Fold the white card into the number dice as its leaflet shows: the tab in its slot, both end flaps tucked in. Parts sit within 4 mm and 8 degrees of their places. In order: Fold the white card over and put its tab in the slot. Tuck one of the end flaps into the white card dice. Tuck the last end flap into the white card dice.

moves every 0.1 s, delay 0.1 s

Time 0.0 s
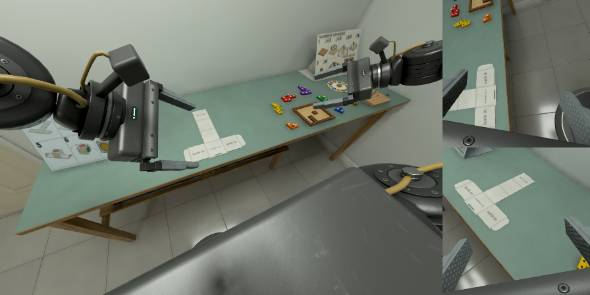C552 R575568363425555537522468592110e648528274 L485554300564567537510541409110e381518277

hold
R500502500 L500502500
R500509500e500509500 L500509500e500509500
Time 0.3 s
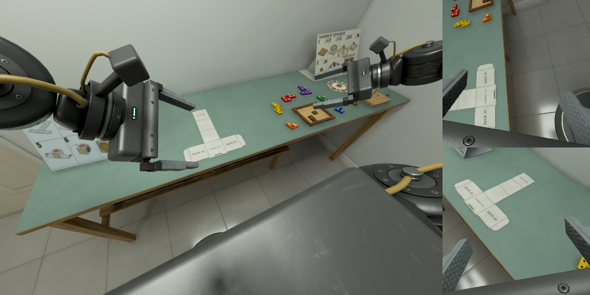C552 R575568363425555537522468592110e648528274 L485554300564567537510541409110e381518277

R500518500e500518500 L500518500e500518500
R500526500e500524500 L500526500e500525501
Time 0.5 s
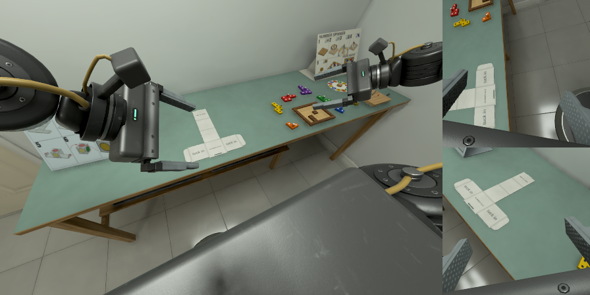C552 R575569363425555537522468592110e648527274 L485555300564567537510541409110e381518278

R500526500e500523500 L500525500e500525501
R499524500e500523500 L500525500e500524501
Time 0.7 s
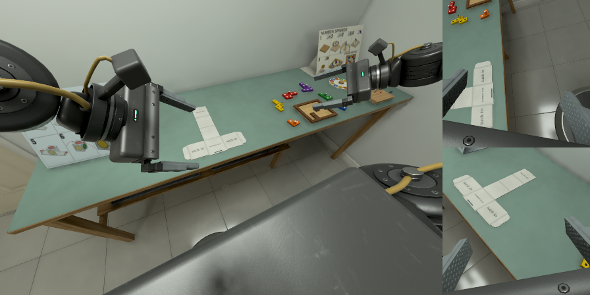C552 R575569363425555537522468592110e648527274 L485555300564568537510541409110e381518278

R500523499e500523500 L500524499e500524500
R500522499e500523500 L500522499e500523500
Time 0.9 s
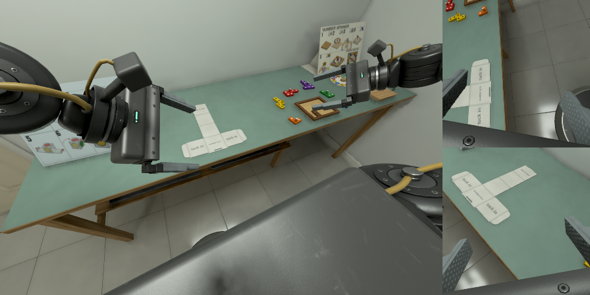C552 R575570363425555537522468592110e648527274 L485556300564567537510541409110e381518278

R500517500e500521500 L500516500e500518498
R500509500e500514500 L500508500e500510498
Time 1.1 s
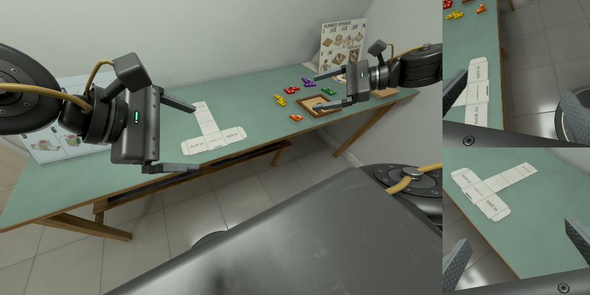C552 R575569362425555537522468592110e648527274 L485555300564567537510541409110e381518278

hold
hold
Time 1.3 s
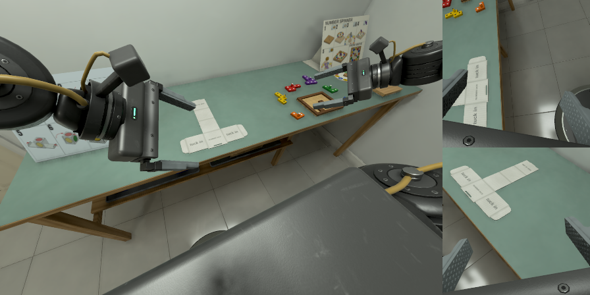C552 R575568362425555537522468592110e648528273 L485554300564567537510541409110e381518277

hold
hold
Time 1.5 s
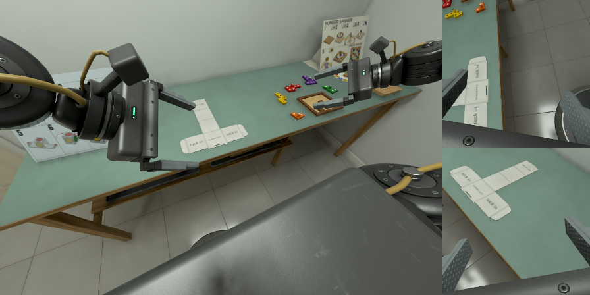C552 R575568363425555537522468592110e648528274 L485554300564567537510541409110e381518277

hold
R491501505492505506460 L496508507499499499500
R483502509483509512460 L491515514498498498500
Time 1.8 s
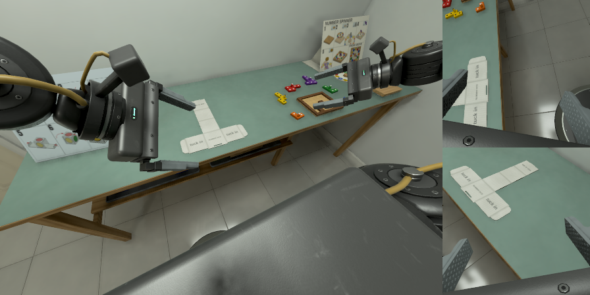C552 R575568362425555537522468592110e648528273 L485554300564567537510541409110e381518277

R477503513476512516460 L487521521496498497500
R475502515473514517460 L485523525496498496500
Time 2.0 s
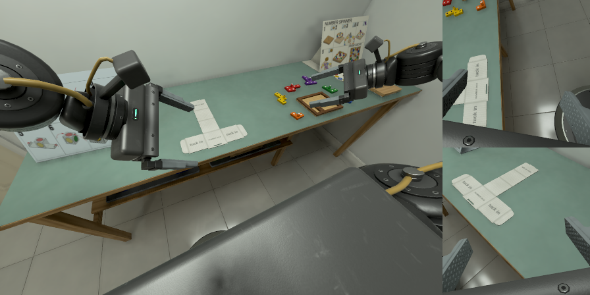C552 R572568364423553536530480593105e648530278 L483557302564567537511540409110e379523278

R474501514472514518460 L485524525496497496500
R474499513471513518468 L486524524496497496500
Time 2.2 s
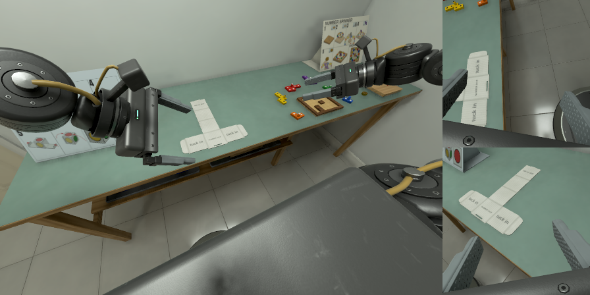C552 R567569367421551534540502592076e648533282 L481561307566567536513536408110e376530278

R474498514470513518500 L486525524496497496500
R474498515470512517500 L485525525496497496500
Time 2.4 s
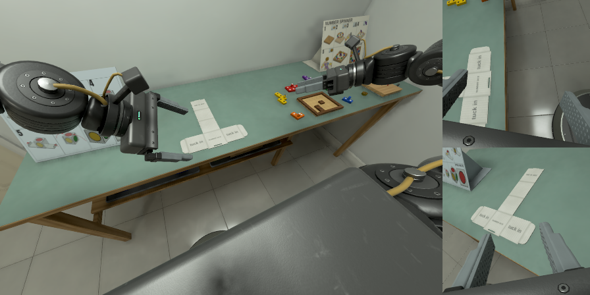C552 R562569370417547531546525585047e647537288 L478566312567566535516533407110e374537277

R474497515470511516500 L484525526496497496500
R475496514470511515500 L485524525496497496500
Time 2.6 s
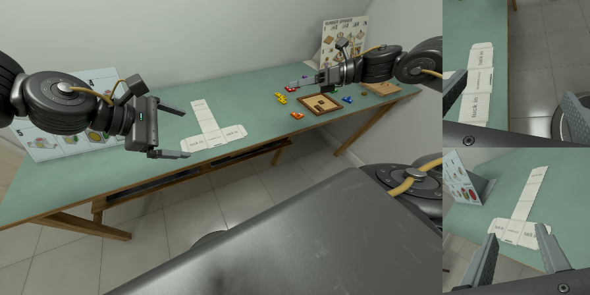C552 R556569373414543529549548573044e645540294 L475571317568565535519530407110e372544276

R475496513468511515500 L485525525496497496500
R475497514468510515500 L486524524496497496500
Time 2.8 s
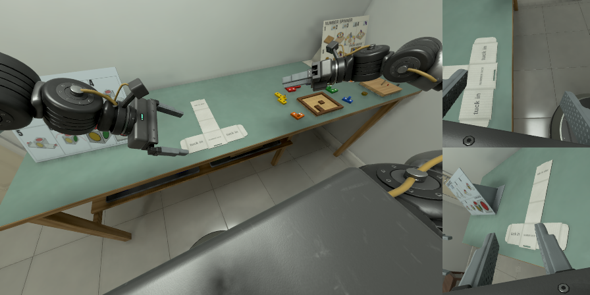C552 R551568376412540526548567557044e644543299 L472576322569564534522526406110e370550275

R474498514468509515500 L486525524495497496500
R474498514467508515500 L485525525495497496500
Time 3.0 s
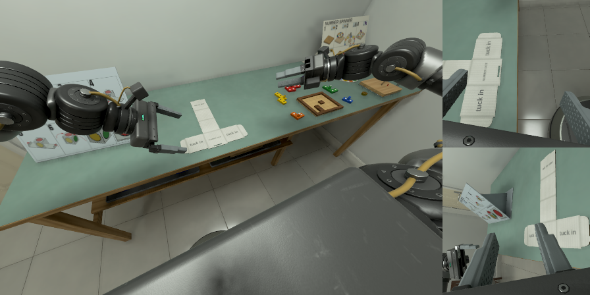C552 R547567378411538524545579542044e641546305 L469580326570563534524524406110e369556274

R475499514467508514500 L485524525496497496500
R475500514467507513500 L485524525496497496500
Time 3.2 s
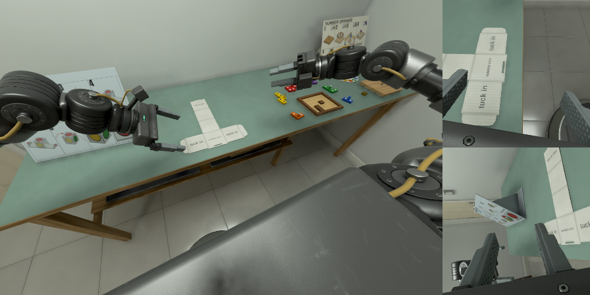C552 R541567381408532521536592514044e639549310 L466586332571562532527519405110e369560273

R475501514466506512500 L485525525496497496500
R475503514466505512500 L486525525495497497500
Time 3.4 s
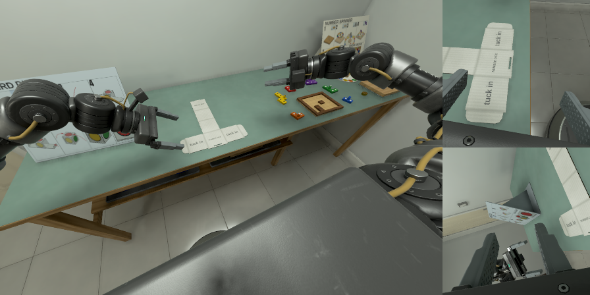C552 R536567384406529519527596490044e636552315 L463591337573561532529515405110e370563273

R475505514466505512500 L489526524496497497500
R475506514466504511500 L492527524496498497500
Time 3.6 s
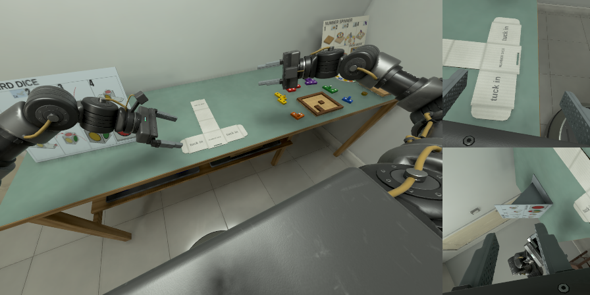C552 R531567387404525515519592467044e632555320 L460596342574560531531511406110e371566273

R475507514465503511500 L498530521496498497500
R475508514465503510500e479515521 L504530519496498497500
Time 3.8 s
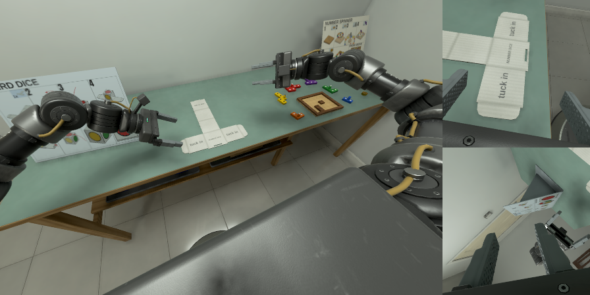C552 R527568389403522514512586450044e628559325 L458601346574559531532509406110e372569274

R475510514465502509500 L513531515497498497500
R475510514465501509500 L517529512498498498500
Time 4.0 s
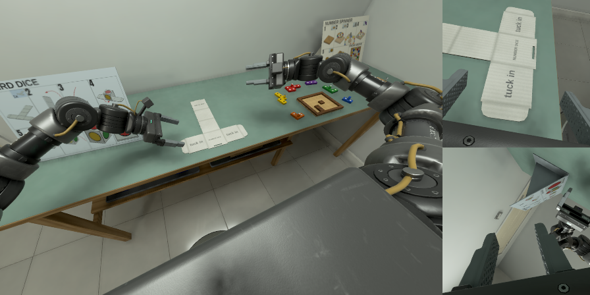C552 R520570393402517510504567426044e624562329 L459608351575559530534504406110e375572276

R476512513466501508500 L518525508498498499500
R479511512469500507500 L515520506498499499500
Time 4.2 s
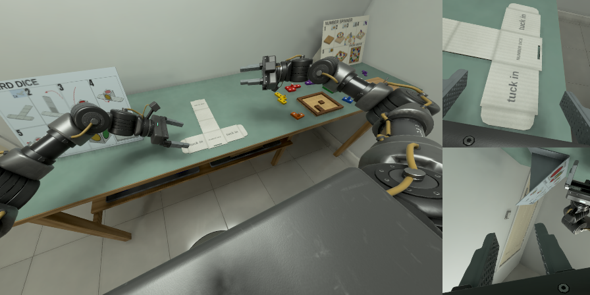C552 R515572395401513507500547412044e619566333 L462614354576558529535502406110e379576278

R487507507481500505500 L509511503
R495502502493500502500
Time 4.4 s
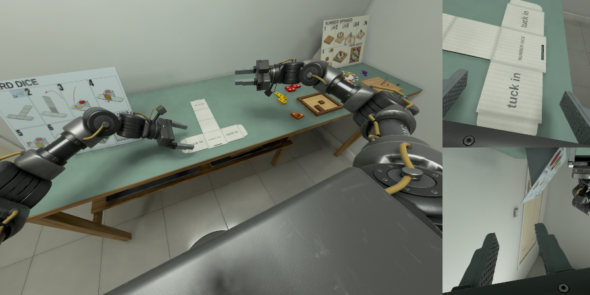C552 R511574397401510505498530405044e613570336 L465618355576558529536500407110e382578280

hold
R500499499
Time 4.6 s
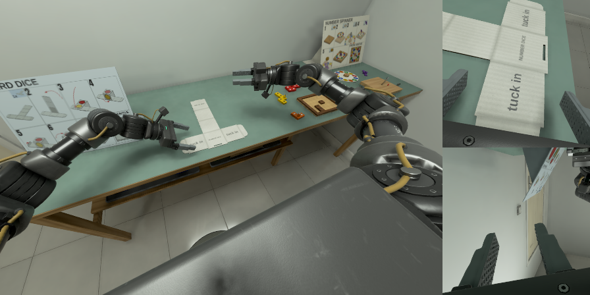C552 R509576399400507504498519402044e612571337 L466620355577558529536500407110e383579280

L500500500
R497502502497500501500 L504504502
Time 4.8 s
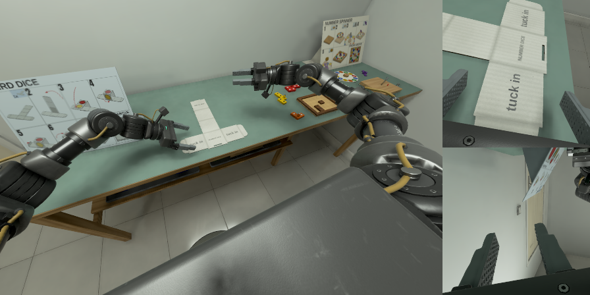C552 R509575399400508504498519402044e612571337 L466620355576558529536500407110e383579281

R493504503492500502500 L511510504
R489505504487499502500 L517515505
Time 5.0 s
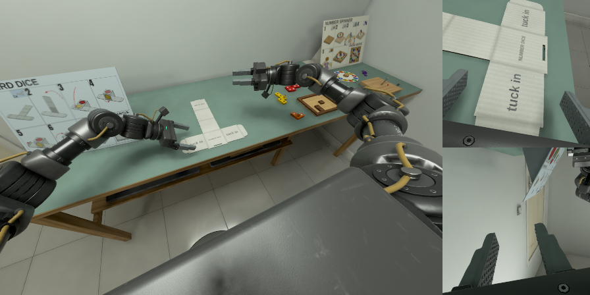C552 R509576399400507504498518402044e612571337 L466620356576558529536500407110e383579281

R487505506485499503500 L518517506
R486504507485499503500 L515515505
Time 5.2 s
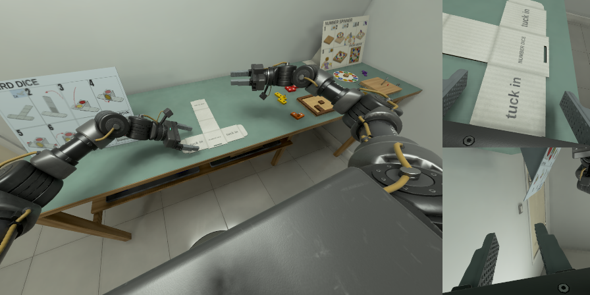C552 R507577400400506503498509400044e609573339 L470623357576558529536500407110e386580282

R486505506485499503500 L510513504
R486504506485499503500 L506509502500499500479
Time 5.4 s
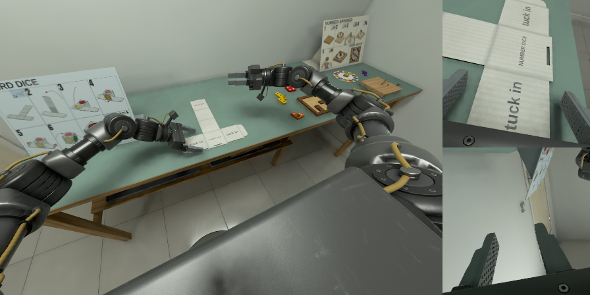C552 R504578401400504501499498400044e606575340 L473626358577558529536500407110e389582283

R486504506484499502500 L502505500
R486504506484499502500
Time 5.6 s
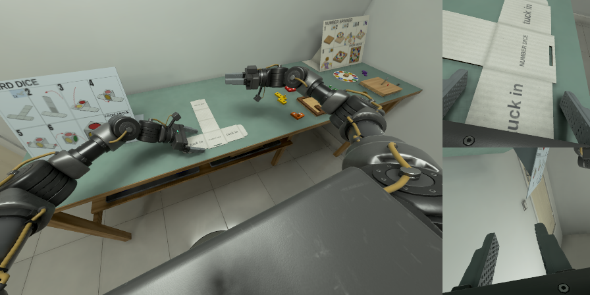C552 R502578402400503500499490400044e602577342 L474628358577558529536500407110e391583284

R486504506484498502500
R486505506485498503500
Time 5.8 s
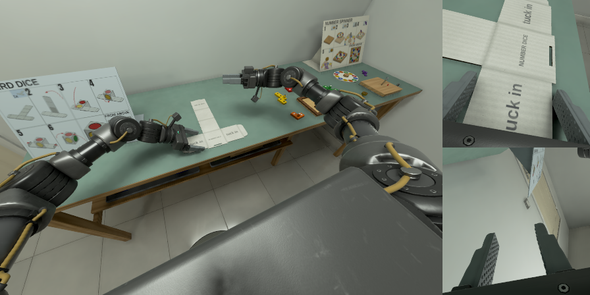C552 R499579403400501499500479402044e599578344 L475628359576557530536500407091e391583284

R487506507485498503500
R487507506485498502500
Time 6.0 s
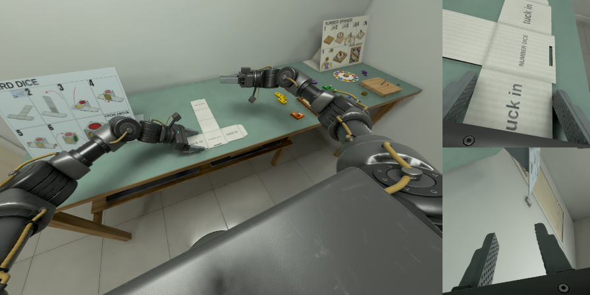C552 R495580405400499497503466406044e595579345 L475628359576557530536500407091e391584284

R486508506484498502500
R486509506484498502500 L497500498502501501500
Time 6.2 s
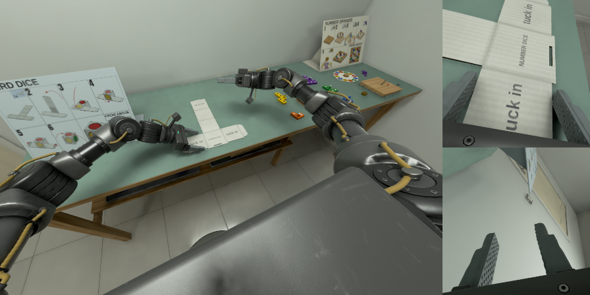C552 R494582406400497497504458409044e591580347 L475628359576557530536500407091e391584284

R486510507485498502500 L490497496507501503500
R486510507485498501500 L484495494511501504500
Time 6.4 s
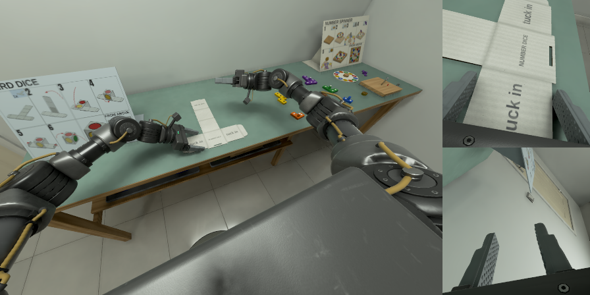C552 R490584407400495495507446416044e586581348 L474628358576557530536501407091e390584284

R485510506485497501500 L482493492514501505500
R486510506485497501500 L483492492515501505500
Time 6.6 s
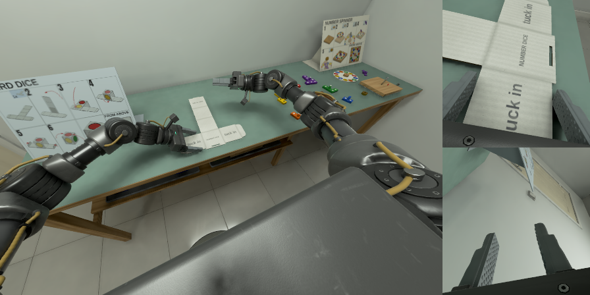C552 R487586409400493494509438422044e581582349 L471627357575557534535508407091e386584281

R487510506485497502500 L485492492516501506500
R487510506484497502500 L486492492516501506500
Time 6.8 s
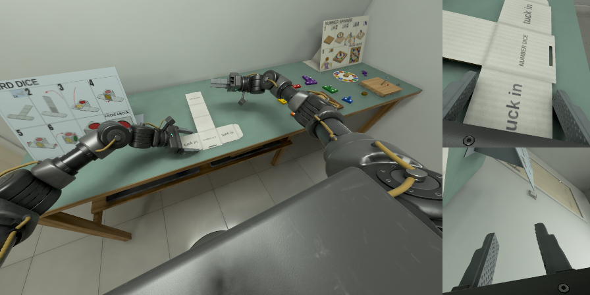C552 R484588410401492493511430430044e577581351 L468626356573556539534519408091e382584277

R486510506485497501500 L487492491516502506500
R487508505486497501500 L487493492515501505500
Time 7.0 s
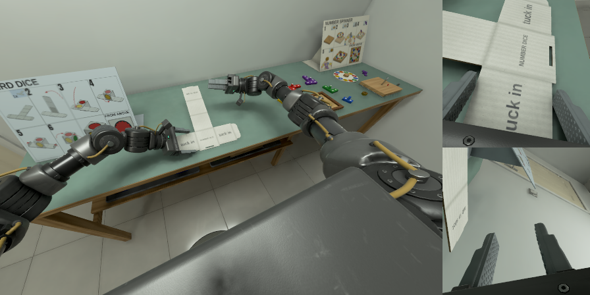C552 R482590411401490491514422438044e571581352 L465624354571555545532531411091e378585273

R490506505489498501500 L489494493514501504500
R494504503493498500500 L493496495510501503500
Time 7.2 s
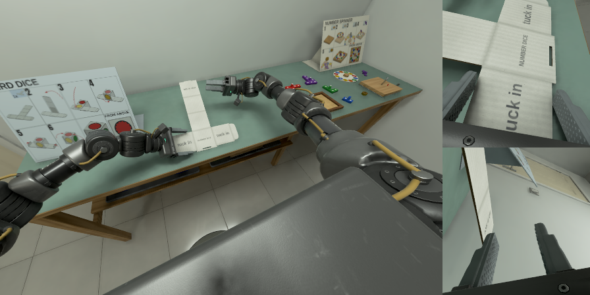C552 R479592412401488490515417447044e565580353 L463623352569552550530542414091e375585270

R497502502497499500500
R499500501499500500500
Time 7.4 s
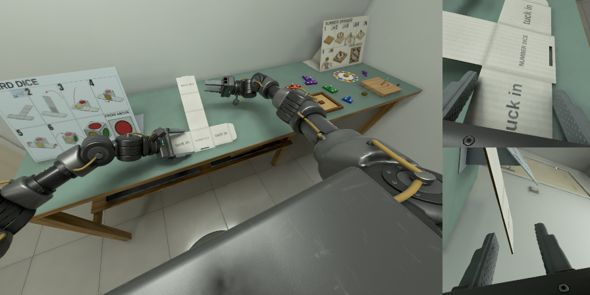C552 R478593413401487490516414451044e561579354 L461622351568550553529548417091e373586267

R500500500
hold
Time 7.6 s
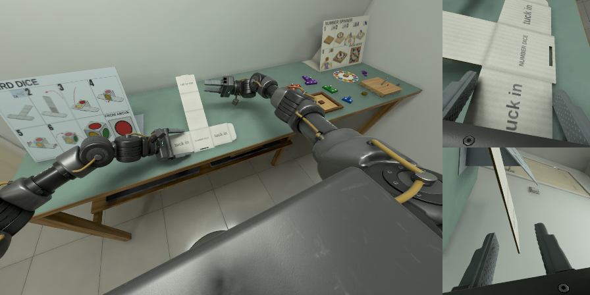C552 R477593413401487490516413453044e560578354 L461622351568550554528550418091e372586267

R499500499
R489499499
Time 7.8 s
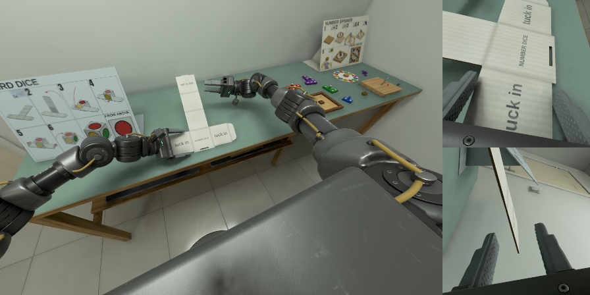C552 R477593413401487490516413453044e560578354 L461622351568550554528550418091e372586267

R478499499499500500500
R470498499498500499500
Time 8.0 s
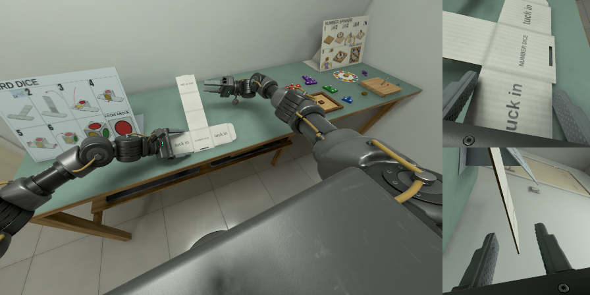C552 R476593413401487490516413453044e559578354 L461622351568550554528550418091e372586267

R468499498498501499500
R470499498
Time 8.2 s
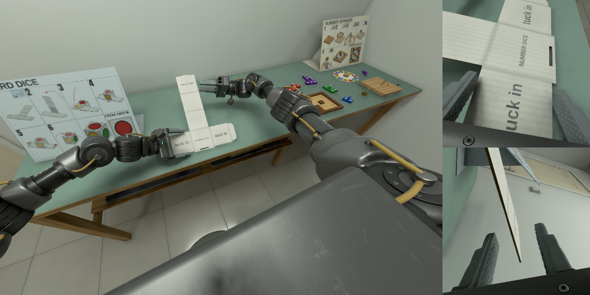C552 R472593413401487490516413453044e555578354 L461622351568550554528550418091e372586267

R475499499499501500460
R485499500499500500460
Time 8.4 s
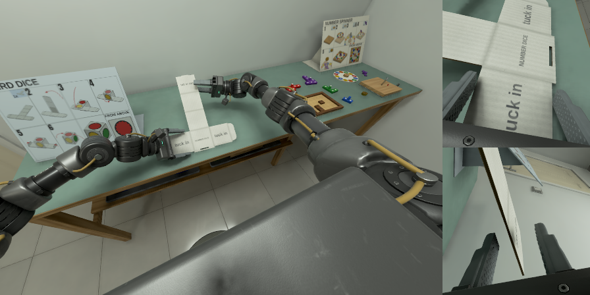C552 R465592412401488490515412454044e551578354 L461622351568550554528550418091e372586267

R494499500499500500460
R500500500500500500467
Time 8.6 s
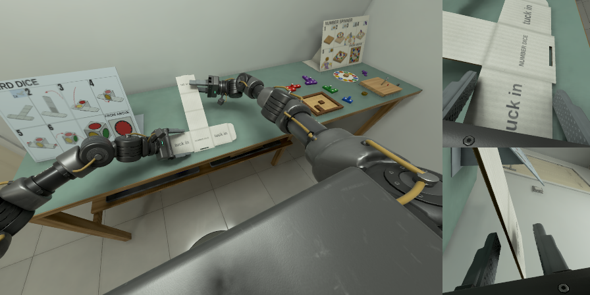C552 R460592412401487491515412455033e547578354 L461622351568550554528550418091e372586267

R501500500
hold
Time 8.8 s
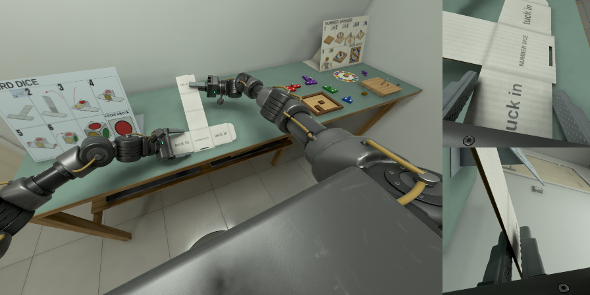C552 R460592412401487491515412455004e547577354 L461622351568550554528550418091e372586267

R500498500501500500500
R501491496506500502500
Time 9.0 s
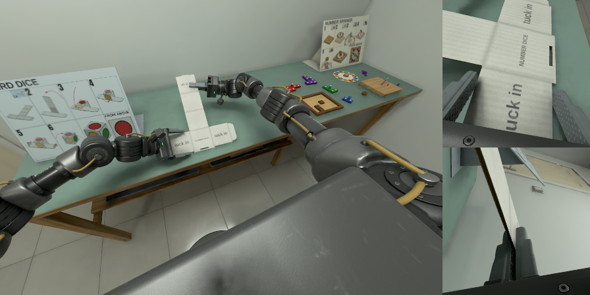C552 R460592412401487491515412455002e547578354 L461622351568550554528550418091e372586267

R503483492513500504500 L500501500500500499500
R504480488518500506500 L500502500498500499500
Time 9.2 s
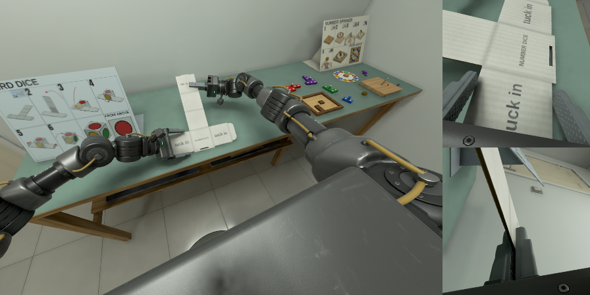C552 R460591412401487490516413453002e548578354 L461622351568550554528550418091e372586267

R505481487520500507500 L500503500495500498500
R505484486523500507500 L500504501492500498500
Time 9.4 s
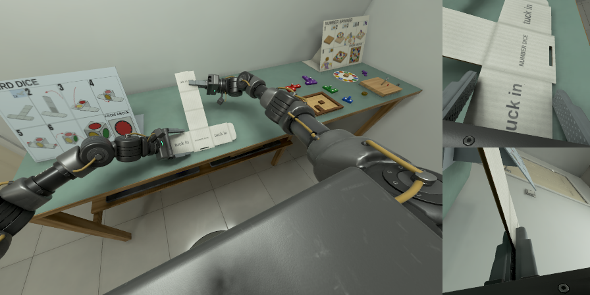C552 R461587410402484489519420443002e553580354 L461622351569549553528549418091e372586267

R505487485525500508500 L499505502489500497500
R505490485527500509500 L499506503487499496500
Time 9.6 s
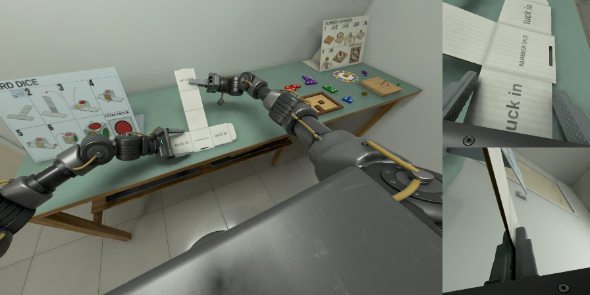C552 R461585408402482487522428435002e556581353 L461622351569550551529546416091e373586268

R506494485527499509500 L500506503486499495500
R505498485526500509500 L499507503485500495500
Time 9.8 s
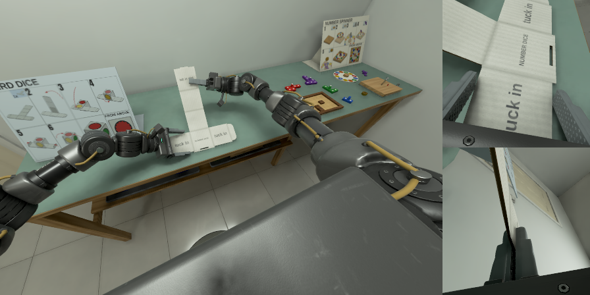C552 R463582404404478483526446420002e559583353 L460624352571553546530536412091e374584270

R505501485526500509500 L499507502485500495500
R505503484527500509500 L500507501485500495500
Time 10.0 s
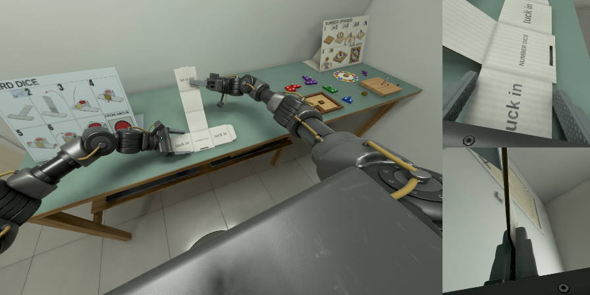C552 R464581401405476479529463412002e561583352 L460625353573555541531526409091e376583272

R505503483527500508500 L500507502487499496500
R506503481527500508500 L500507501488499497500
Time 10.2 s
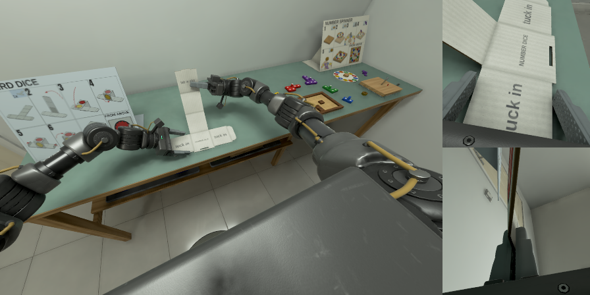C552 R465582398407474474531482407002e562584352 L460626353575556535532515407091e378582274

R506503481526500509500 L500505501491500497500
R507501479526500509500 L500504501494500498500
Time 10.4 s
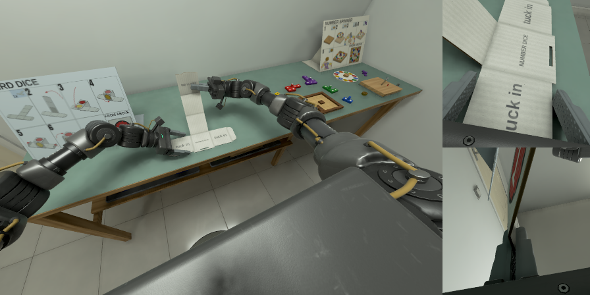C552 R466583394408474469532502405002e564584352 L460628353576557530533506406091e380582276

R507499477526499508500 L500503501
R508497475526499508500
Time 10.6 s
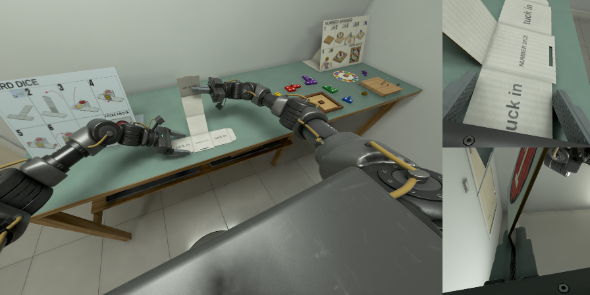C552 R467583390410475465531521407002e566584351 L460628353578557527532501405091e381581278

R508498475526500508500
R508500476526500508500
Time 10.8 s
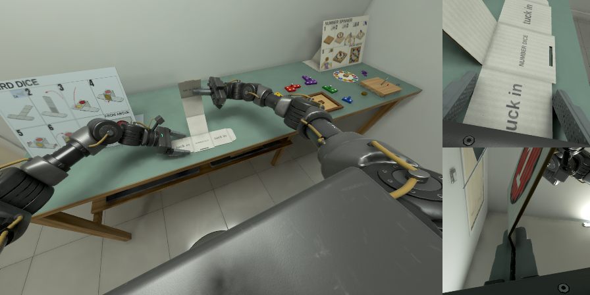C552 R469582385412476460529539413002e570583351 L460628354578557526532500405091e381581278

R507501477527500508500
R507503478527500508500
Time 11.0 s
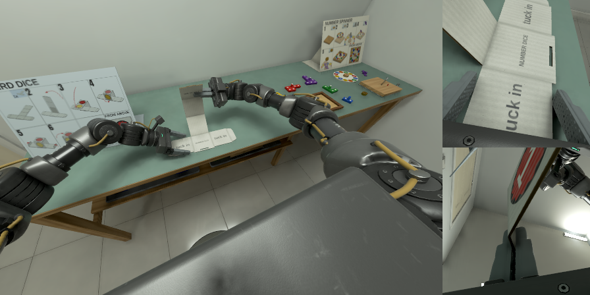C552 R471582380413478456526556421002e574582351 L460628354578557526532500405091e381581278

R507504479527499509500
R507506479526500509500
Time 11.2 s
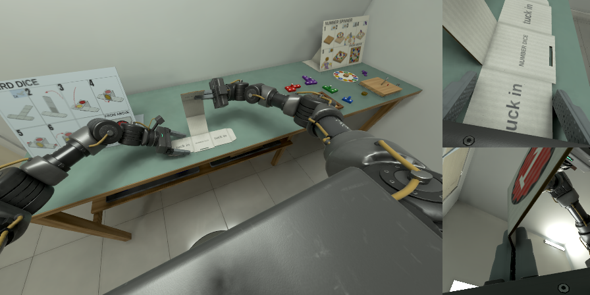C552 R472583376414482452522571433002e577580351 L460628354578557526532500405091e381581278

R507507480526500508500e513482502
R507508481527500508500
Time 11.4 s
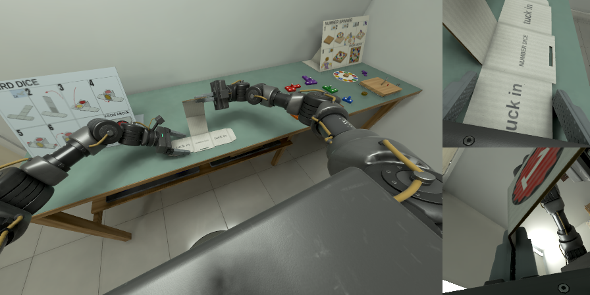C552 R474584371415486449517583447002e580577351 L460628354578557527532500405091e381581278

R506509482527500508500
R506511483526500508500
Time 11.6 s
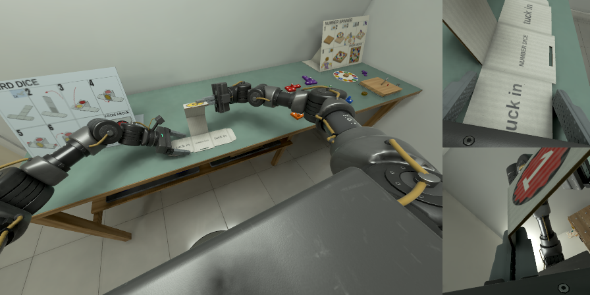C552 R475585367416490447512592464002e582573352 L460628354578557526532500405091e381581278

R505512484526500508500
R505513485527500509500
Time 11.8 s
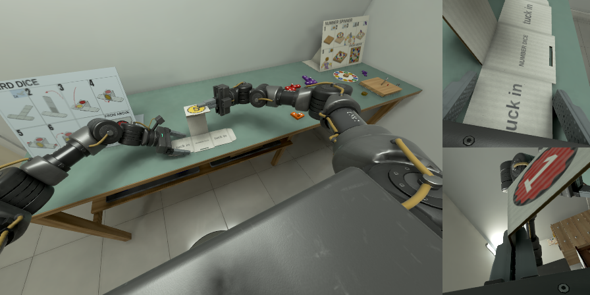C552 R476587364416495445506598481002e584570352 L460628354578557526532500405091e381581278

R504513486527500508500
R504513487526500508500
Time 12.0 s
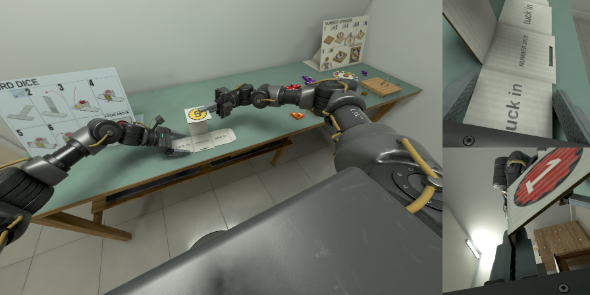C552 R477590361416500445500600500002e586567352 L460628354578557526532500405091e381581278

R504514488526500508500
R504515489526499508500
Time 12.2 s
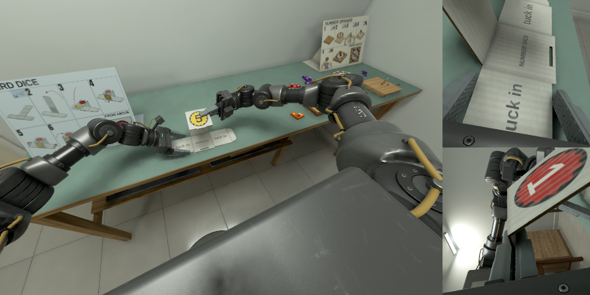C552 R478592358416504445496599513002e588563352 L460628354578557526532500405091e381581278

R503515490527499509500
R503515492527499509500e503484501
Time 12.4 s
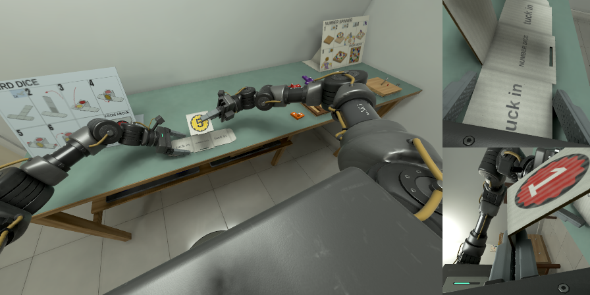C552 R479596355416509447489593535002e589561352 L460628354578557527532500405091e381581278

R503515492527500508500
R502515493527500508500
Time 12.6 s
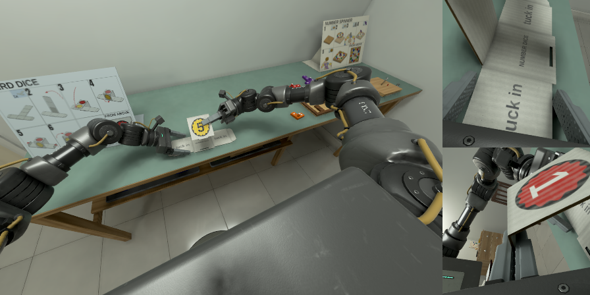C552 R480599354415514449483584552002e590558352 L460628354578557527533500405091e381581278

R502516494527499508500
R502515496526499508500
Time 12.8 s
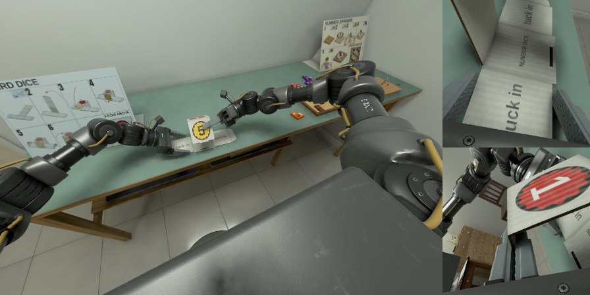C552 R480601352414517451479575563002e591556352 L460628354578557527533500405091e381581278

R502516496526499508500
R501515497526499508500
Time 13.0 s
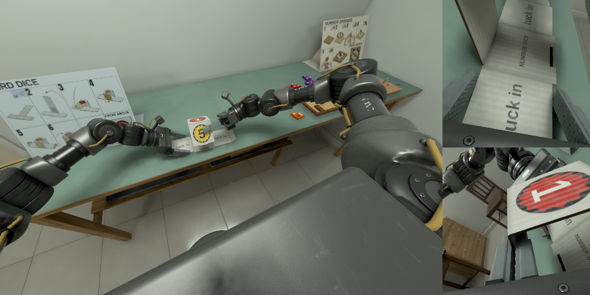C552 R480605351413521456474557578002e591555352 L460628354578557527533500405091e381581278

R501515498526499508500e506506497
R501513499525499508500e506507497 L500502500500500500500
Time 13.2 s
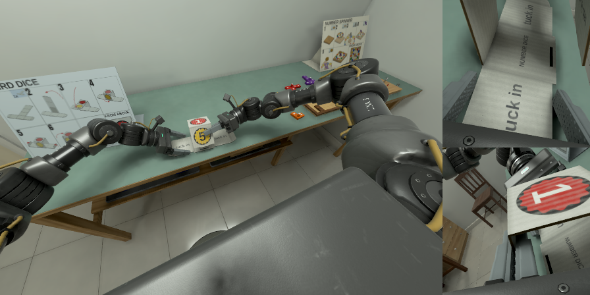C552 R481608350412524460471541587002e592555351 L460628354578557527533500406091e381581278

R501512499522500507500e504504498
R500511500519500506500e501504499
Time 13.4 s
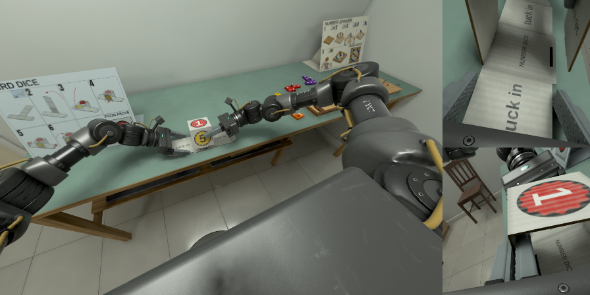C552 R481611350410525464469523592002e593557351 L460629354578557527533500406091e381582278

R500509501516500505500e503506498
R500508500e503508498
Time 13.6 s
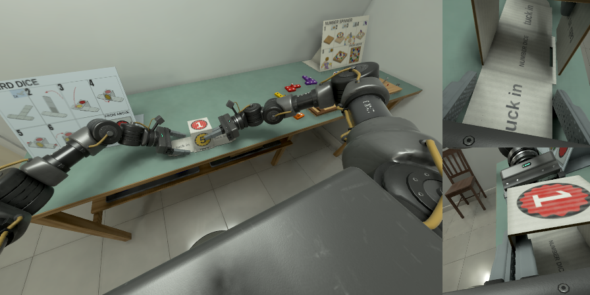C552 R481613350409526468469509595002e594557350 L460629354578557527533500406091e381582278

R500507501504500501500e500508499
R500506501e500507499
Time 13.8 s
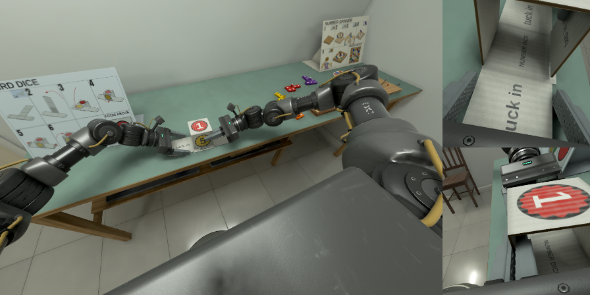C552 R481615350408526470469501595002e594559350 L460628354578557527533500406091e381582278

R500506501
hold
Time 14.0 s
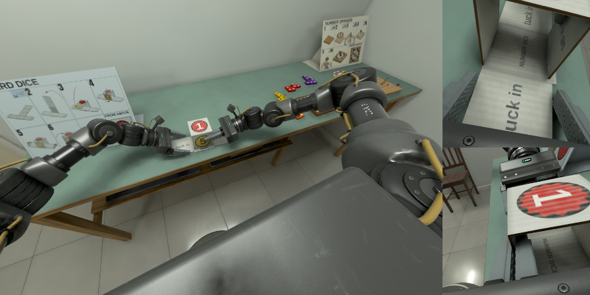C552 R481616350408526470469499595002e594560350 L460628354578557527533500406091e381582278

hold
R501503499499499500500
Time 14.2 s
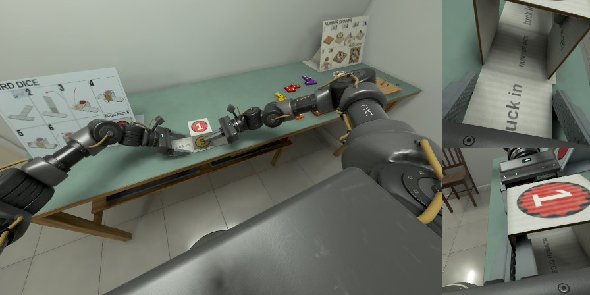C552 R481616351408526470469499595002e594561350 L460629354578557527533500406091e381582278

R501502497498499499500
R502502496
R502502495498499499500
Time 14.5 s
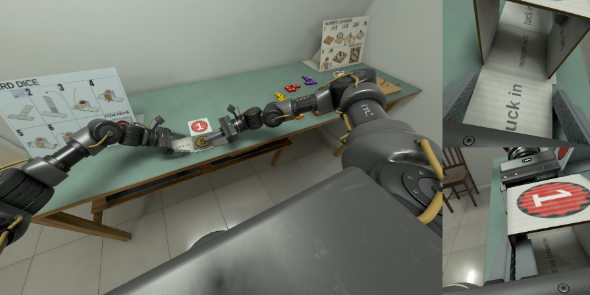C552 R481616350408526470468500595002e595560350 L460629354578557527533500406091e381582278

R502502495
hold
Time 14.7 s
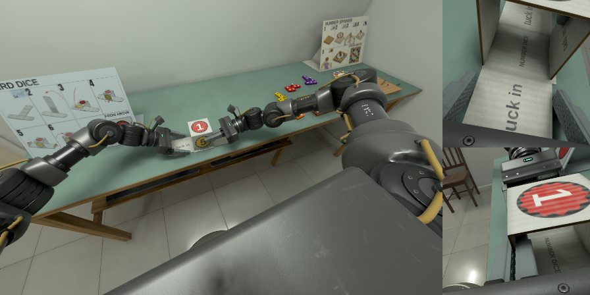C552 R481616350408526469468501595002e595560350 L460629354578557527533500406091e381582278

R501502499 L500502500500500501500
R500503500
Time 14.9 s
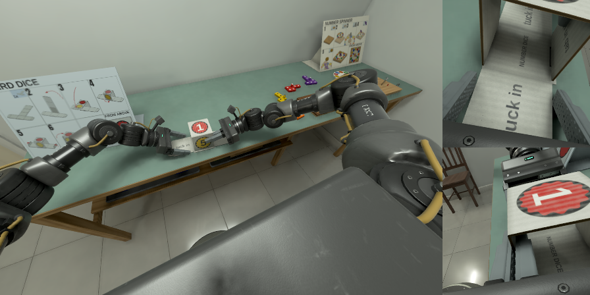C552 R481616349408526469469501595002e595561349 L460629354578557527533500406091e381582278

R500505501
R500505501
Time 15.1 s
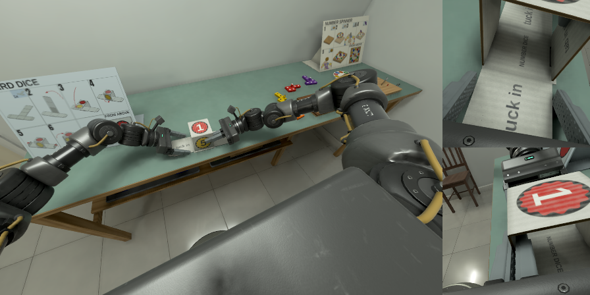C552 R481616349409526469468501595002e595561350 L460629354578557527533500406091e381582278

R500505501
hold
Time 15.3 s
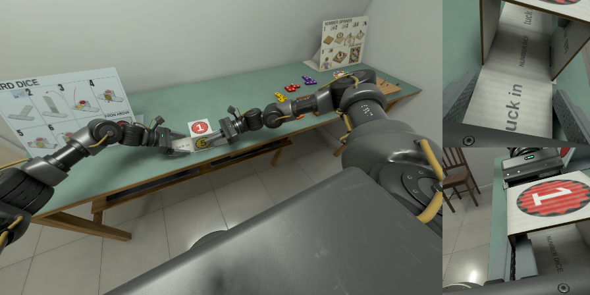C552 R481617349409526469468501595002e595561350 L460629354577557527533500406091e381582278

R500503501500500500500
R500502501
R500501501
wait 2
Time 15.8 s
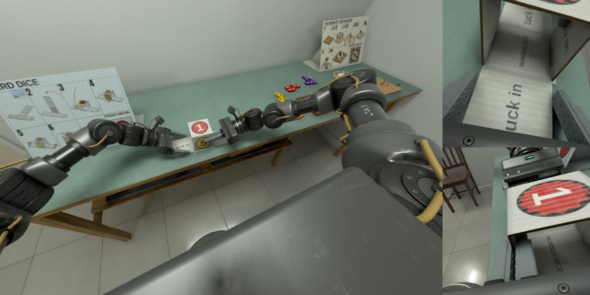C552 R481617349408526469468500595002e595561350 L460629354577557527533500406091e381582278

L500502501500501500519
hold
hold
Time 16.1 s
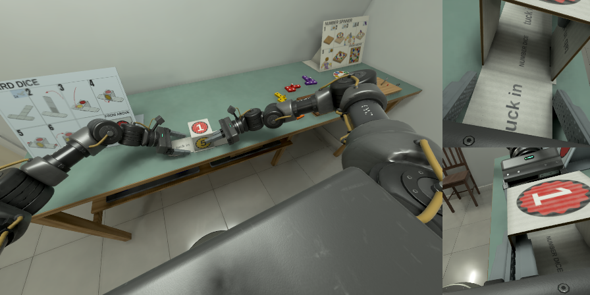C552 R481617349408526469468500595002e595561350 L460629354578557527533500406091e381582278

hold
L500502500500500501500
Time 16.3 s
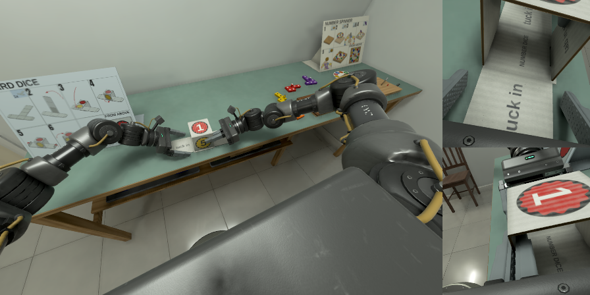C552 R481617349409526469468500595002e595561350 L460629354578557527533500406110e381581278

hold
L495497498497498500500
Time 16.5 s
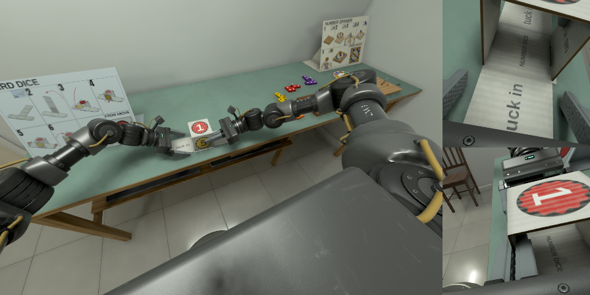C552 R481617349408526469468500595002e595561350 L460629354578557527533500406110e381581278

L485488495493495498500
L474479492489491496460
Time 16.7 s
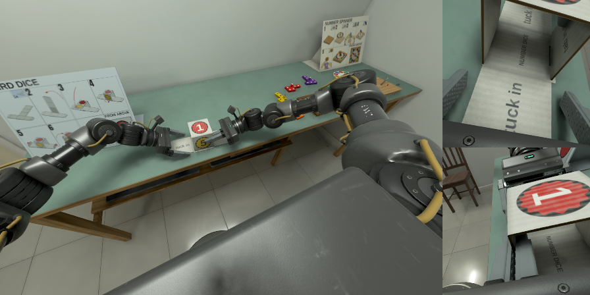C552 R481617349408526469468500595002e595561349 L459628353577558526534497406110e381581278

L469474490486489495460
L469476490484489495460
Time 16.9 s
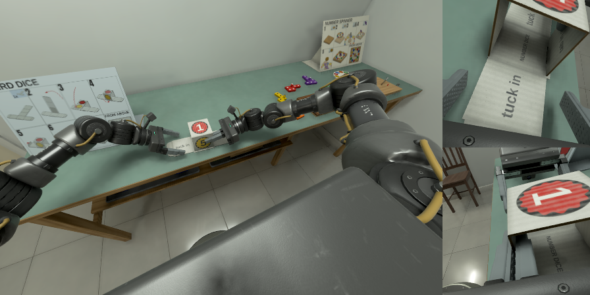C552 R481617349409526469468500595002e595561349 L453623351577557527541488409110e377580275

L471483492484489494500
L473493494484489494460
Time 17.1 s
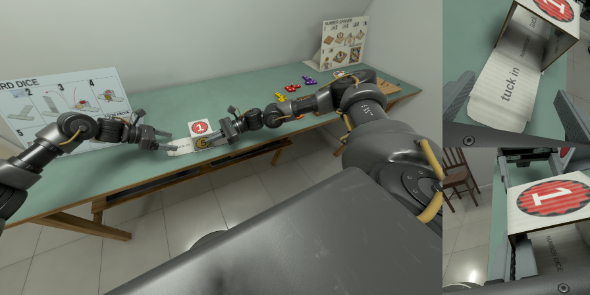C552 R481617349409526469468500595002e595561350 L448619350577558527546479413094e373577272

L475501495484488495464
R500496500 L477507496484488495500
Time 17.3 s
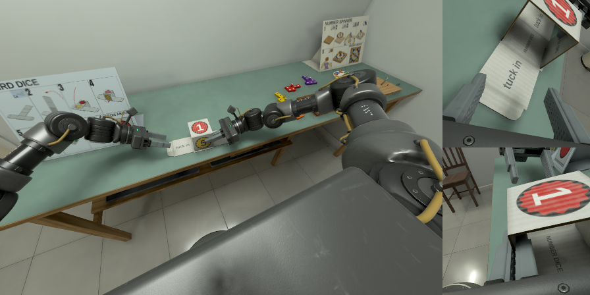C552 R481617349409526469468500595002e595561349 L443617348578557527551468420070e370576270

R500486500 L479511497484489495500
R500475500 L481512497486490495500
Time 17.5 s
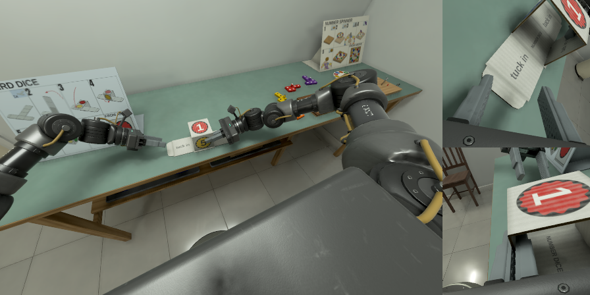C552 R481616349409526469468501595002e595561349 L437619347577557527557455432047e369577268

R500468500 L484509497488491496500
R499468500 L489506498492494497500
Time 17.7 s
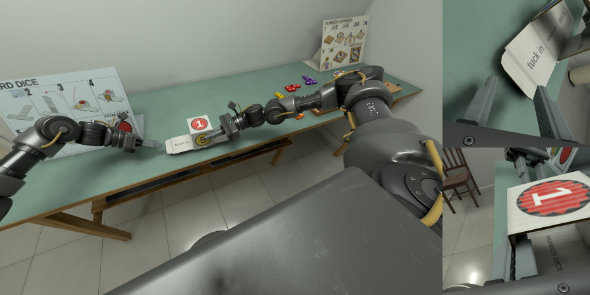C552 R481610349409526469468501595002e596558349 L433621346578557527560446441044e368578266

R500471500501499500500 L495503499496497499500
R500481500
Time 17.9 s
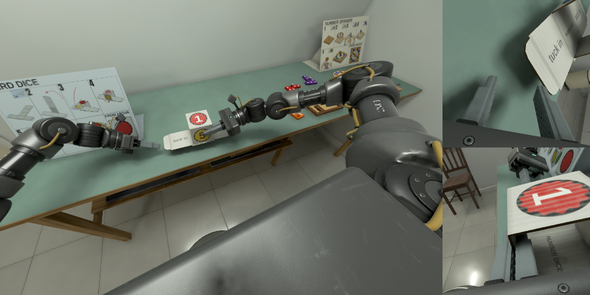C552 R481604349409526469468501595002e598555349 L431622346578557527561442446044e368578266

R500490500 L501500500500500500500
L500500500
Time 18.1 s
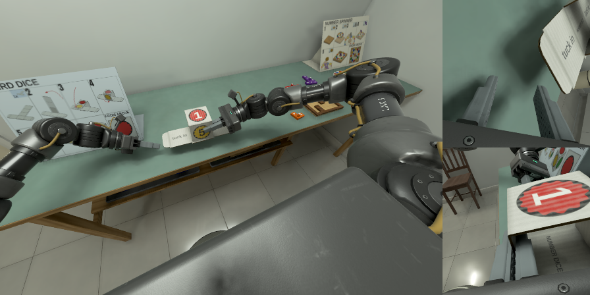C552 R481600349409527469467500595002e599553348 L431623346577557527561442446044e368578266

hold
hold
L511500504
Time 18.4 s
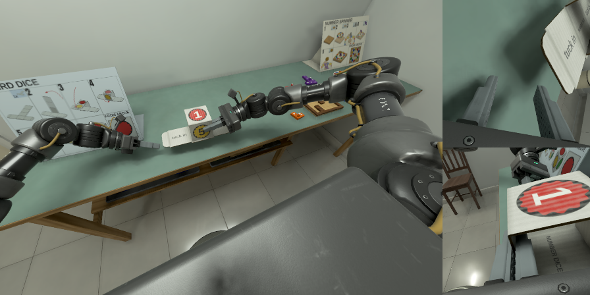C552 R481600349409526469467500595002e599552348 L431623346578557527561442446044e368579266

R500501499 L520498507
R500505500e499501501 L518490506
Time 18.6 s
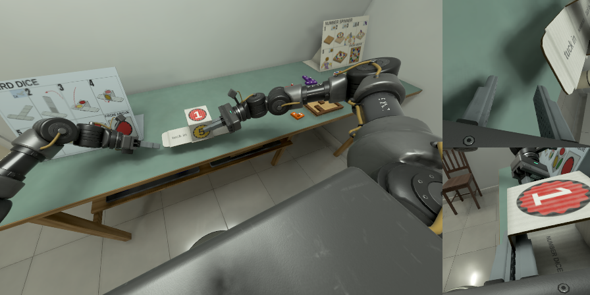C552 R481600349409526469467500595002e599552348 L432623346578557527561442446044e368579266

R501511500e496502502 L509483504
R500522500 L509484503
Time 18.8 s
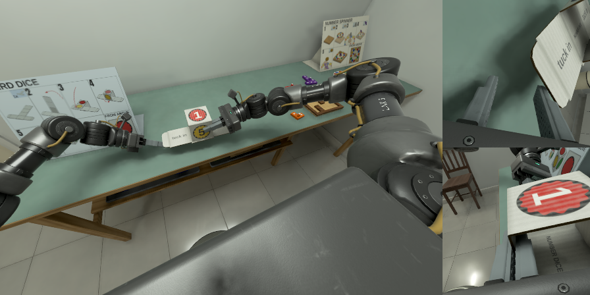C552 R481601349409526469467500595002e599552348 L436621348578557526561442446044e370579268

R499533499500500500500 L514490504
R500535500 L520495507
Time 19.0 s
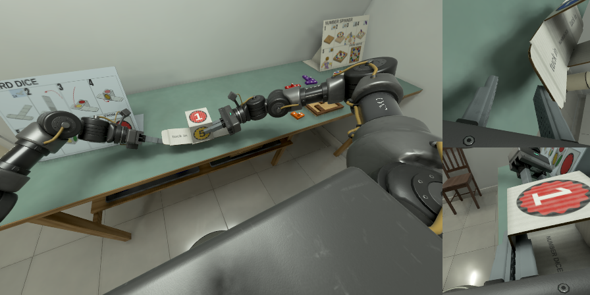C552 R481604349409526469468500595002e598553349 L438617349578557527561442446044e370577269

R501531500 L523496508
R501519499 L525490508
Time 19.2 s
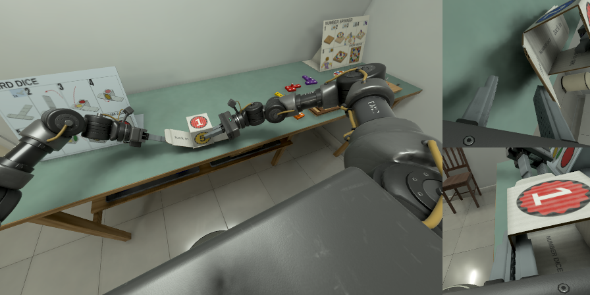C552 R481611349409525469468500595002e596558349 L442616350578557526561442446044e372577271

R500509499 L526482508
L531476510
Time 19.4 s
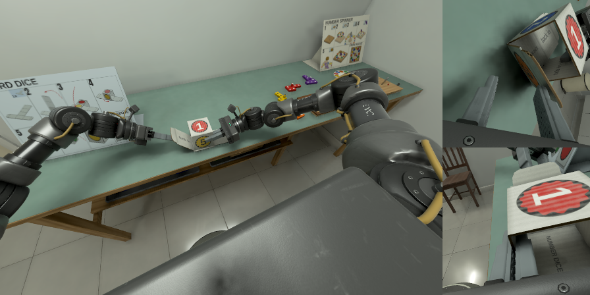C552 R481615349409525469467500595002e595560349 L445616351578557526561442446044e374577273

L534476511
L531484510
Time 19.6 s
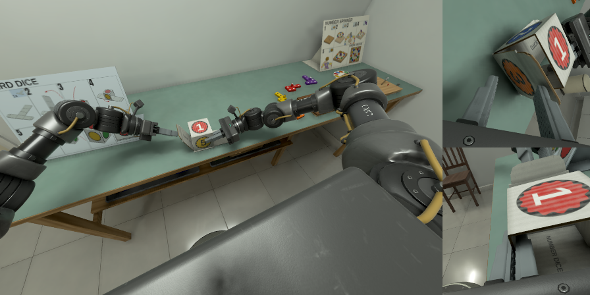C552 R481616349409526469468500595002e595561350 L453610354578557526561442446044e377575277

L525494508
L518501506
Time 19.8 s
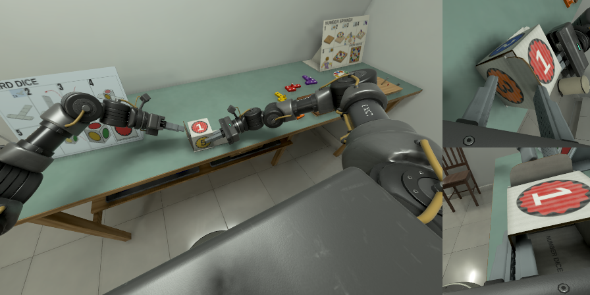C552 R481616349409526469468500595002e595561349 L459606356578557526561442446044e381573281

L511504504
L506503502
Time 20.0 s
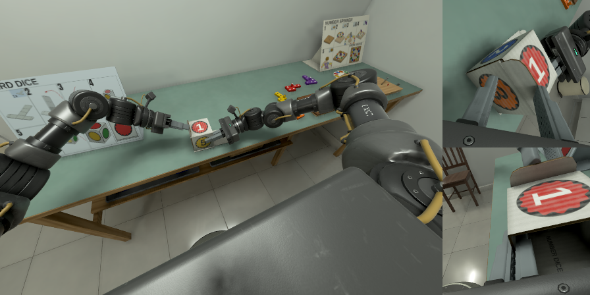C552 R481616349409526469468500595002e595561349 L462606357577557526561442446044e383573283

L501502500
L489500496
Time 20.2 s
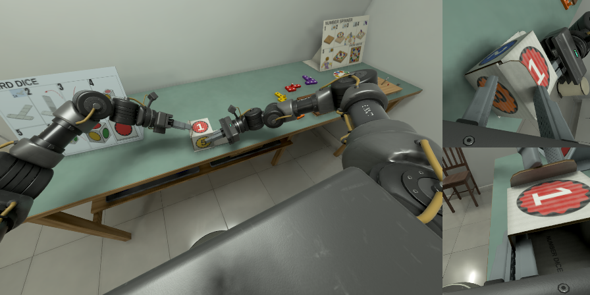C552 R482616349408526469468500595002e595561349 L464607358578557526561442446044e384574283

L476500492
L467503489
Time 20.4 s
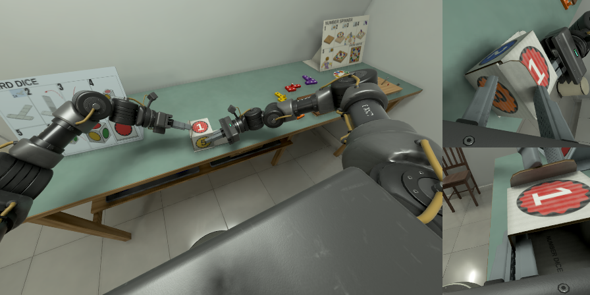C552 R481616349409526469468500595002e595560349 L463606357578557526561442446044e383573283

L467507489
L476508492
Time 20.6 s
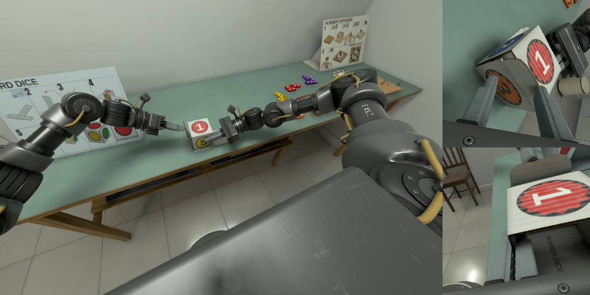C552 R481616349409526469468500595002e595560349 L456607355578557527561442446044e379574279

L488507496
L501504500
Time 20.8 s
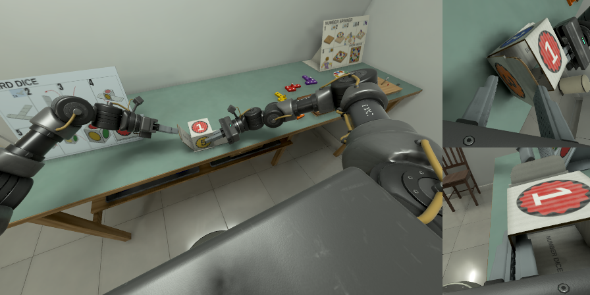C552 R481616349409526469468500595002e595560349 L451608353578557527561442446044e376574276

L511503503
L516504505
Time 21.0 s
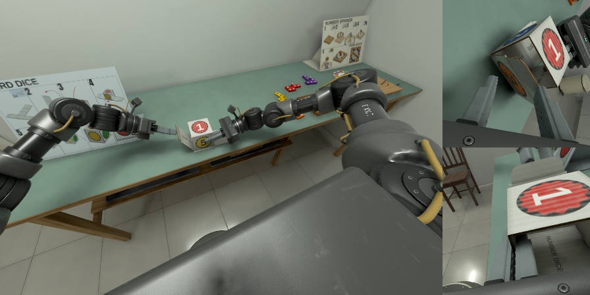C552 R481616349409526469468500595002e595560350 L450609353578557527561442446044e376574276

L518507505
L515509504
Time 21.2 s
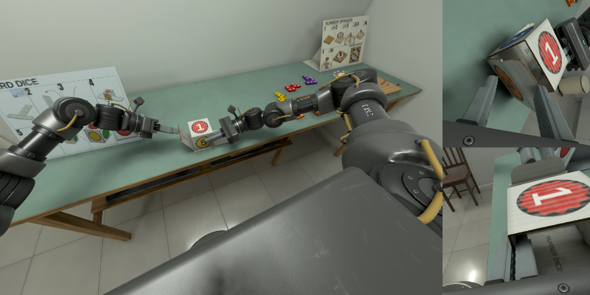C552 R481616349409526469468500595002e595560350 L453609354578556527561442446044e377575278

L513507504
L509507503
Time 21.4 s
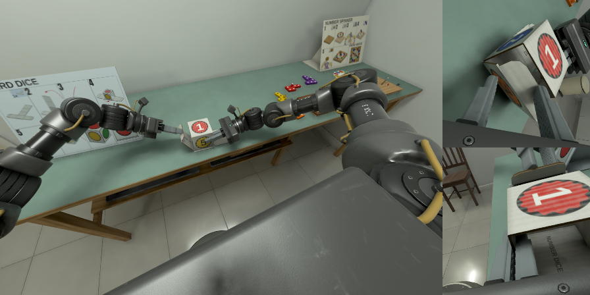C552 R481616349409526469468500595002e595560349 L456610355578557527561442446044e379575279

L508507502
hold
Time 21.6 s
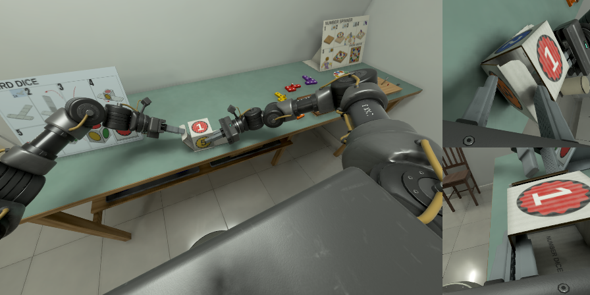C552 R481616349409526469468500595002e595560350 L458611356578557526561442446044e380576280

hold
hold
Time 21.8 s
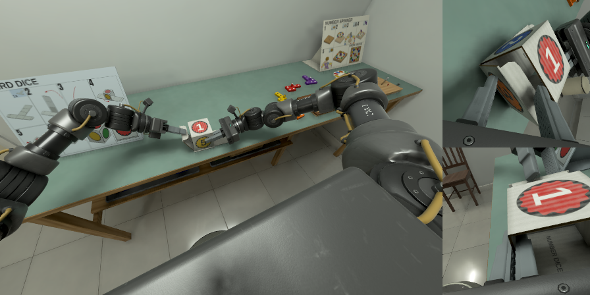C552 R481616349409526469468500595002e595560349 L459611356578557526561442446044e381576280

hold
L501501501
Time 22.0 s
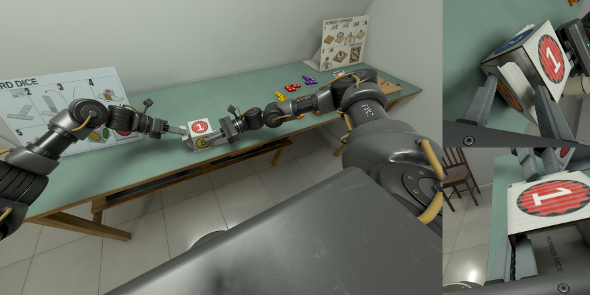C552 R481616349409526469468500595002e595560349 L459612356578557527561442446044e381576280

hold
hold
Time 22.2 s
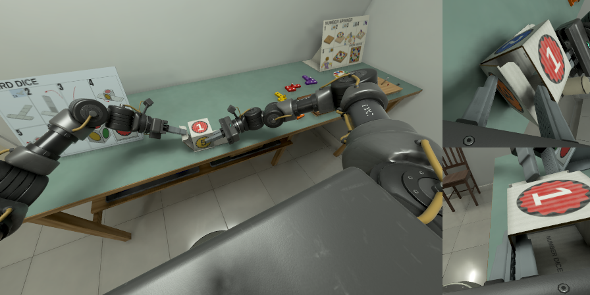C552 R481616349409526469468500595002e595560349 L459612356578557527561442446044e381576280

hold
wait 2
L504500501
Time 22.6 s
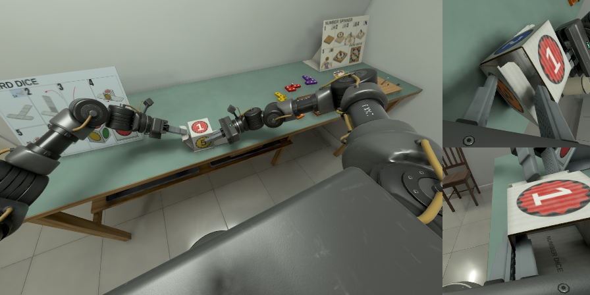C552 R481616349409526469468500595002e595560349 L459612356578557526561442446044e381576280

L507499502
L509498503
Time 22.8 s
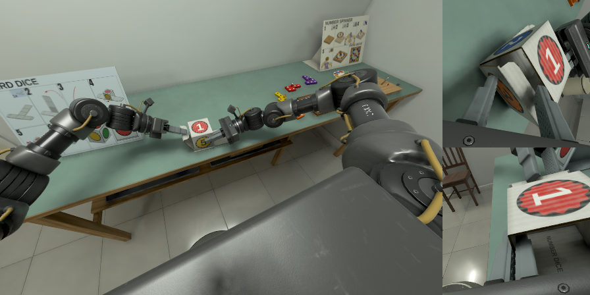C552 R481616349409526469468500595002e595560349 L460611356578557527561442446044e381576280

L508497503
L506496502
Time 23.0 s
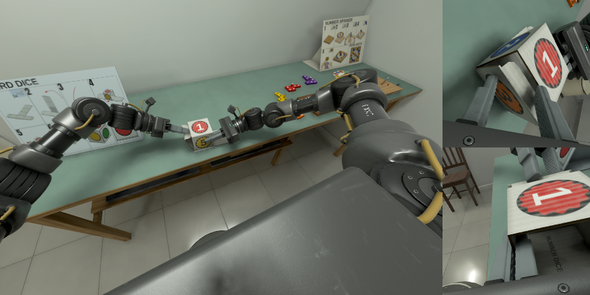C552 R481616349409526469468500595002e595560349 L461611357578557527561442446044e382576281

L505494501
L504493501
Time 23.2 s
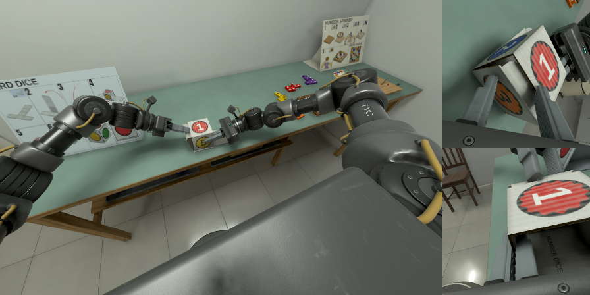C552 R481616349409526469468500595002e595560349 L462610357578557527561442446044e383575282

L505494502
L506495503
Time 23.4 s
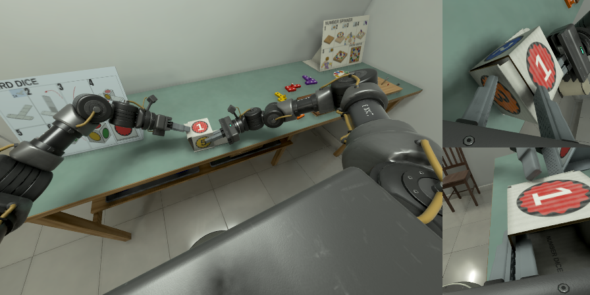C552 R481616349408526469468500595002e595560349 L463609357577557527561442446044e383575282

L508497503
L509499503
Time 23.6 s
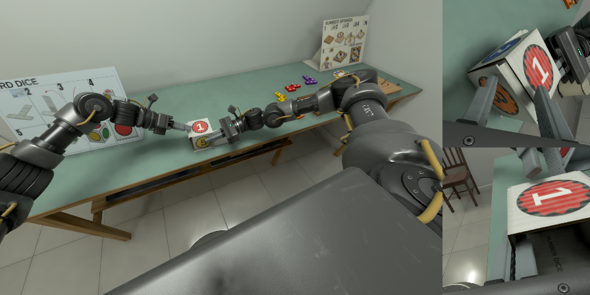C552 R481616349408526469468500595002e595561349 L464608357577558526561442446044e384574283

L510499503
L508499502
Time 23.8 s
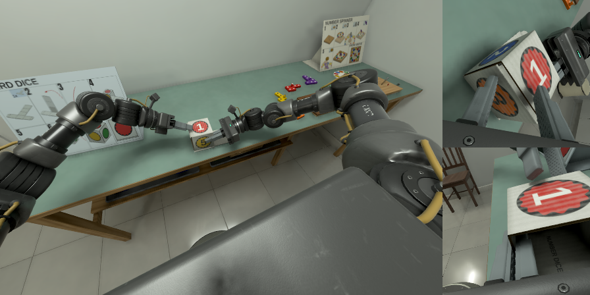C552 R481616349408526469468500595002e595561349 L465608358577558527561442446044e385574284

L504499501501501500540
L498496499505504501540
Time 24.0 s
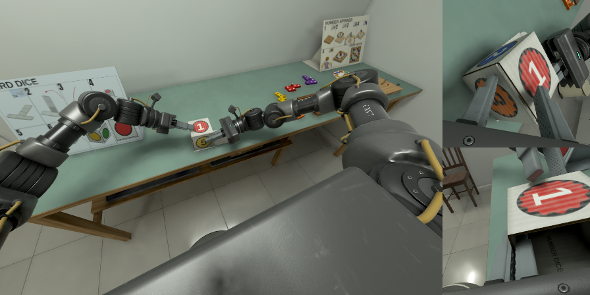C552 R482616350408526470469500595002e596561349 L466608358577558527562442447044e386574284

L493492497510507502540
L490492496513510504540
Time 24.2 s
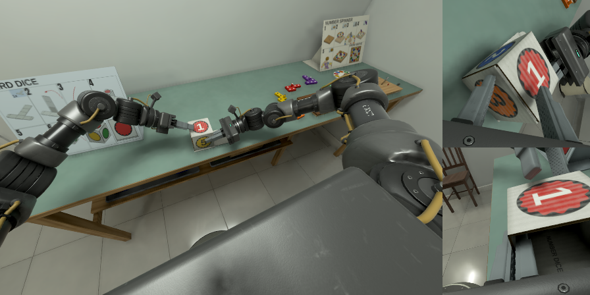C552 R481616349409526469468500595002e595561349 L466607358577558527561445442057e386573284

L491496496515511505540
L495499497516512505532
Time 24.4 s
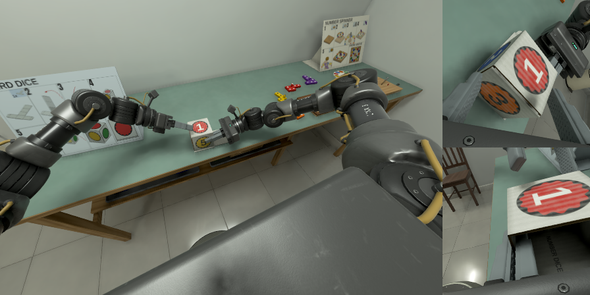C552 R481616349409526469467500595002e595560349 L464605357577557527558453433084e384572283

L497501497516512505500
L499502497515511505500
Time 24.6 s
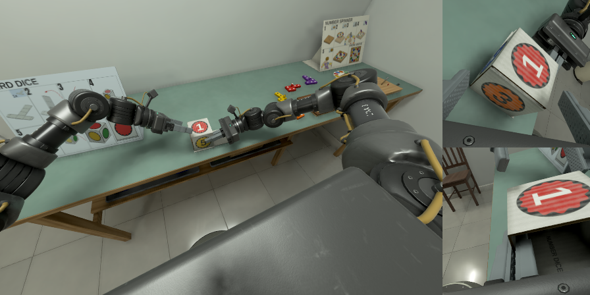C552 R481616349409526469467500595002e595560349 L463605357578557527554461426106e382571282

L499502498515511505500
L500503498515511505500
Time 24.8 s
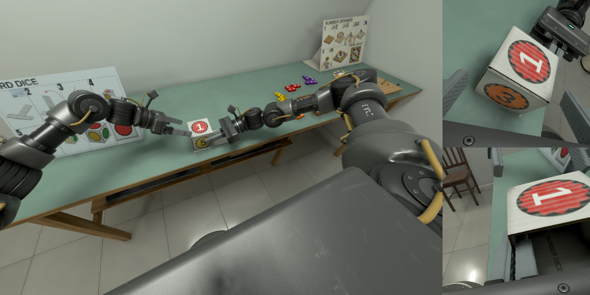C552 R481616349409526469467500595002e595560349 L463606356578557527548474416110e381570282

L500503498515511505500
L500503497514510505500
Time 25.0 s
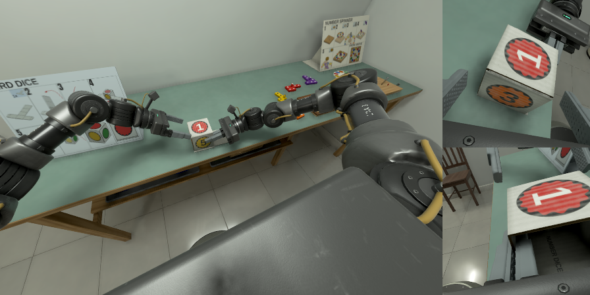C552 R481616349409526469467500595002e595560349 L463606356578557527542485410110e381570282

L499502498512509504500
L500501499508506503500
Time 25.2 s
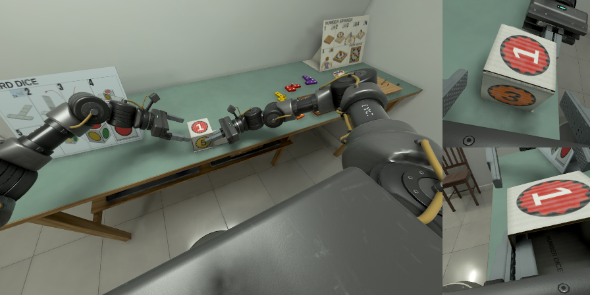C552 R481616349409526469467500595002e595560349 L463607355577557527536495407110e380569281

hold
L500500500500500500500
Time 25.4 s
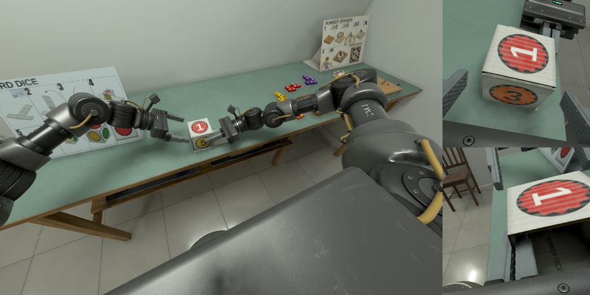C552 R481616349409526469467500595002e595560349 L463607355577557527532501405110e380569281

hold
hold
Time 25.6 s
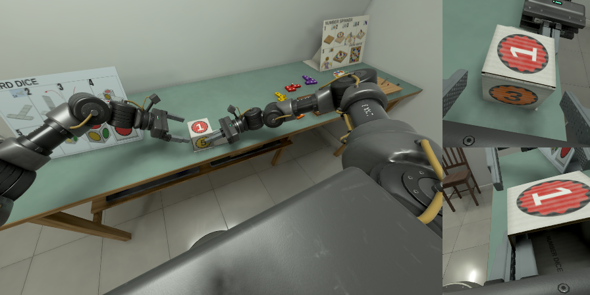C552 R481616349409526469467500595002e595560349 L463607355577557527533500405110e379569281

L513509504
L525518508
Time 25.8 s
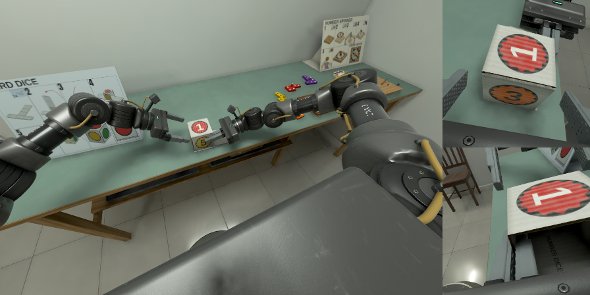C552 R481616349409526469467500595002e595560349 L463607355577557527533500406110e379569281

L531522509
L526518508
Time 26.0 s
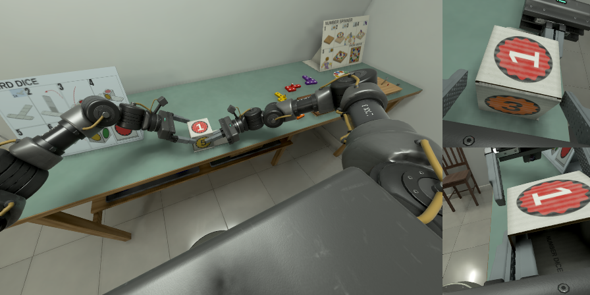C552 R481616349409526469467500595002e595560349 L469612357578557527532500405110e383571283

L516511504
hold
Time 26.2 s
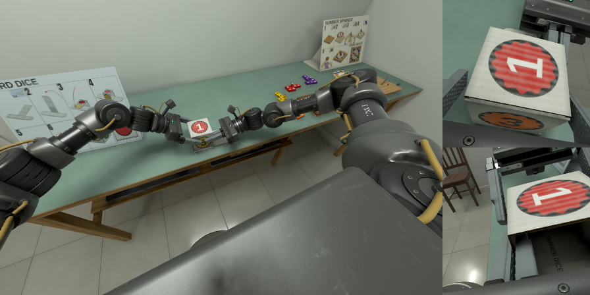C552 R481616349409526469467500595002e595560349 L474615358578557526532500405110e387573286

hold
R500501500500500500540 L499500500500500500482
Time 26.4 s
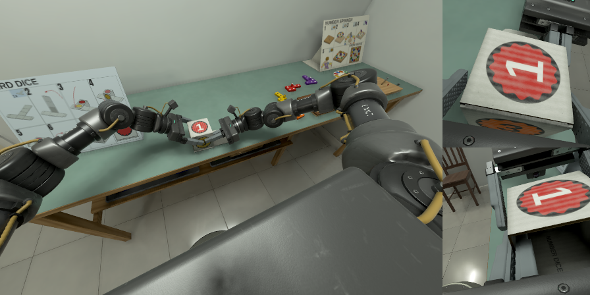C552 R481616349409526469467500595002e595560349 L474615359577557527533500405110e389574286

R500501500500500500540
R500501500500500500540
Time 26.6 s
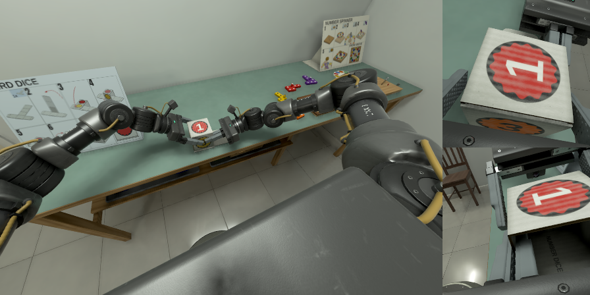C552 R481616349409526469467500595002e595560350 L474616359577557527533500405110e389574286

R500500500500500500540
R500499500500500500526
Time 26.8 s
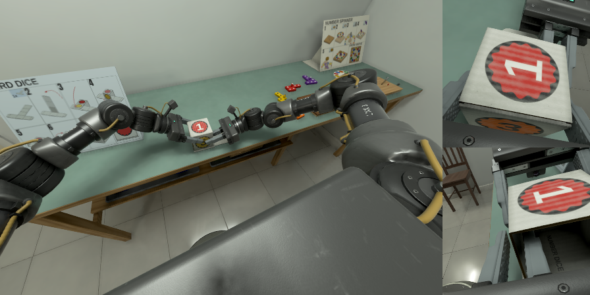C552 R481617349409526469467500595025e595561349 L474616359577557527533500405093e389574286

hold
R502499501
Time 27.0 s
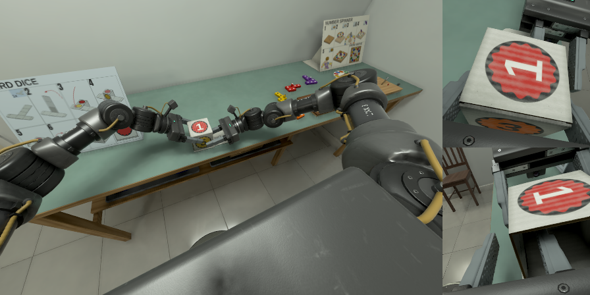C552 R481616349409526469467500595044e595560349 L474616359577557527533500405093e389574286

R514495505498501499500
R527491510496503497500
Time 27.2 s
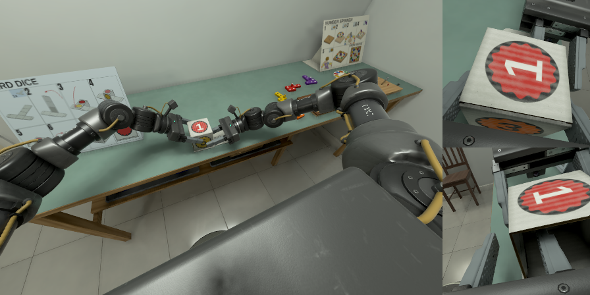C552 R482616349409526468467500595044e595560349 L474616359577557527533500405093e389574286

R538489514494504494500
R541490517492504492500e528482485
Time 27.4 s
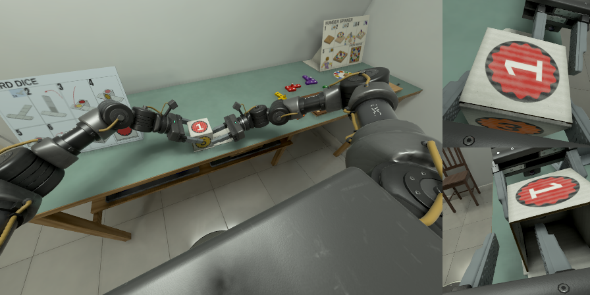C552 R488614352409528470470505595044e600559347 L474616359577557527533500405093e389574286

R536496519490505491500e521484488
R527503519489507490500e512487493
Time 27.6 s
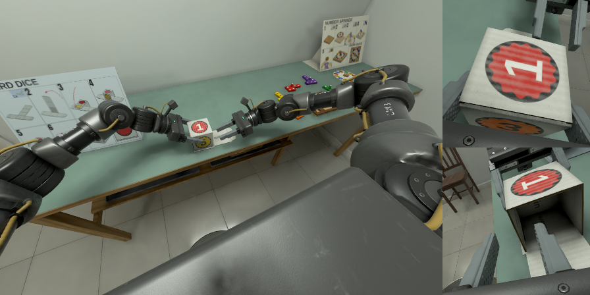C552 R497612356410531471474512596044e605556344 L474616359577557527533500405093e389574286

R521508519488507488500e505492497
R519509519488507488500
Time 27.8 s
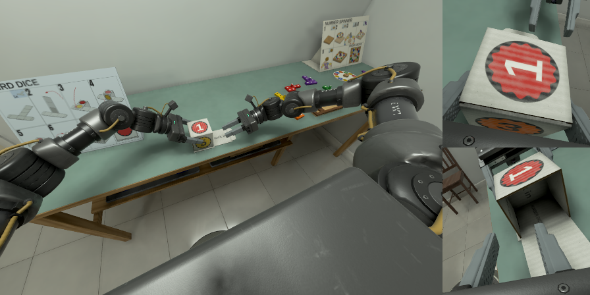C552 R502614359411536473480521596044e608553343 L474616359577557527533500405093e389574286

R519509519488507488500
R519509518488507489500 L500500500
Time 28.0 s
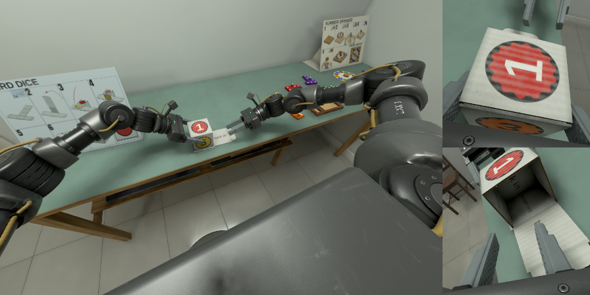C552 R506616363413541474487531594044e609552342 L474616359577557527533500405093e389574286

R519509518488507488500
R519509517488507488500 L500498500
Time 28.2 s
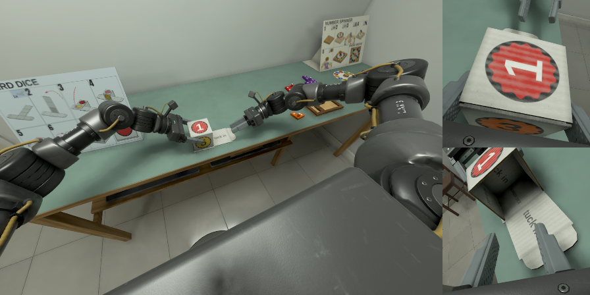C552 R509617366414544475492538592044e609551342 L474616359577557527533500405093e389574286

R518509517488507488500e496498502 L500490500
R518509516488506489500e495500504 L500481500
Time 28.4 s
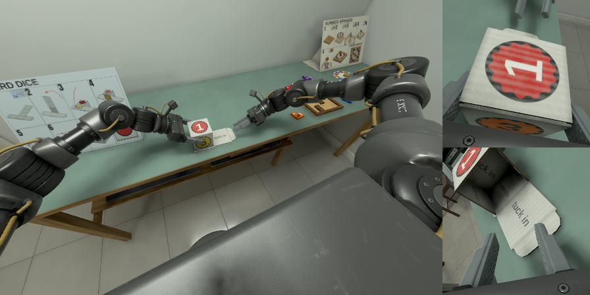C552 R514619371418551475502548588044e609550342 L474616359577557527533500405093e389574286

R516508515490506491500 L500472500
R513506512493505492500 L500468500
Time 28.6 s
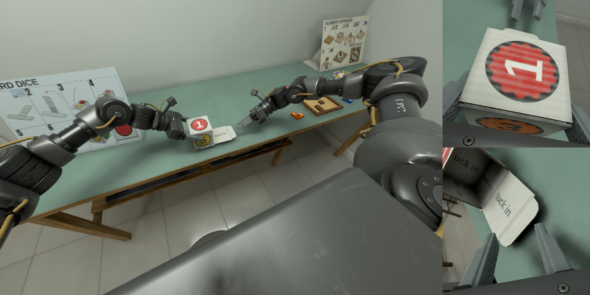C552 R517621374420554474510554583044e608550343 L474611359577557527533500405093e388572286

R507503506496503495500 L500470499
L500475499
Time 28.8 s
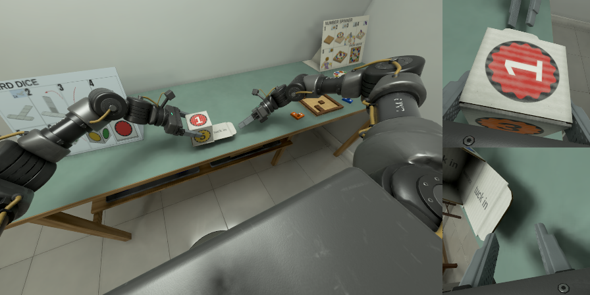C552 R519622376422557474514557581044e607550343 L474606359577557527533500405093e388568287

L500486499
L500494500
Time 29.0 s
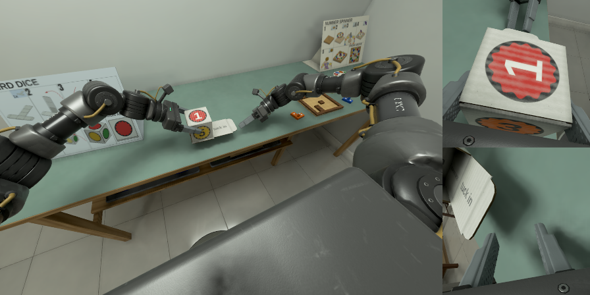C552 R520622377423558474516558580044e607549344 L474600359577557527533500406093e387565287

R500500500
hold
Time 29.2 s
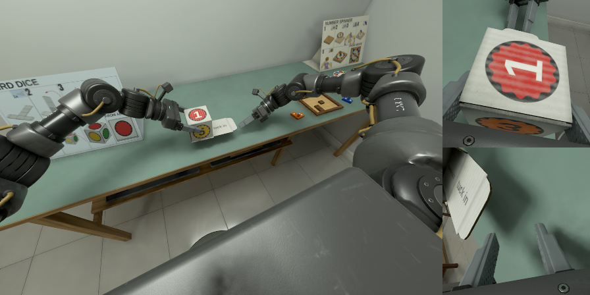C552 R520622376423558474516558580044e607549344 L474600359577557527533500405093e387565287

hold
R488500496
R478499493 L500501500
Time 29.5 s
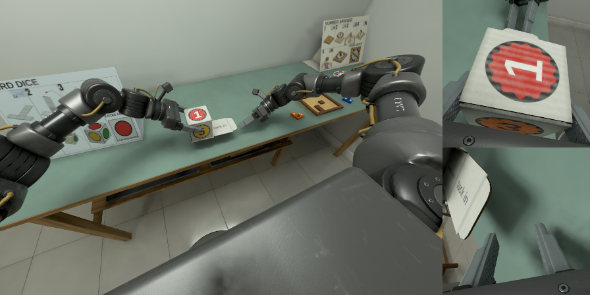C552 R520622377423558474516558580044e607549344 L474600359577557527533500405093e387564287

R480490494 L500505500
R490482498 L499511500
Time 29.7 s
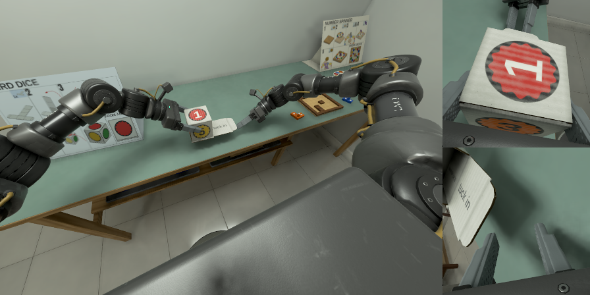C552 R517622376423558474516558580044e605550345 L474600359577557527533500405093e387565288

R491483497 L500523499
R487491495 L500533499
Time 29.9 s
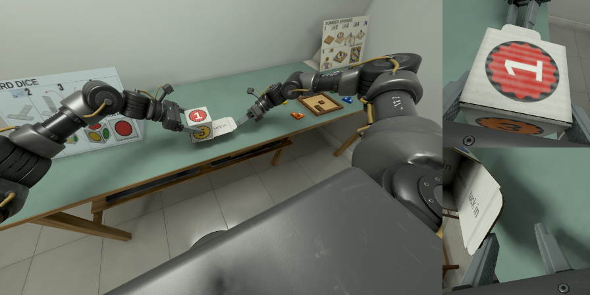C552 R513619375423558474516558580044e605548345 L474602359578557527533500405093e388566287

R480495494 L500535500
R477496493 L500529501
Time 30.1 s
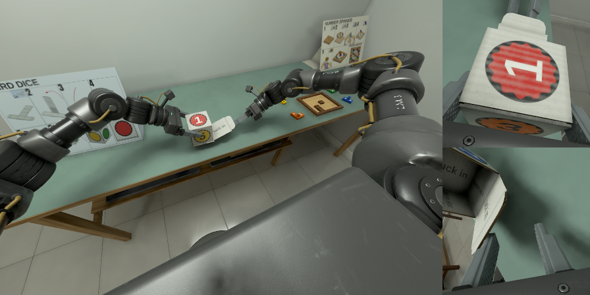C552 R511617374423558474516558580044e604548345 L474608359578557527533500405093e387570287

R475490491 L500518500
R474482491 L500508499
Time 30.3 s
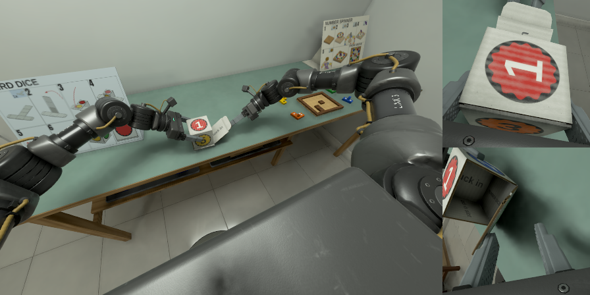C552 R506616372423558474516558580044e603548346 L474614359578557526532500405093e389573286

R469476489
R465476488e485487508
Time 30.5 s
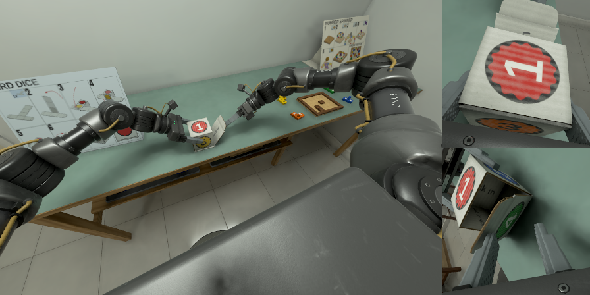C552 R501613370423558474516558580044e601547347 L474616359578557527532500405093e389574286

R468484489e484490508
R474494492e485497507 Le501504500
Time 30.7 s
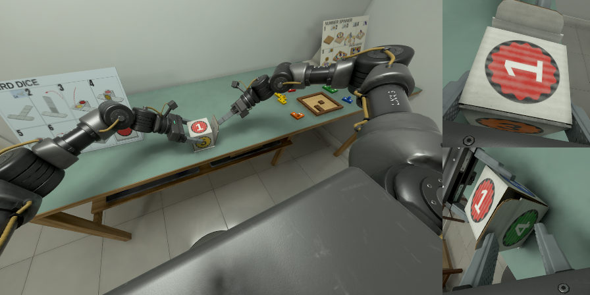C552 R496609369423558474516558580044e598545349 L474616359578557527532500405093e388574286

R483502494
R490504497
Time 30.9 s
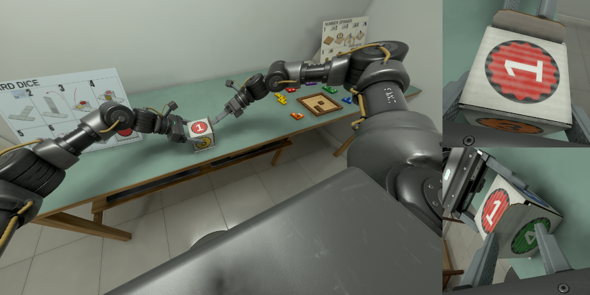C552 R489607366423558474516558580044e594544350 L474616359578557527533500405093e389574286

R494503498
R498502500
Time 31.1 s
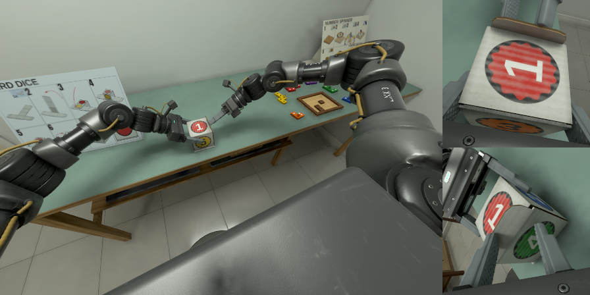C552 R486606365422558474516558580044e593544351 L474616359578557527533500405093e389574286

R511500504
R524500508
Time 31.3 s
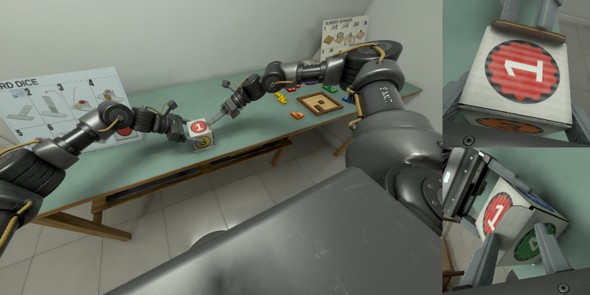C552 R486607365422557474516558580044e593544351 L474616359578557527533500405093e389575286

R533503511500500500500
R533507511
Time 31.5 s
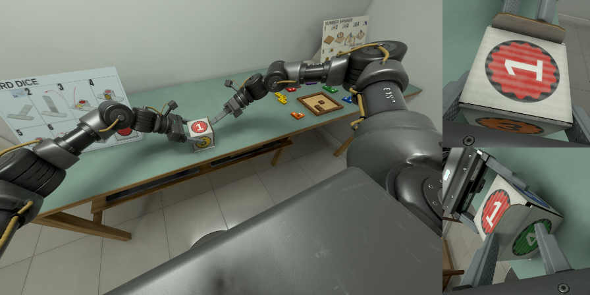C552 R489607366423557474516558580044e596544350 L474616359578557527533500405093e389575286

R524508508
R512507504
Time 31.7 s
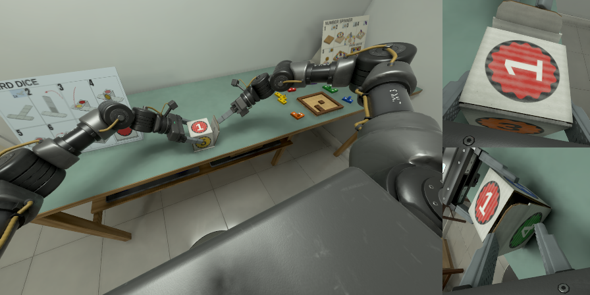C552 R497608369422557474515558580044e599544348 L474616359577557527533500405093e389574286

R499503500
R489502497
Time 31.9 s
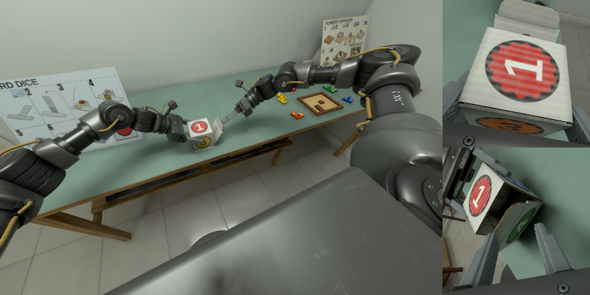C552 R500609370422557473515558580044e601545347 L474616359577558527533500405093e389574286

R484503495
R483506494
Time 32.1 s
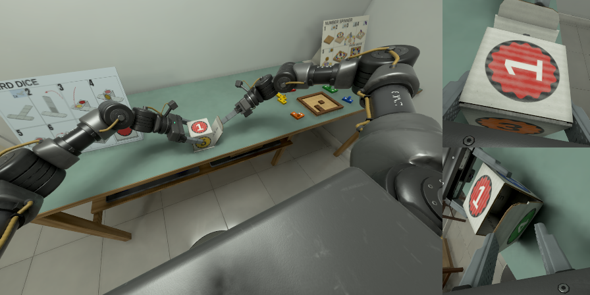C552 R499609370422557473515558580044e600545347 L474616359577558527533500406093e389575286

R485507495
R488507496
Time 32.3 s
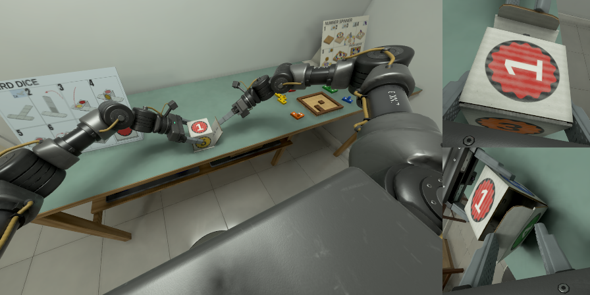C552 R496610369422557473515558580044e598546348 L474616359577557527533500406093e389575286

R491506497
R492506497
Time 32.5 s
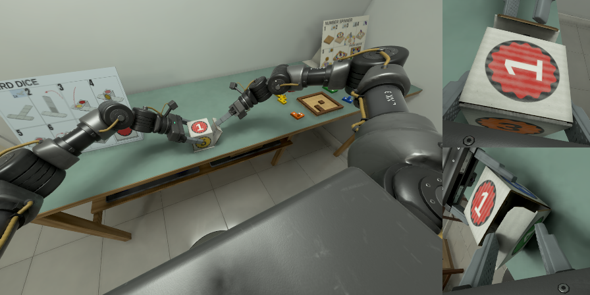C552 R493610368422557473515558580044e597546349 L474616359577557527533500406093e389575286

R494504498
R497503499
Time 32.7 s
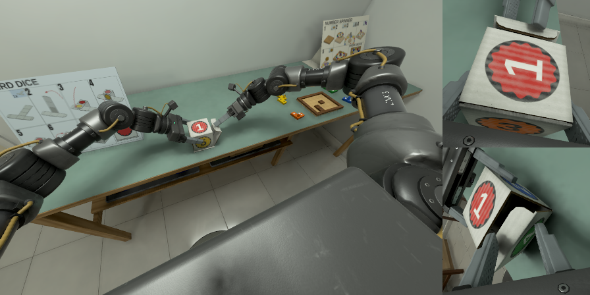C552 R492611367422557473515558580044e596547350 L474616359577557527533500406093e389575286

hold
hold
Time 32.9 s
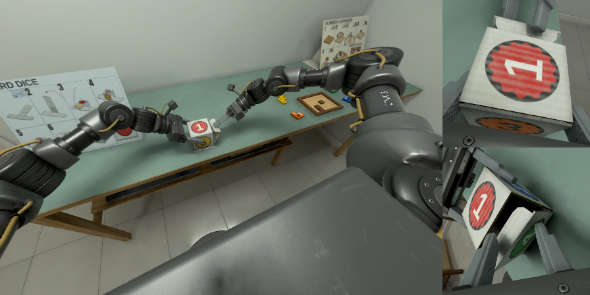C552 R491611367422557473515558580044e596547350 L474616359577557527533500406093e389575286

R496501499
R493500498
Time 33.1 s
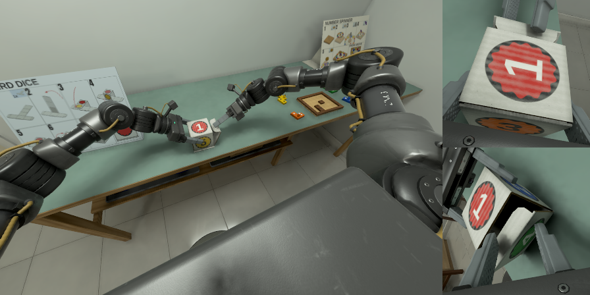C552 R491611367422557473515558580044e596547350 L474616359577557527533500406093e389575286

R491498497
R492497497
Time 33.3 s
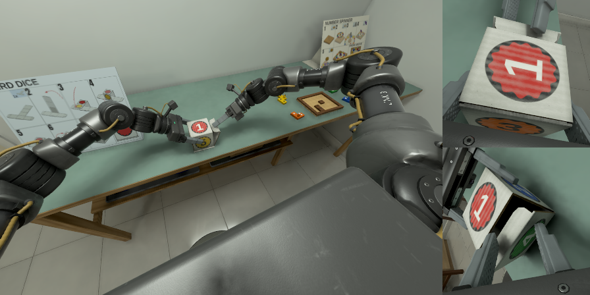C552 R490611367422557473515558580044e595547350 L474616359577557527533500406093e389575286

R493496498
R495495498
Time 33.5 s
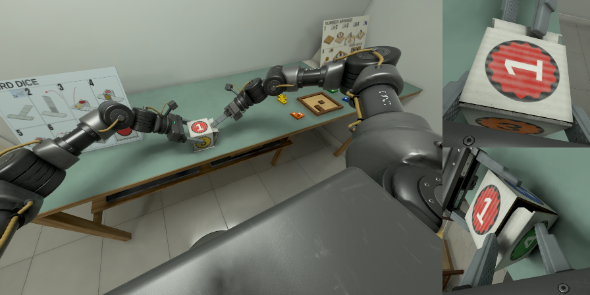C552 R489611366422557473515558580044e594547350 L474616359577557527533500406093e389575286

R495494499e495494501
R495493498
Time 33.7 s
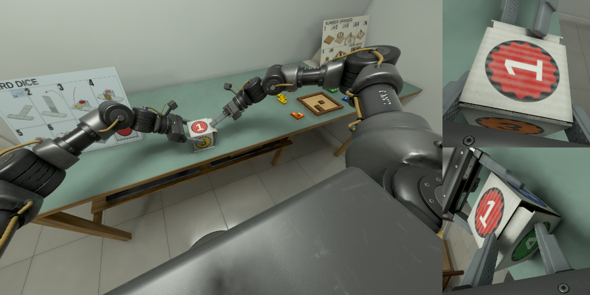C552 R488610366422557474516558580044e594546350 L474616359577557527533500406093e389575286

R493495498
R492498497
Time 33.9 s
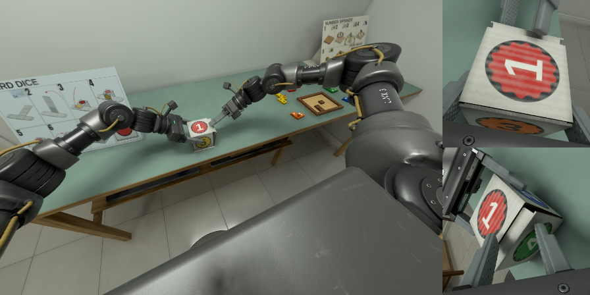C552 R487609366423558474516558580044e593545351 L474616359577557527533500406093e389575286

R490499497
R491500497
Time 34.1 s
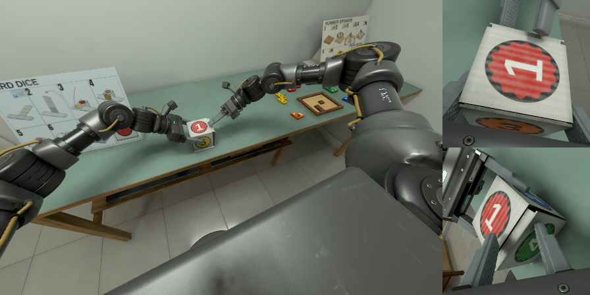C552 R486608365423558474516558580044e592545351 L474616359577557527533500406093e389575286

R493500497
R497499499
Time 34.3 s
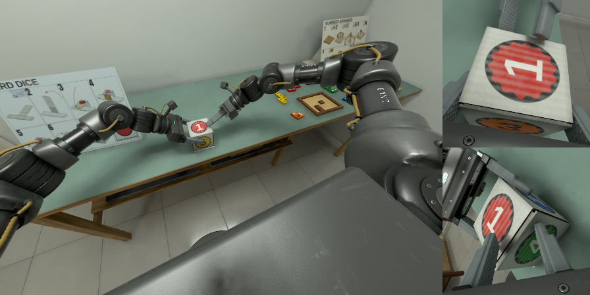C552 R484608365423558474516558580044e591545351 L474616359577557527533500406093e389575286

R503495501
R509491503
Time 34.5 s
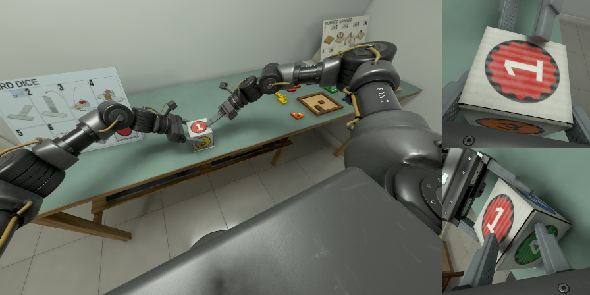C552 R484608365423558474516558580044e591545352 L474616359577557527533500406093e389575286

R514489504
R515489505
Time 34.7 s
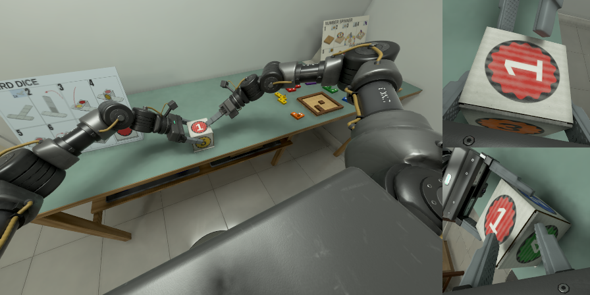C552 R485607365423558474516558580044e592544351 L474616359577557527533500406093e389575286

R510493503
hold
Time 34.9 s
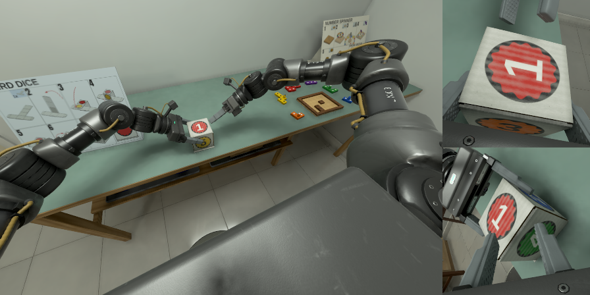C552 R488604366422557474516558580044e595543350 L474616359577558526533500405093e389574286

hold
hold
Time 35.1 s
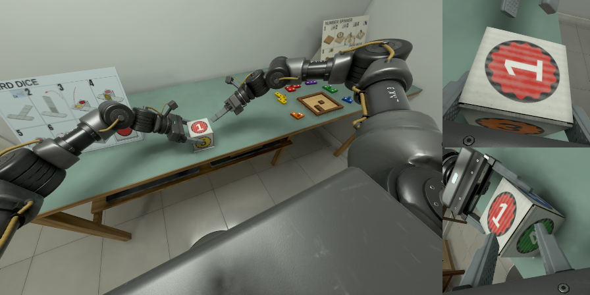C552 R489603366422557474516558580044e596543349 L474616359577557526533500405093e389574286

R504495501504497501540 L500500500500500500517
R508490502508494502540
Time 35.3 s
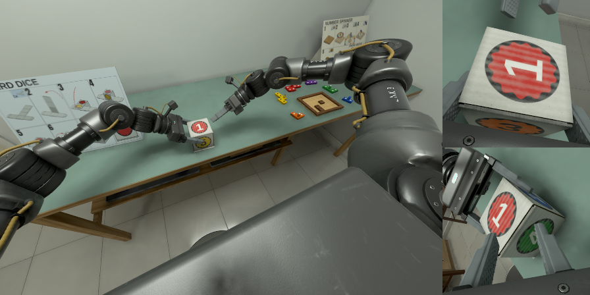C552 R489603366423557474515558580044e595543349 L474616359577557526533500405093e389575286

R511486504511492504540
R512486504512491504540 L499499500
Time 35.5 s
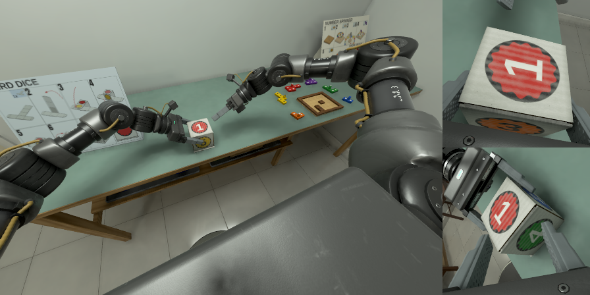C552 R491601367423558474510552585066e597541349 L474616359577558526533500405104e389574286

R513485504513490504537 L491492497
R513485504513490504500 L481483494
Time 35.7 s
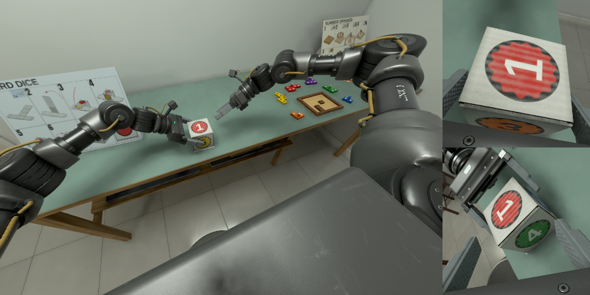C552 R494598368423558474503545589095e598540348 L474616359577557526532500405110e389574286

R512484504513490505500 L472475491
R512484504513491504500 L469471489
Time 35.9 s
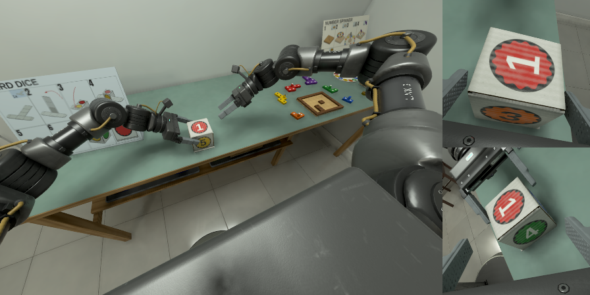C552 R497595369423558473495537593110e600538346 L469612357577558527533500405110e386573285

R512485504513490504500 L468469489
R512486503512491504500e506488494 L470472489
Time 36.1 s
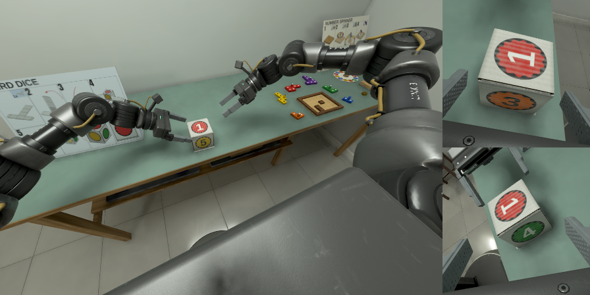C552 R499592370423558474488527595110e602536345 L463606355577558527533500406110e381570282

R510488503510492504500 L475476491
R508490503508494503500 L480482493
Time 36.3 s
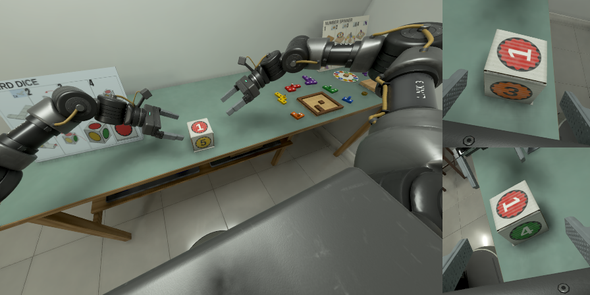C552 R501589370422557474481519596110e603534344 L457600353577557527533500406110e376566279

R504494502505496501500 L489490496
L496497499
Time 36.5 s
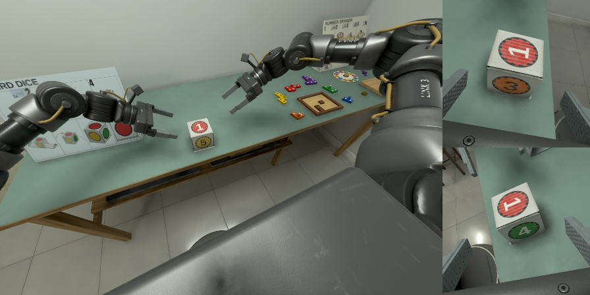C552 R503587371422557473478514596110e604532343 L454597352577557527533500406110e373564277

R500500500500500500500
hold
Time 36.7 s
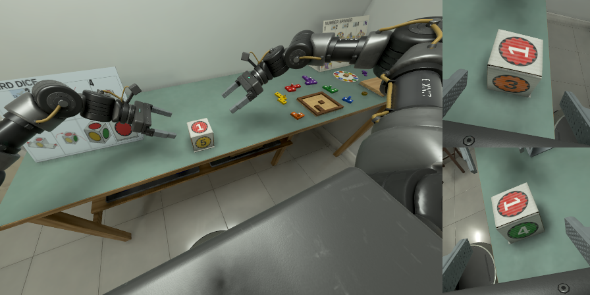C552 R503587371423558473476513596110e604532343 L453597351577557526533500405110e373563276

hold
hold
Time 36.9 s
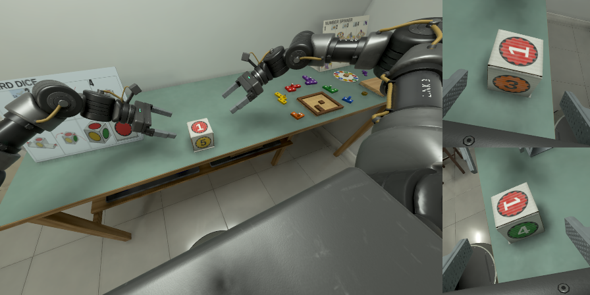C552 R503587371423557473476513596110e604532343 L453597351577557526533500405110e373563276

hold
hold
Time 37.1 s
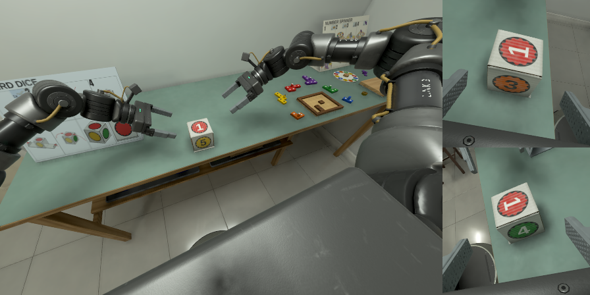C552 R503587371423557473476513596110e604532343 L453597351577557526533500405110e373563276

hold
hold
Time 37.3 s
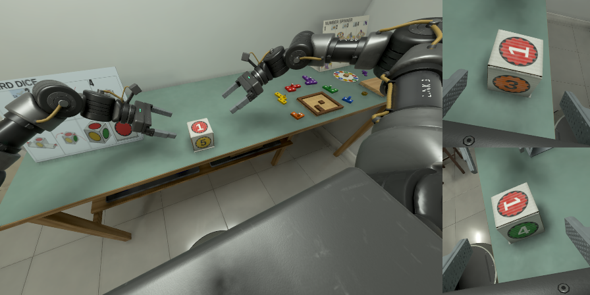C552 R503587371423557473477513596110e604532343 L453597351577557526533500405110e373563276

hold
hold
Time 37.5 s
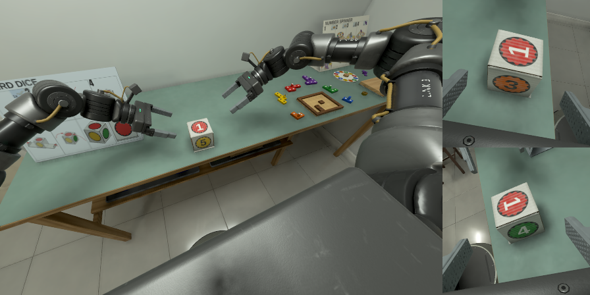C552 R503587371423557473477513596110e604532343 L453597351577557526533500405110e373563276

hold
hold
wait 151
done
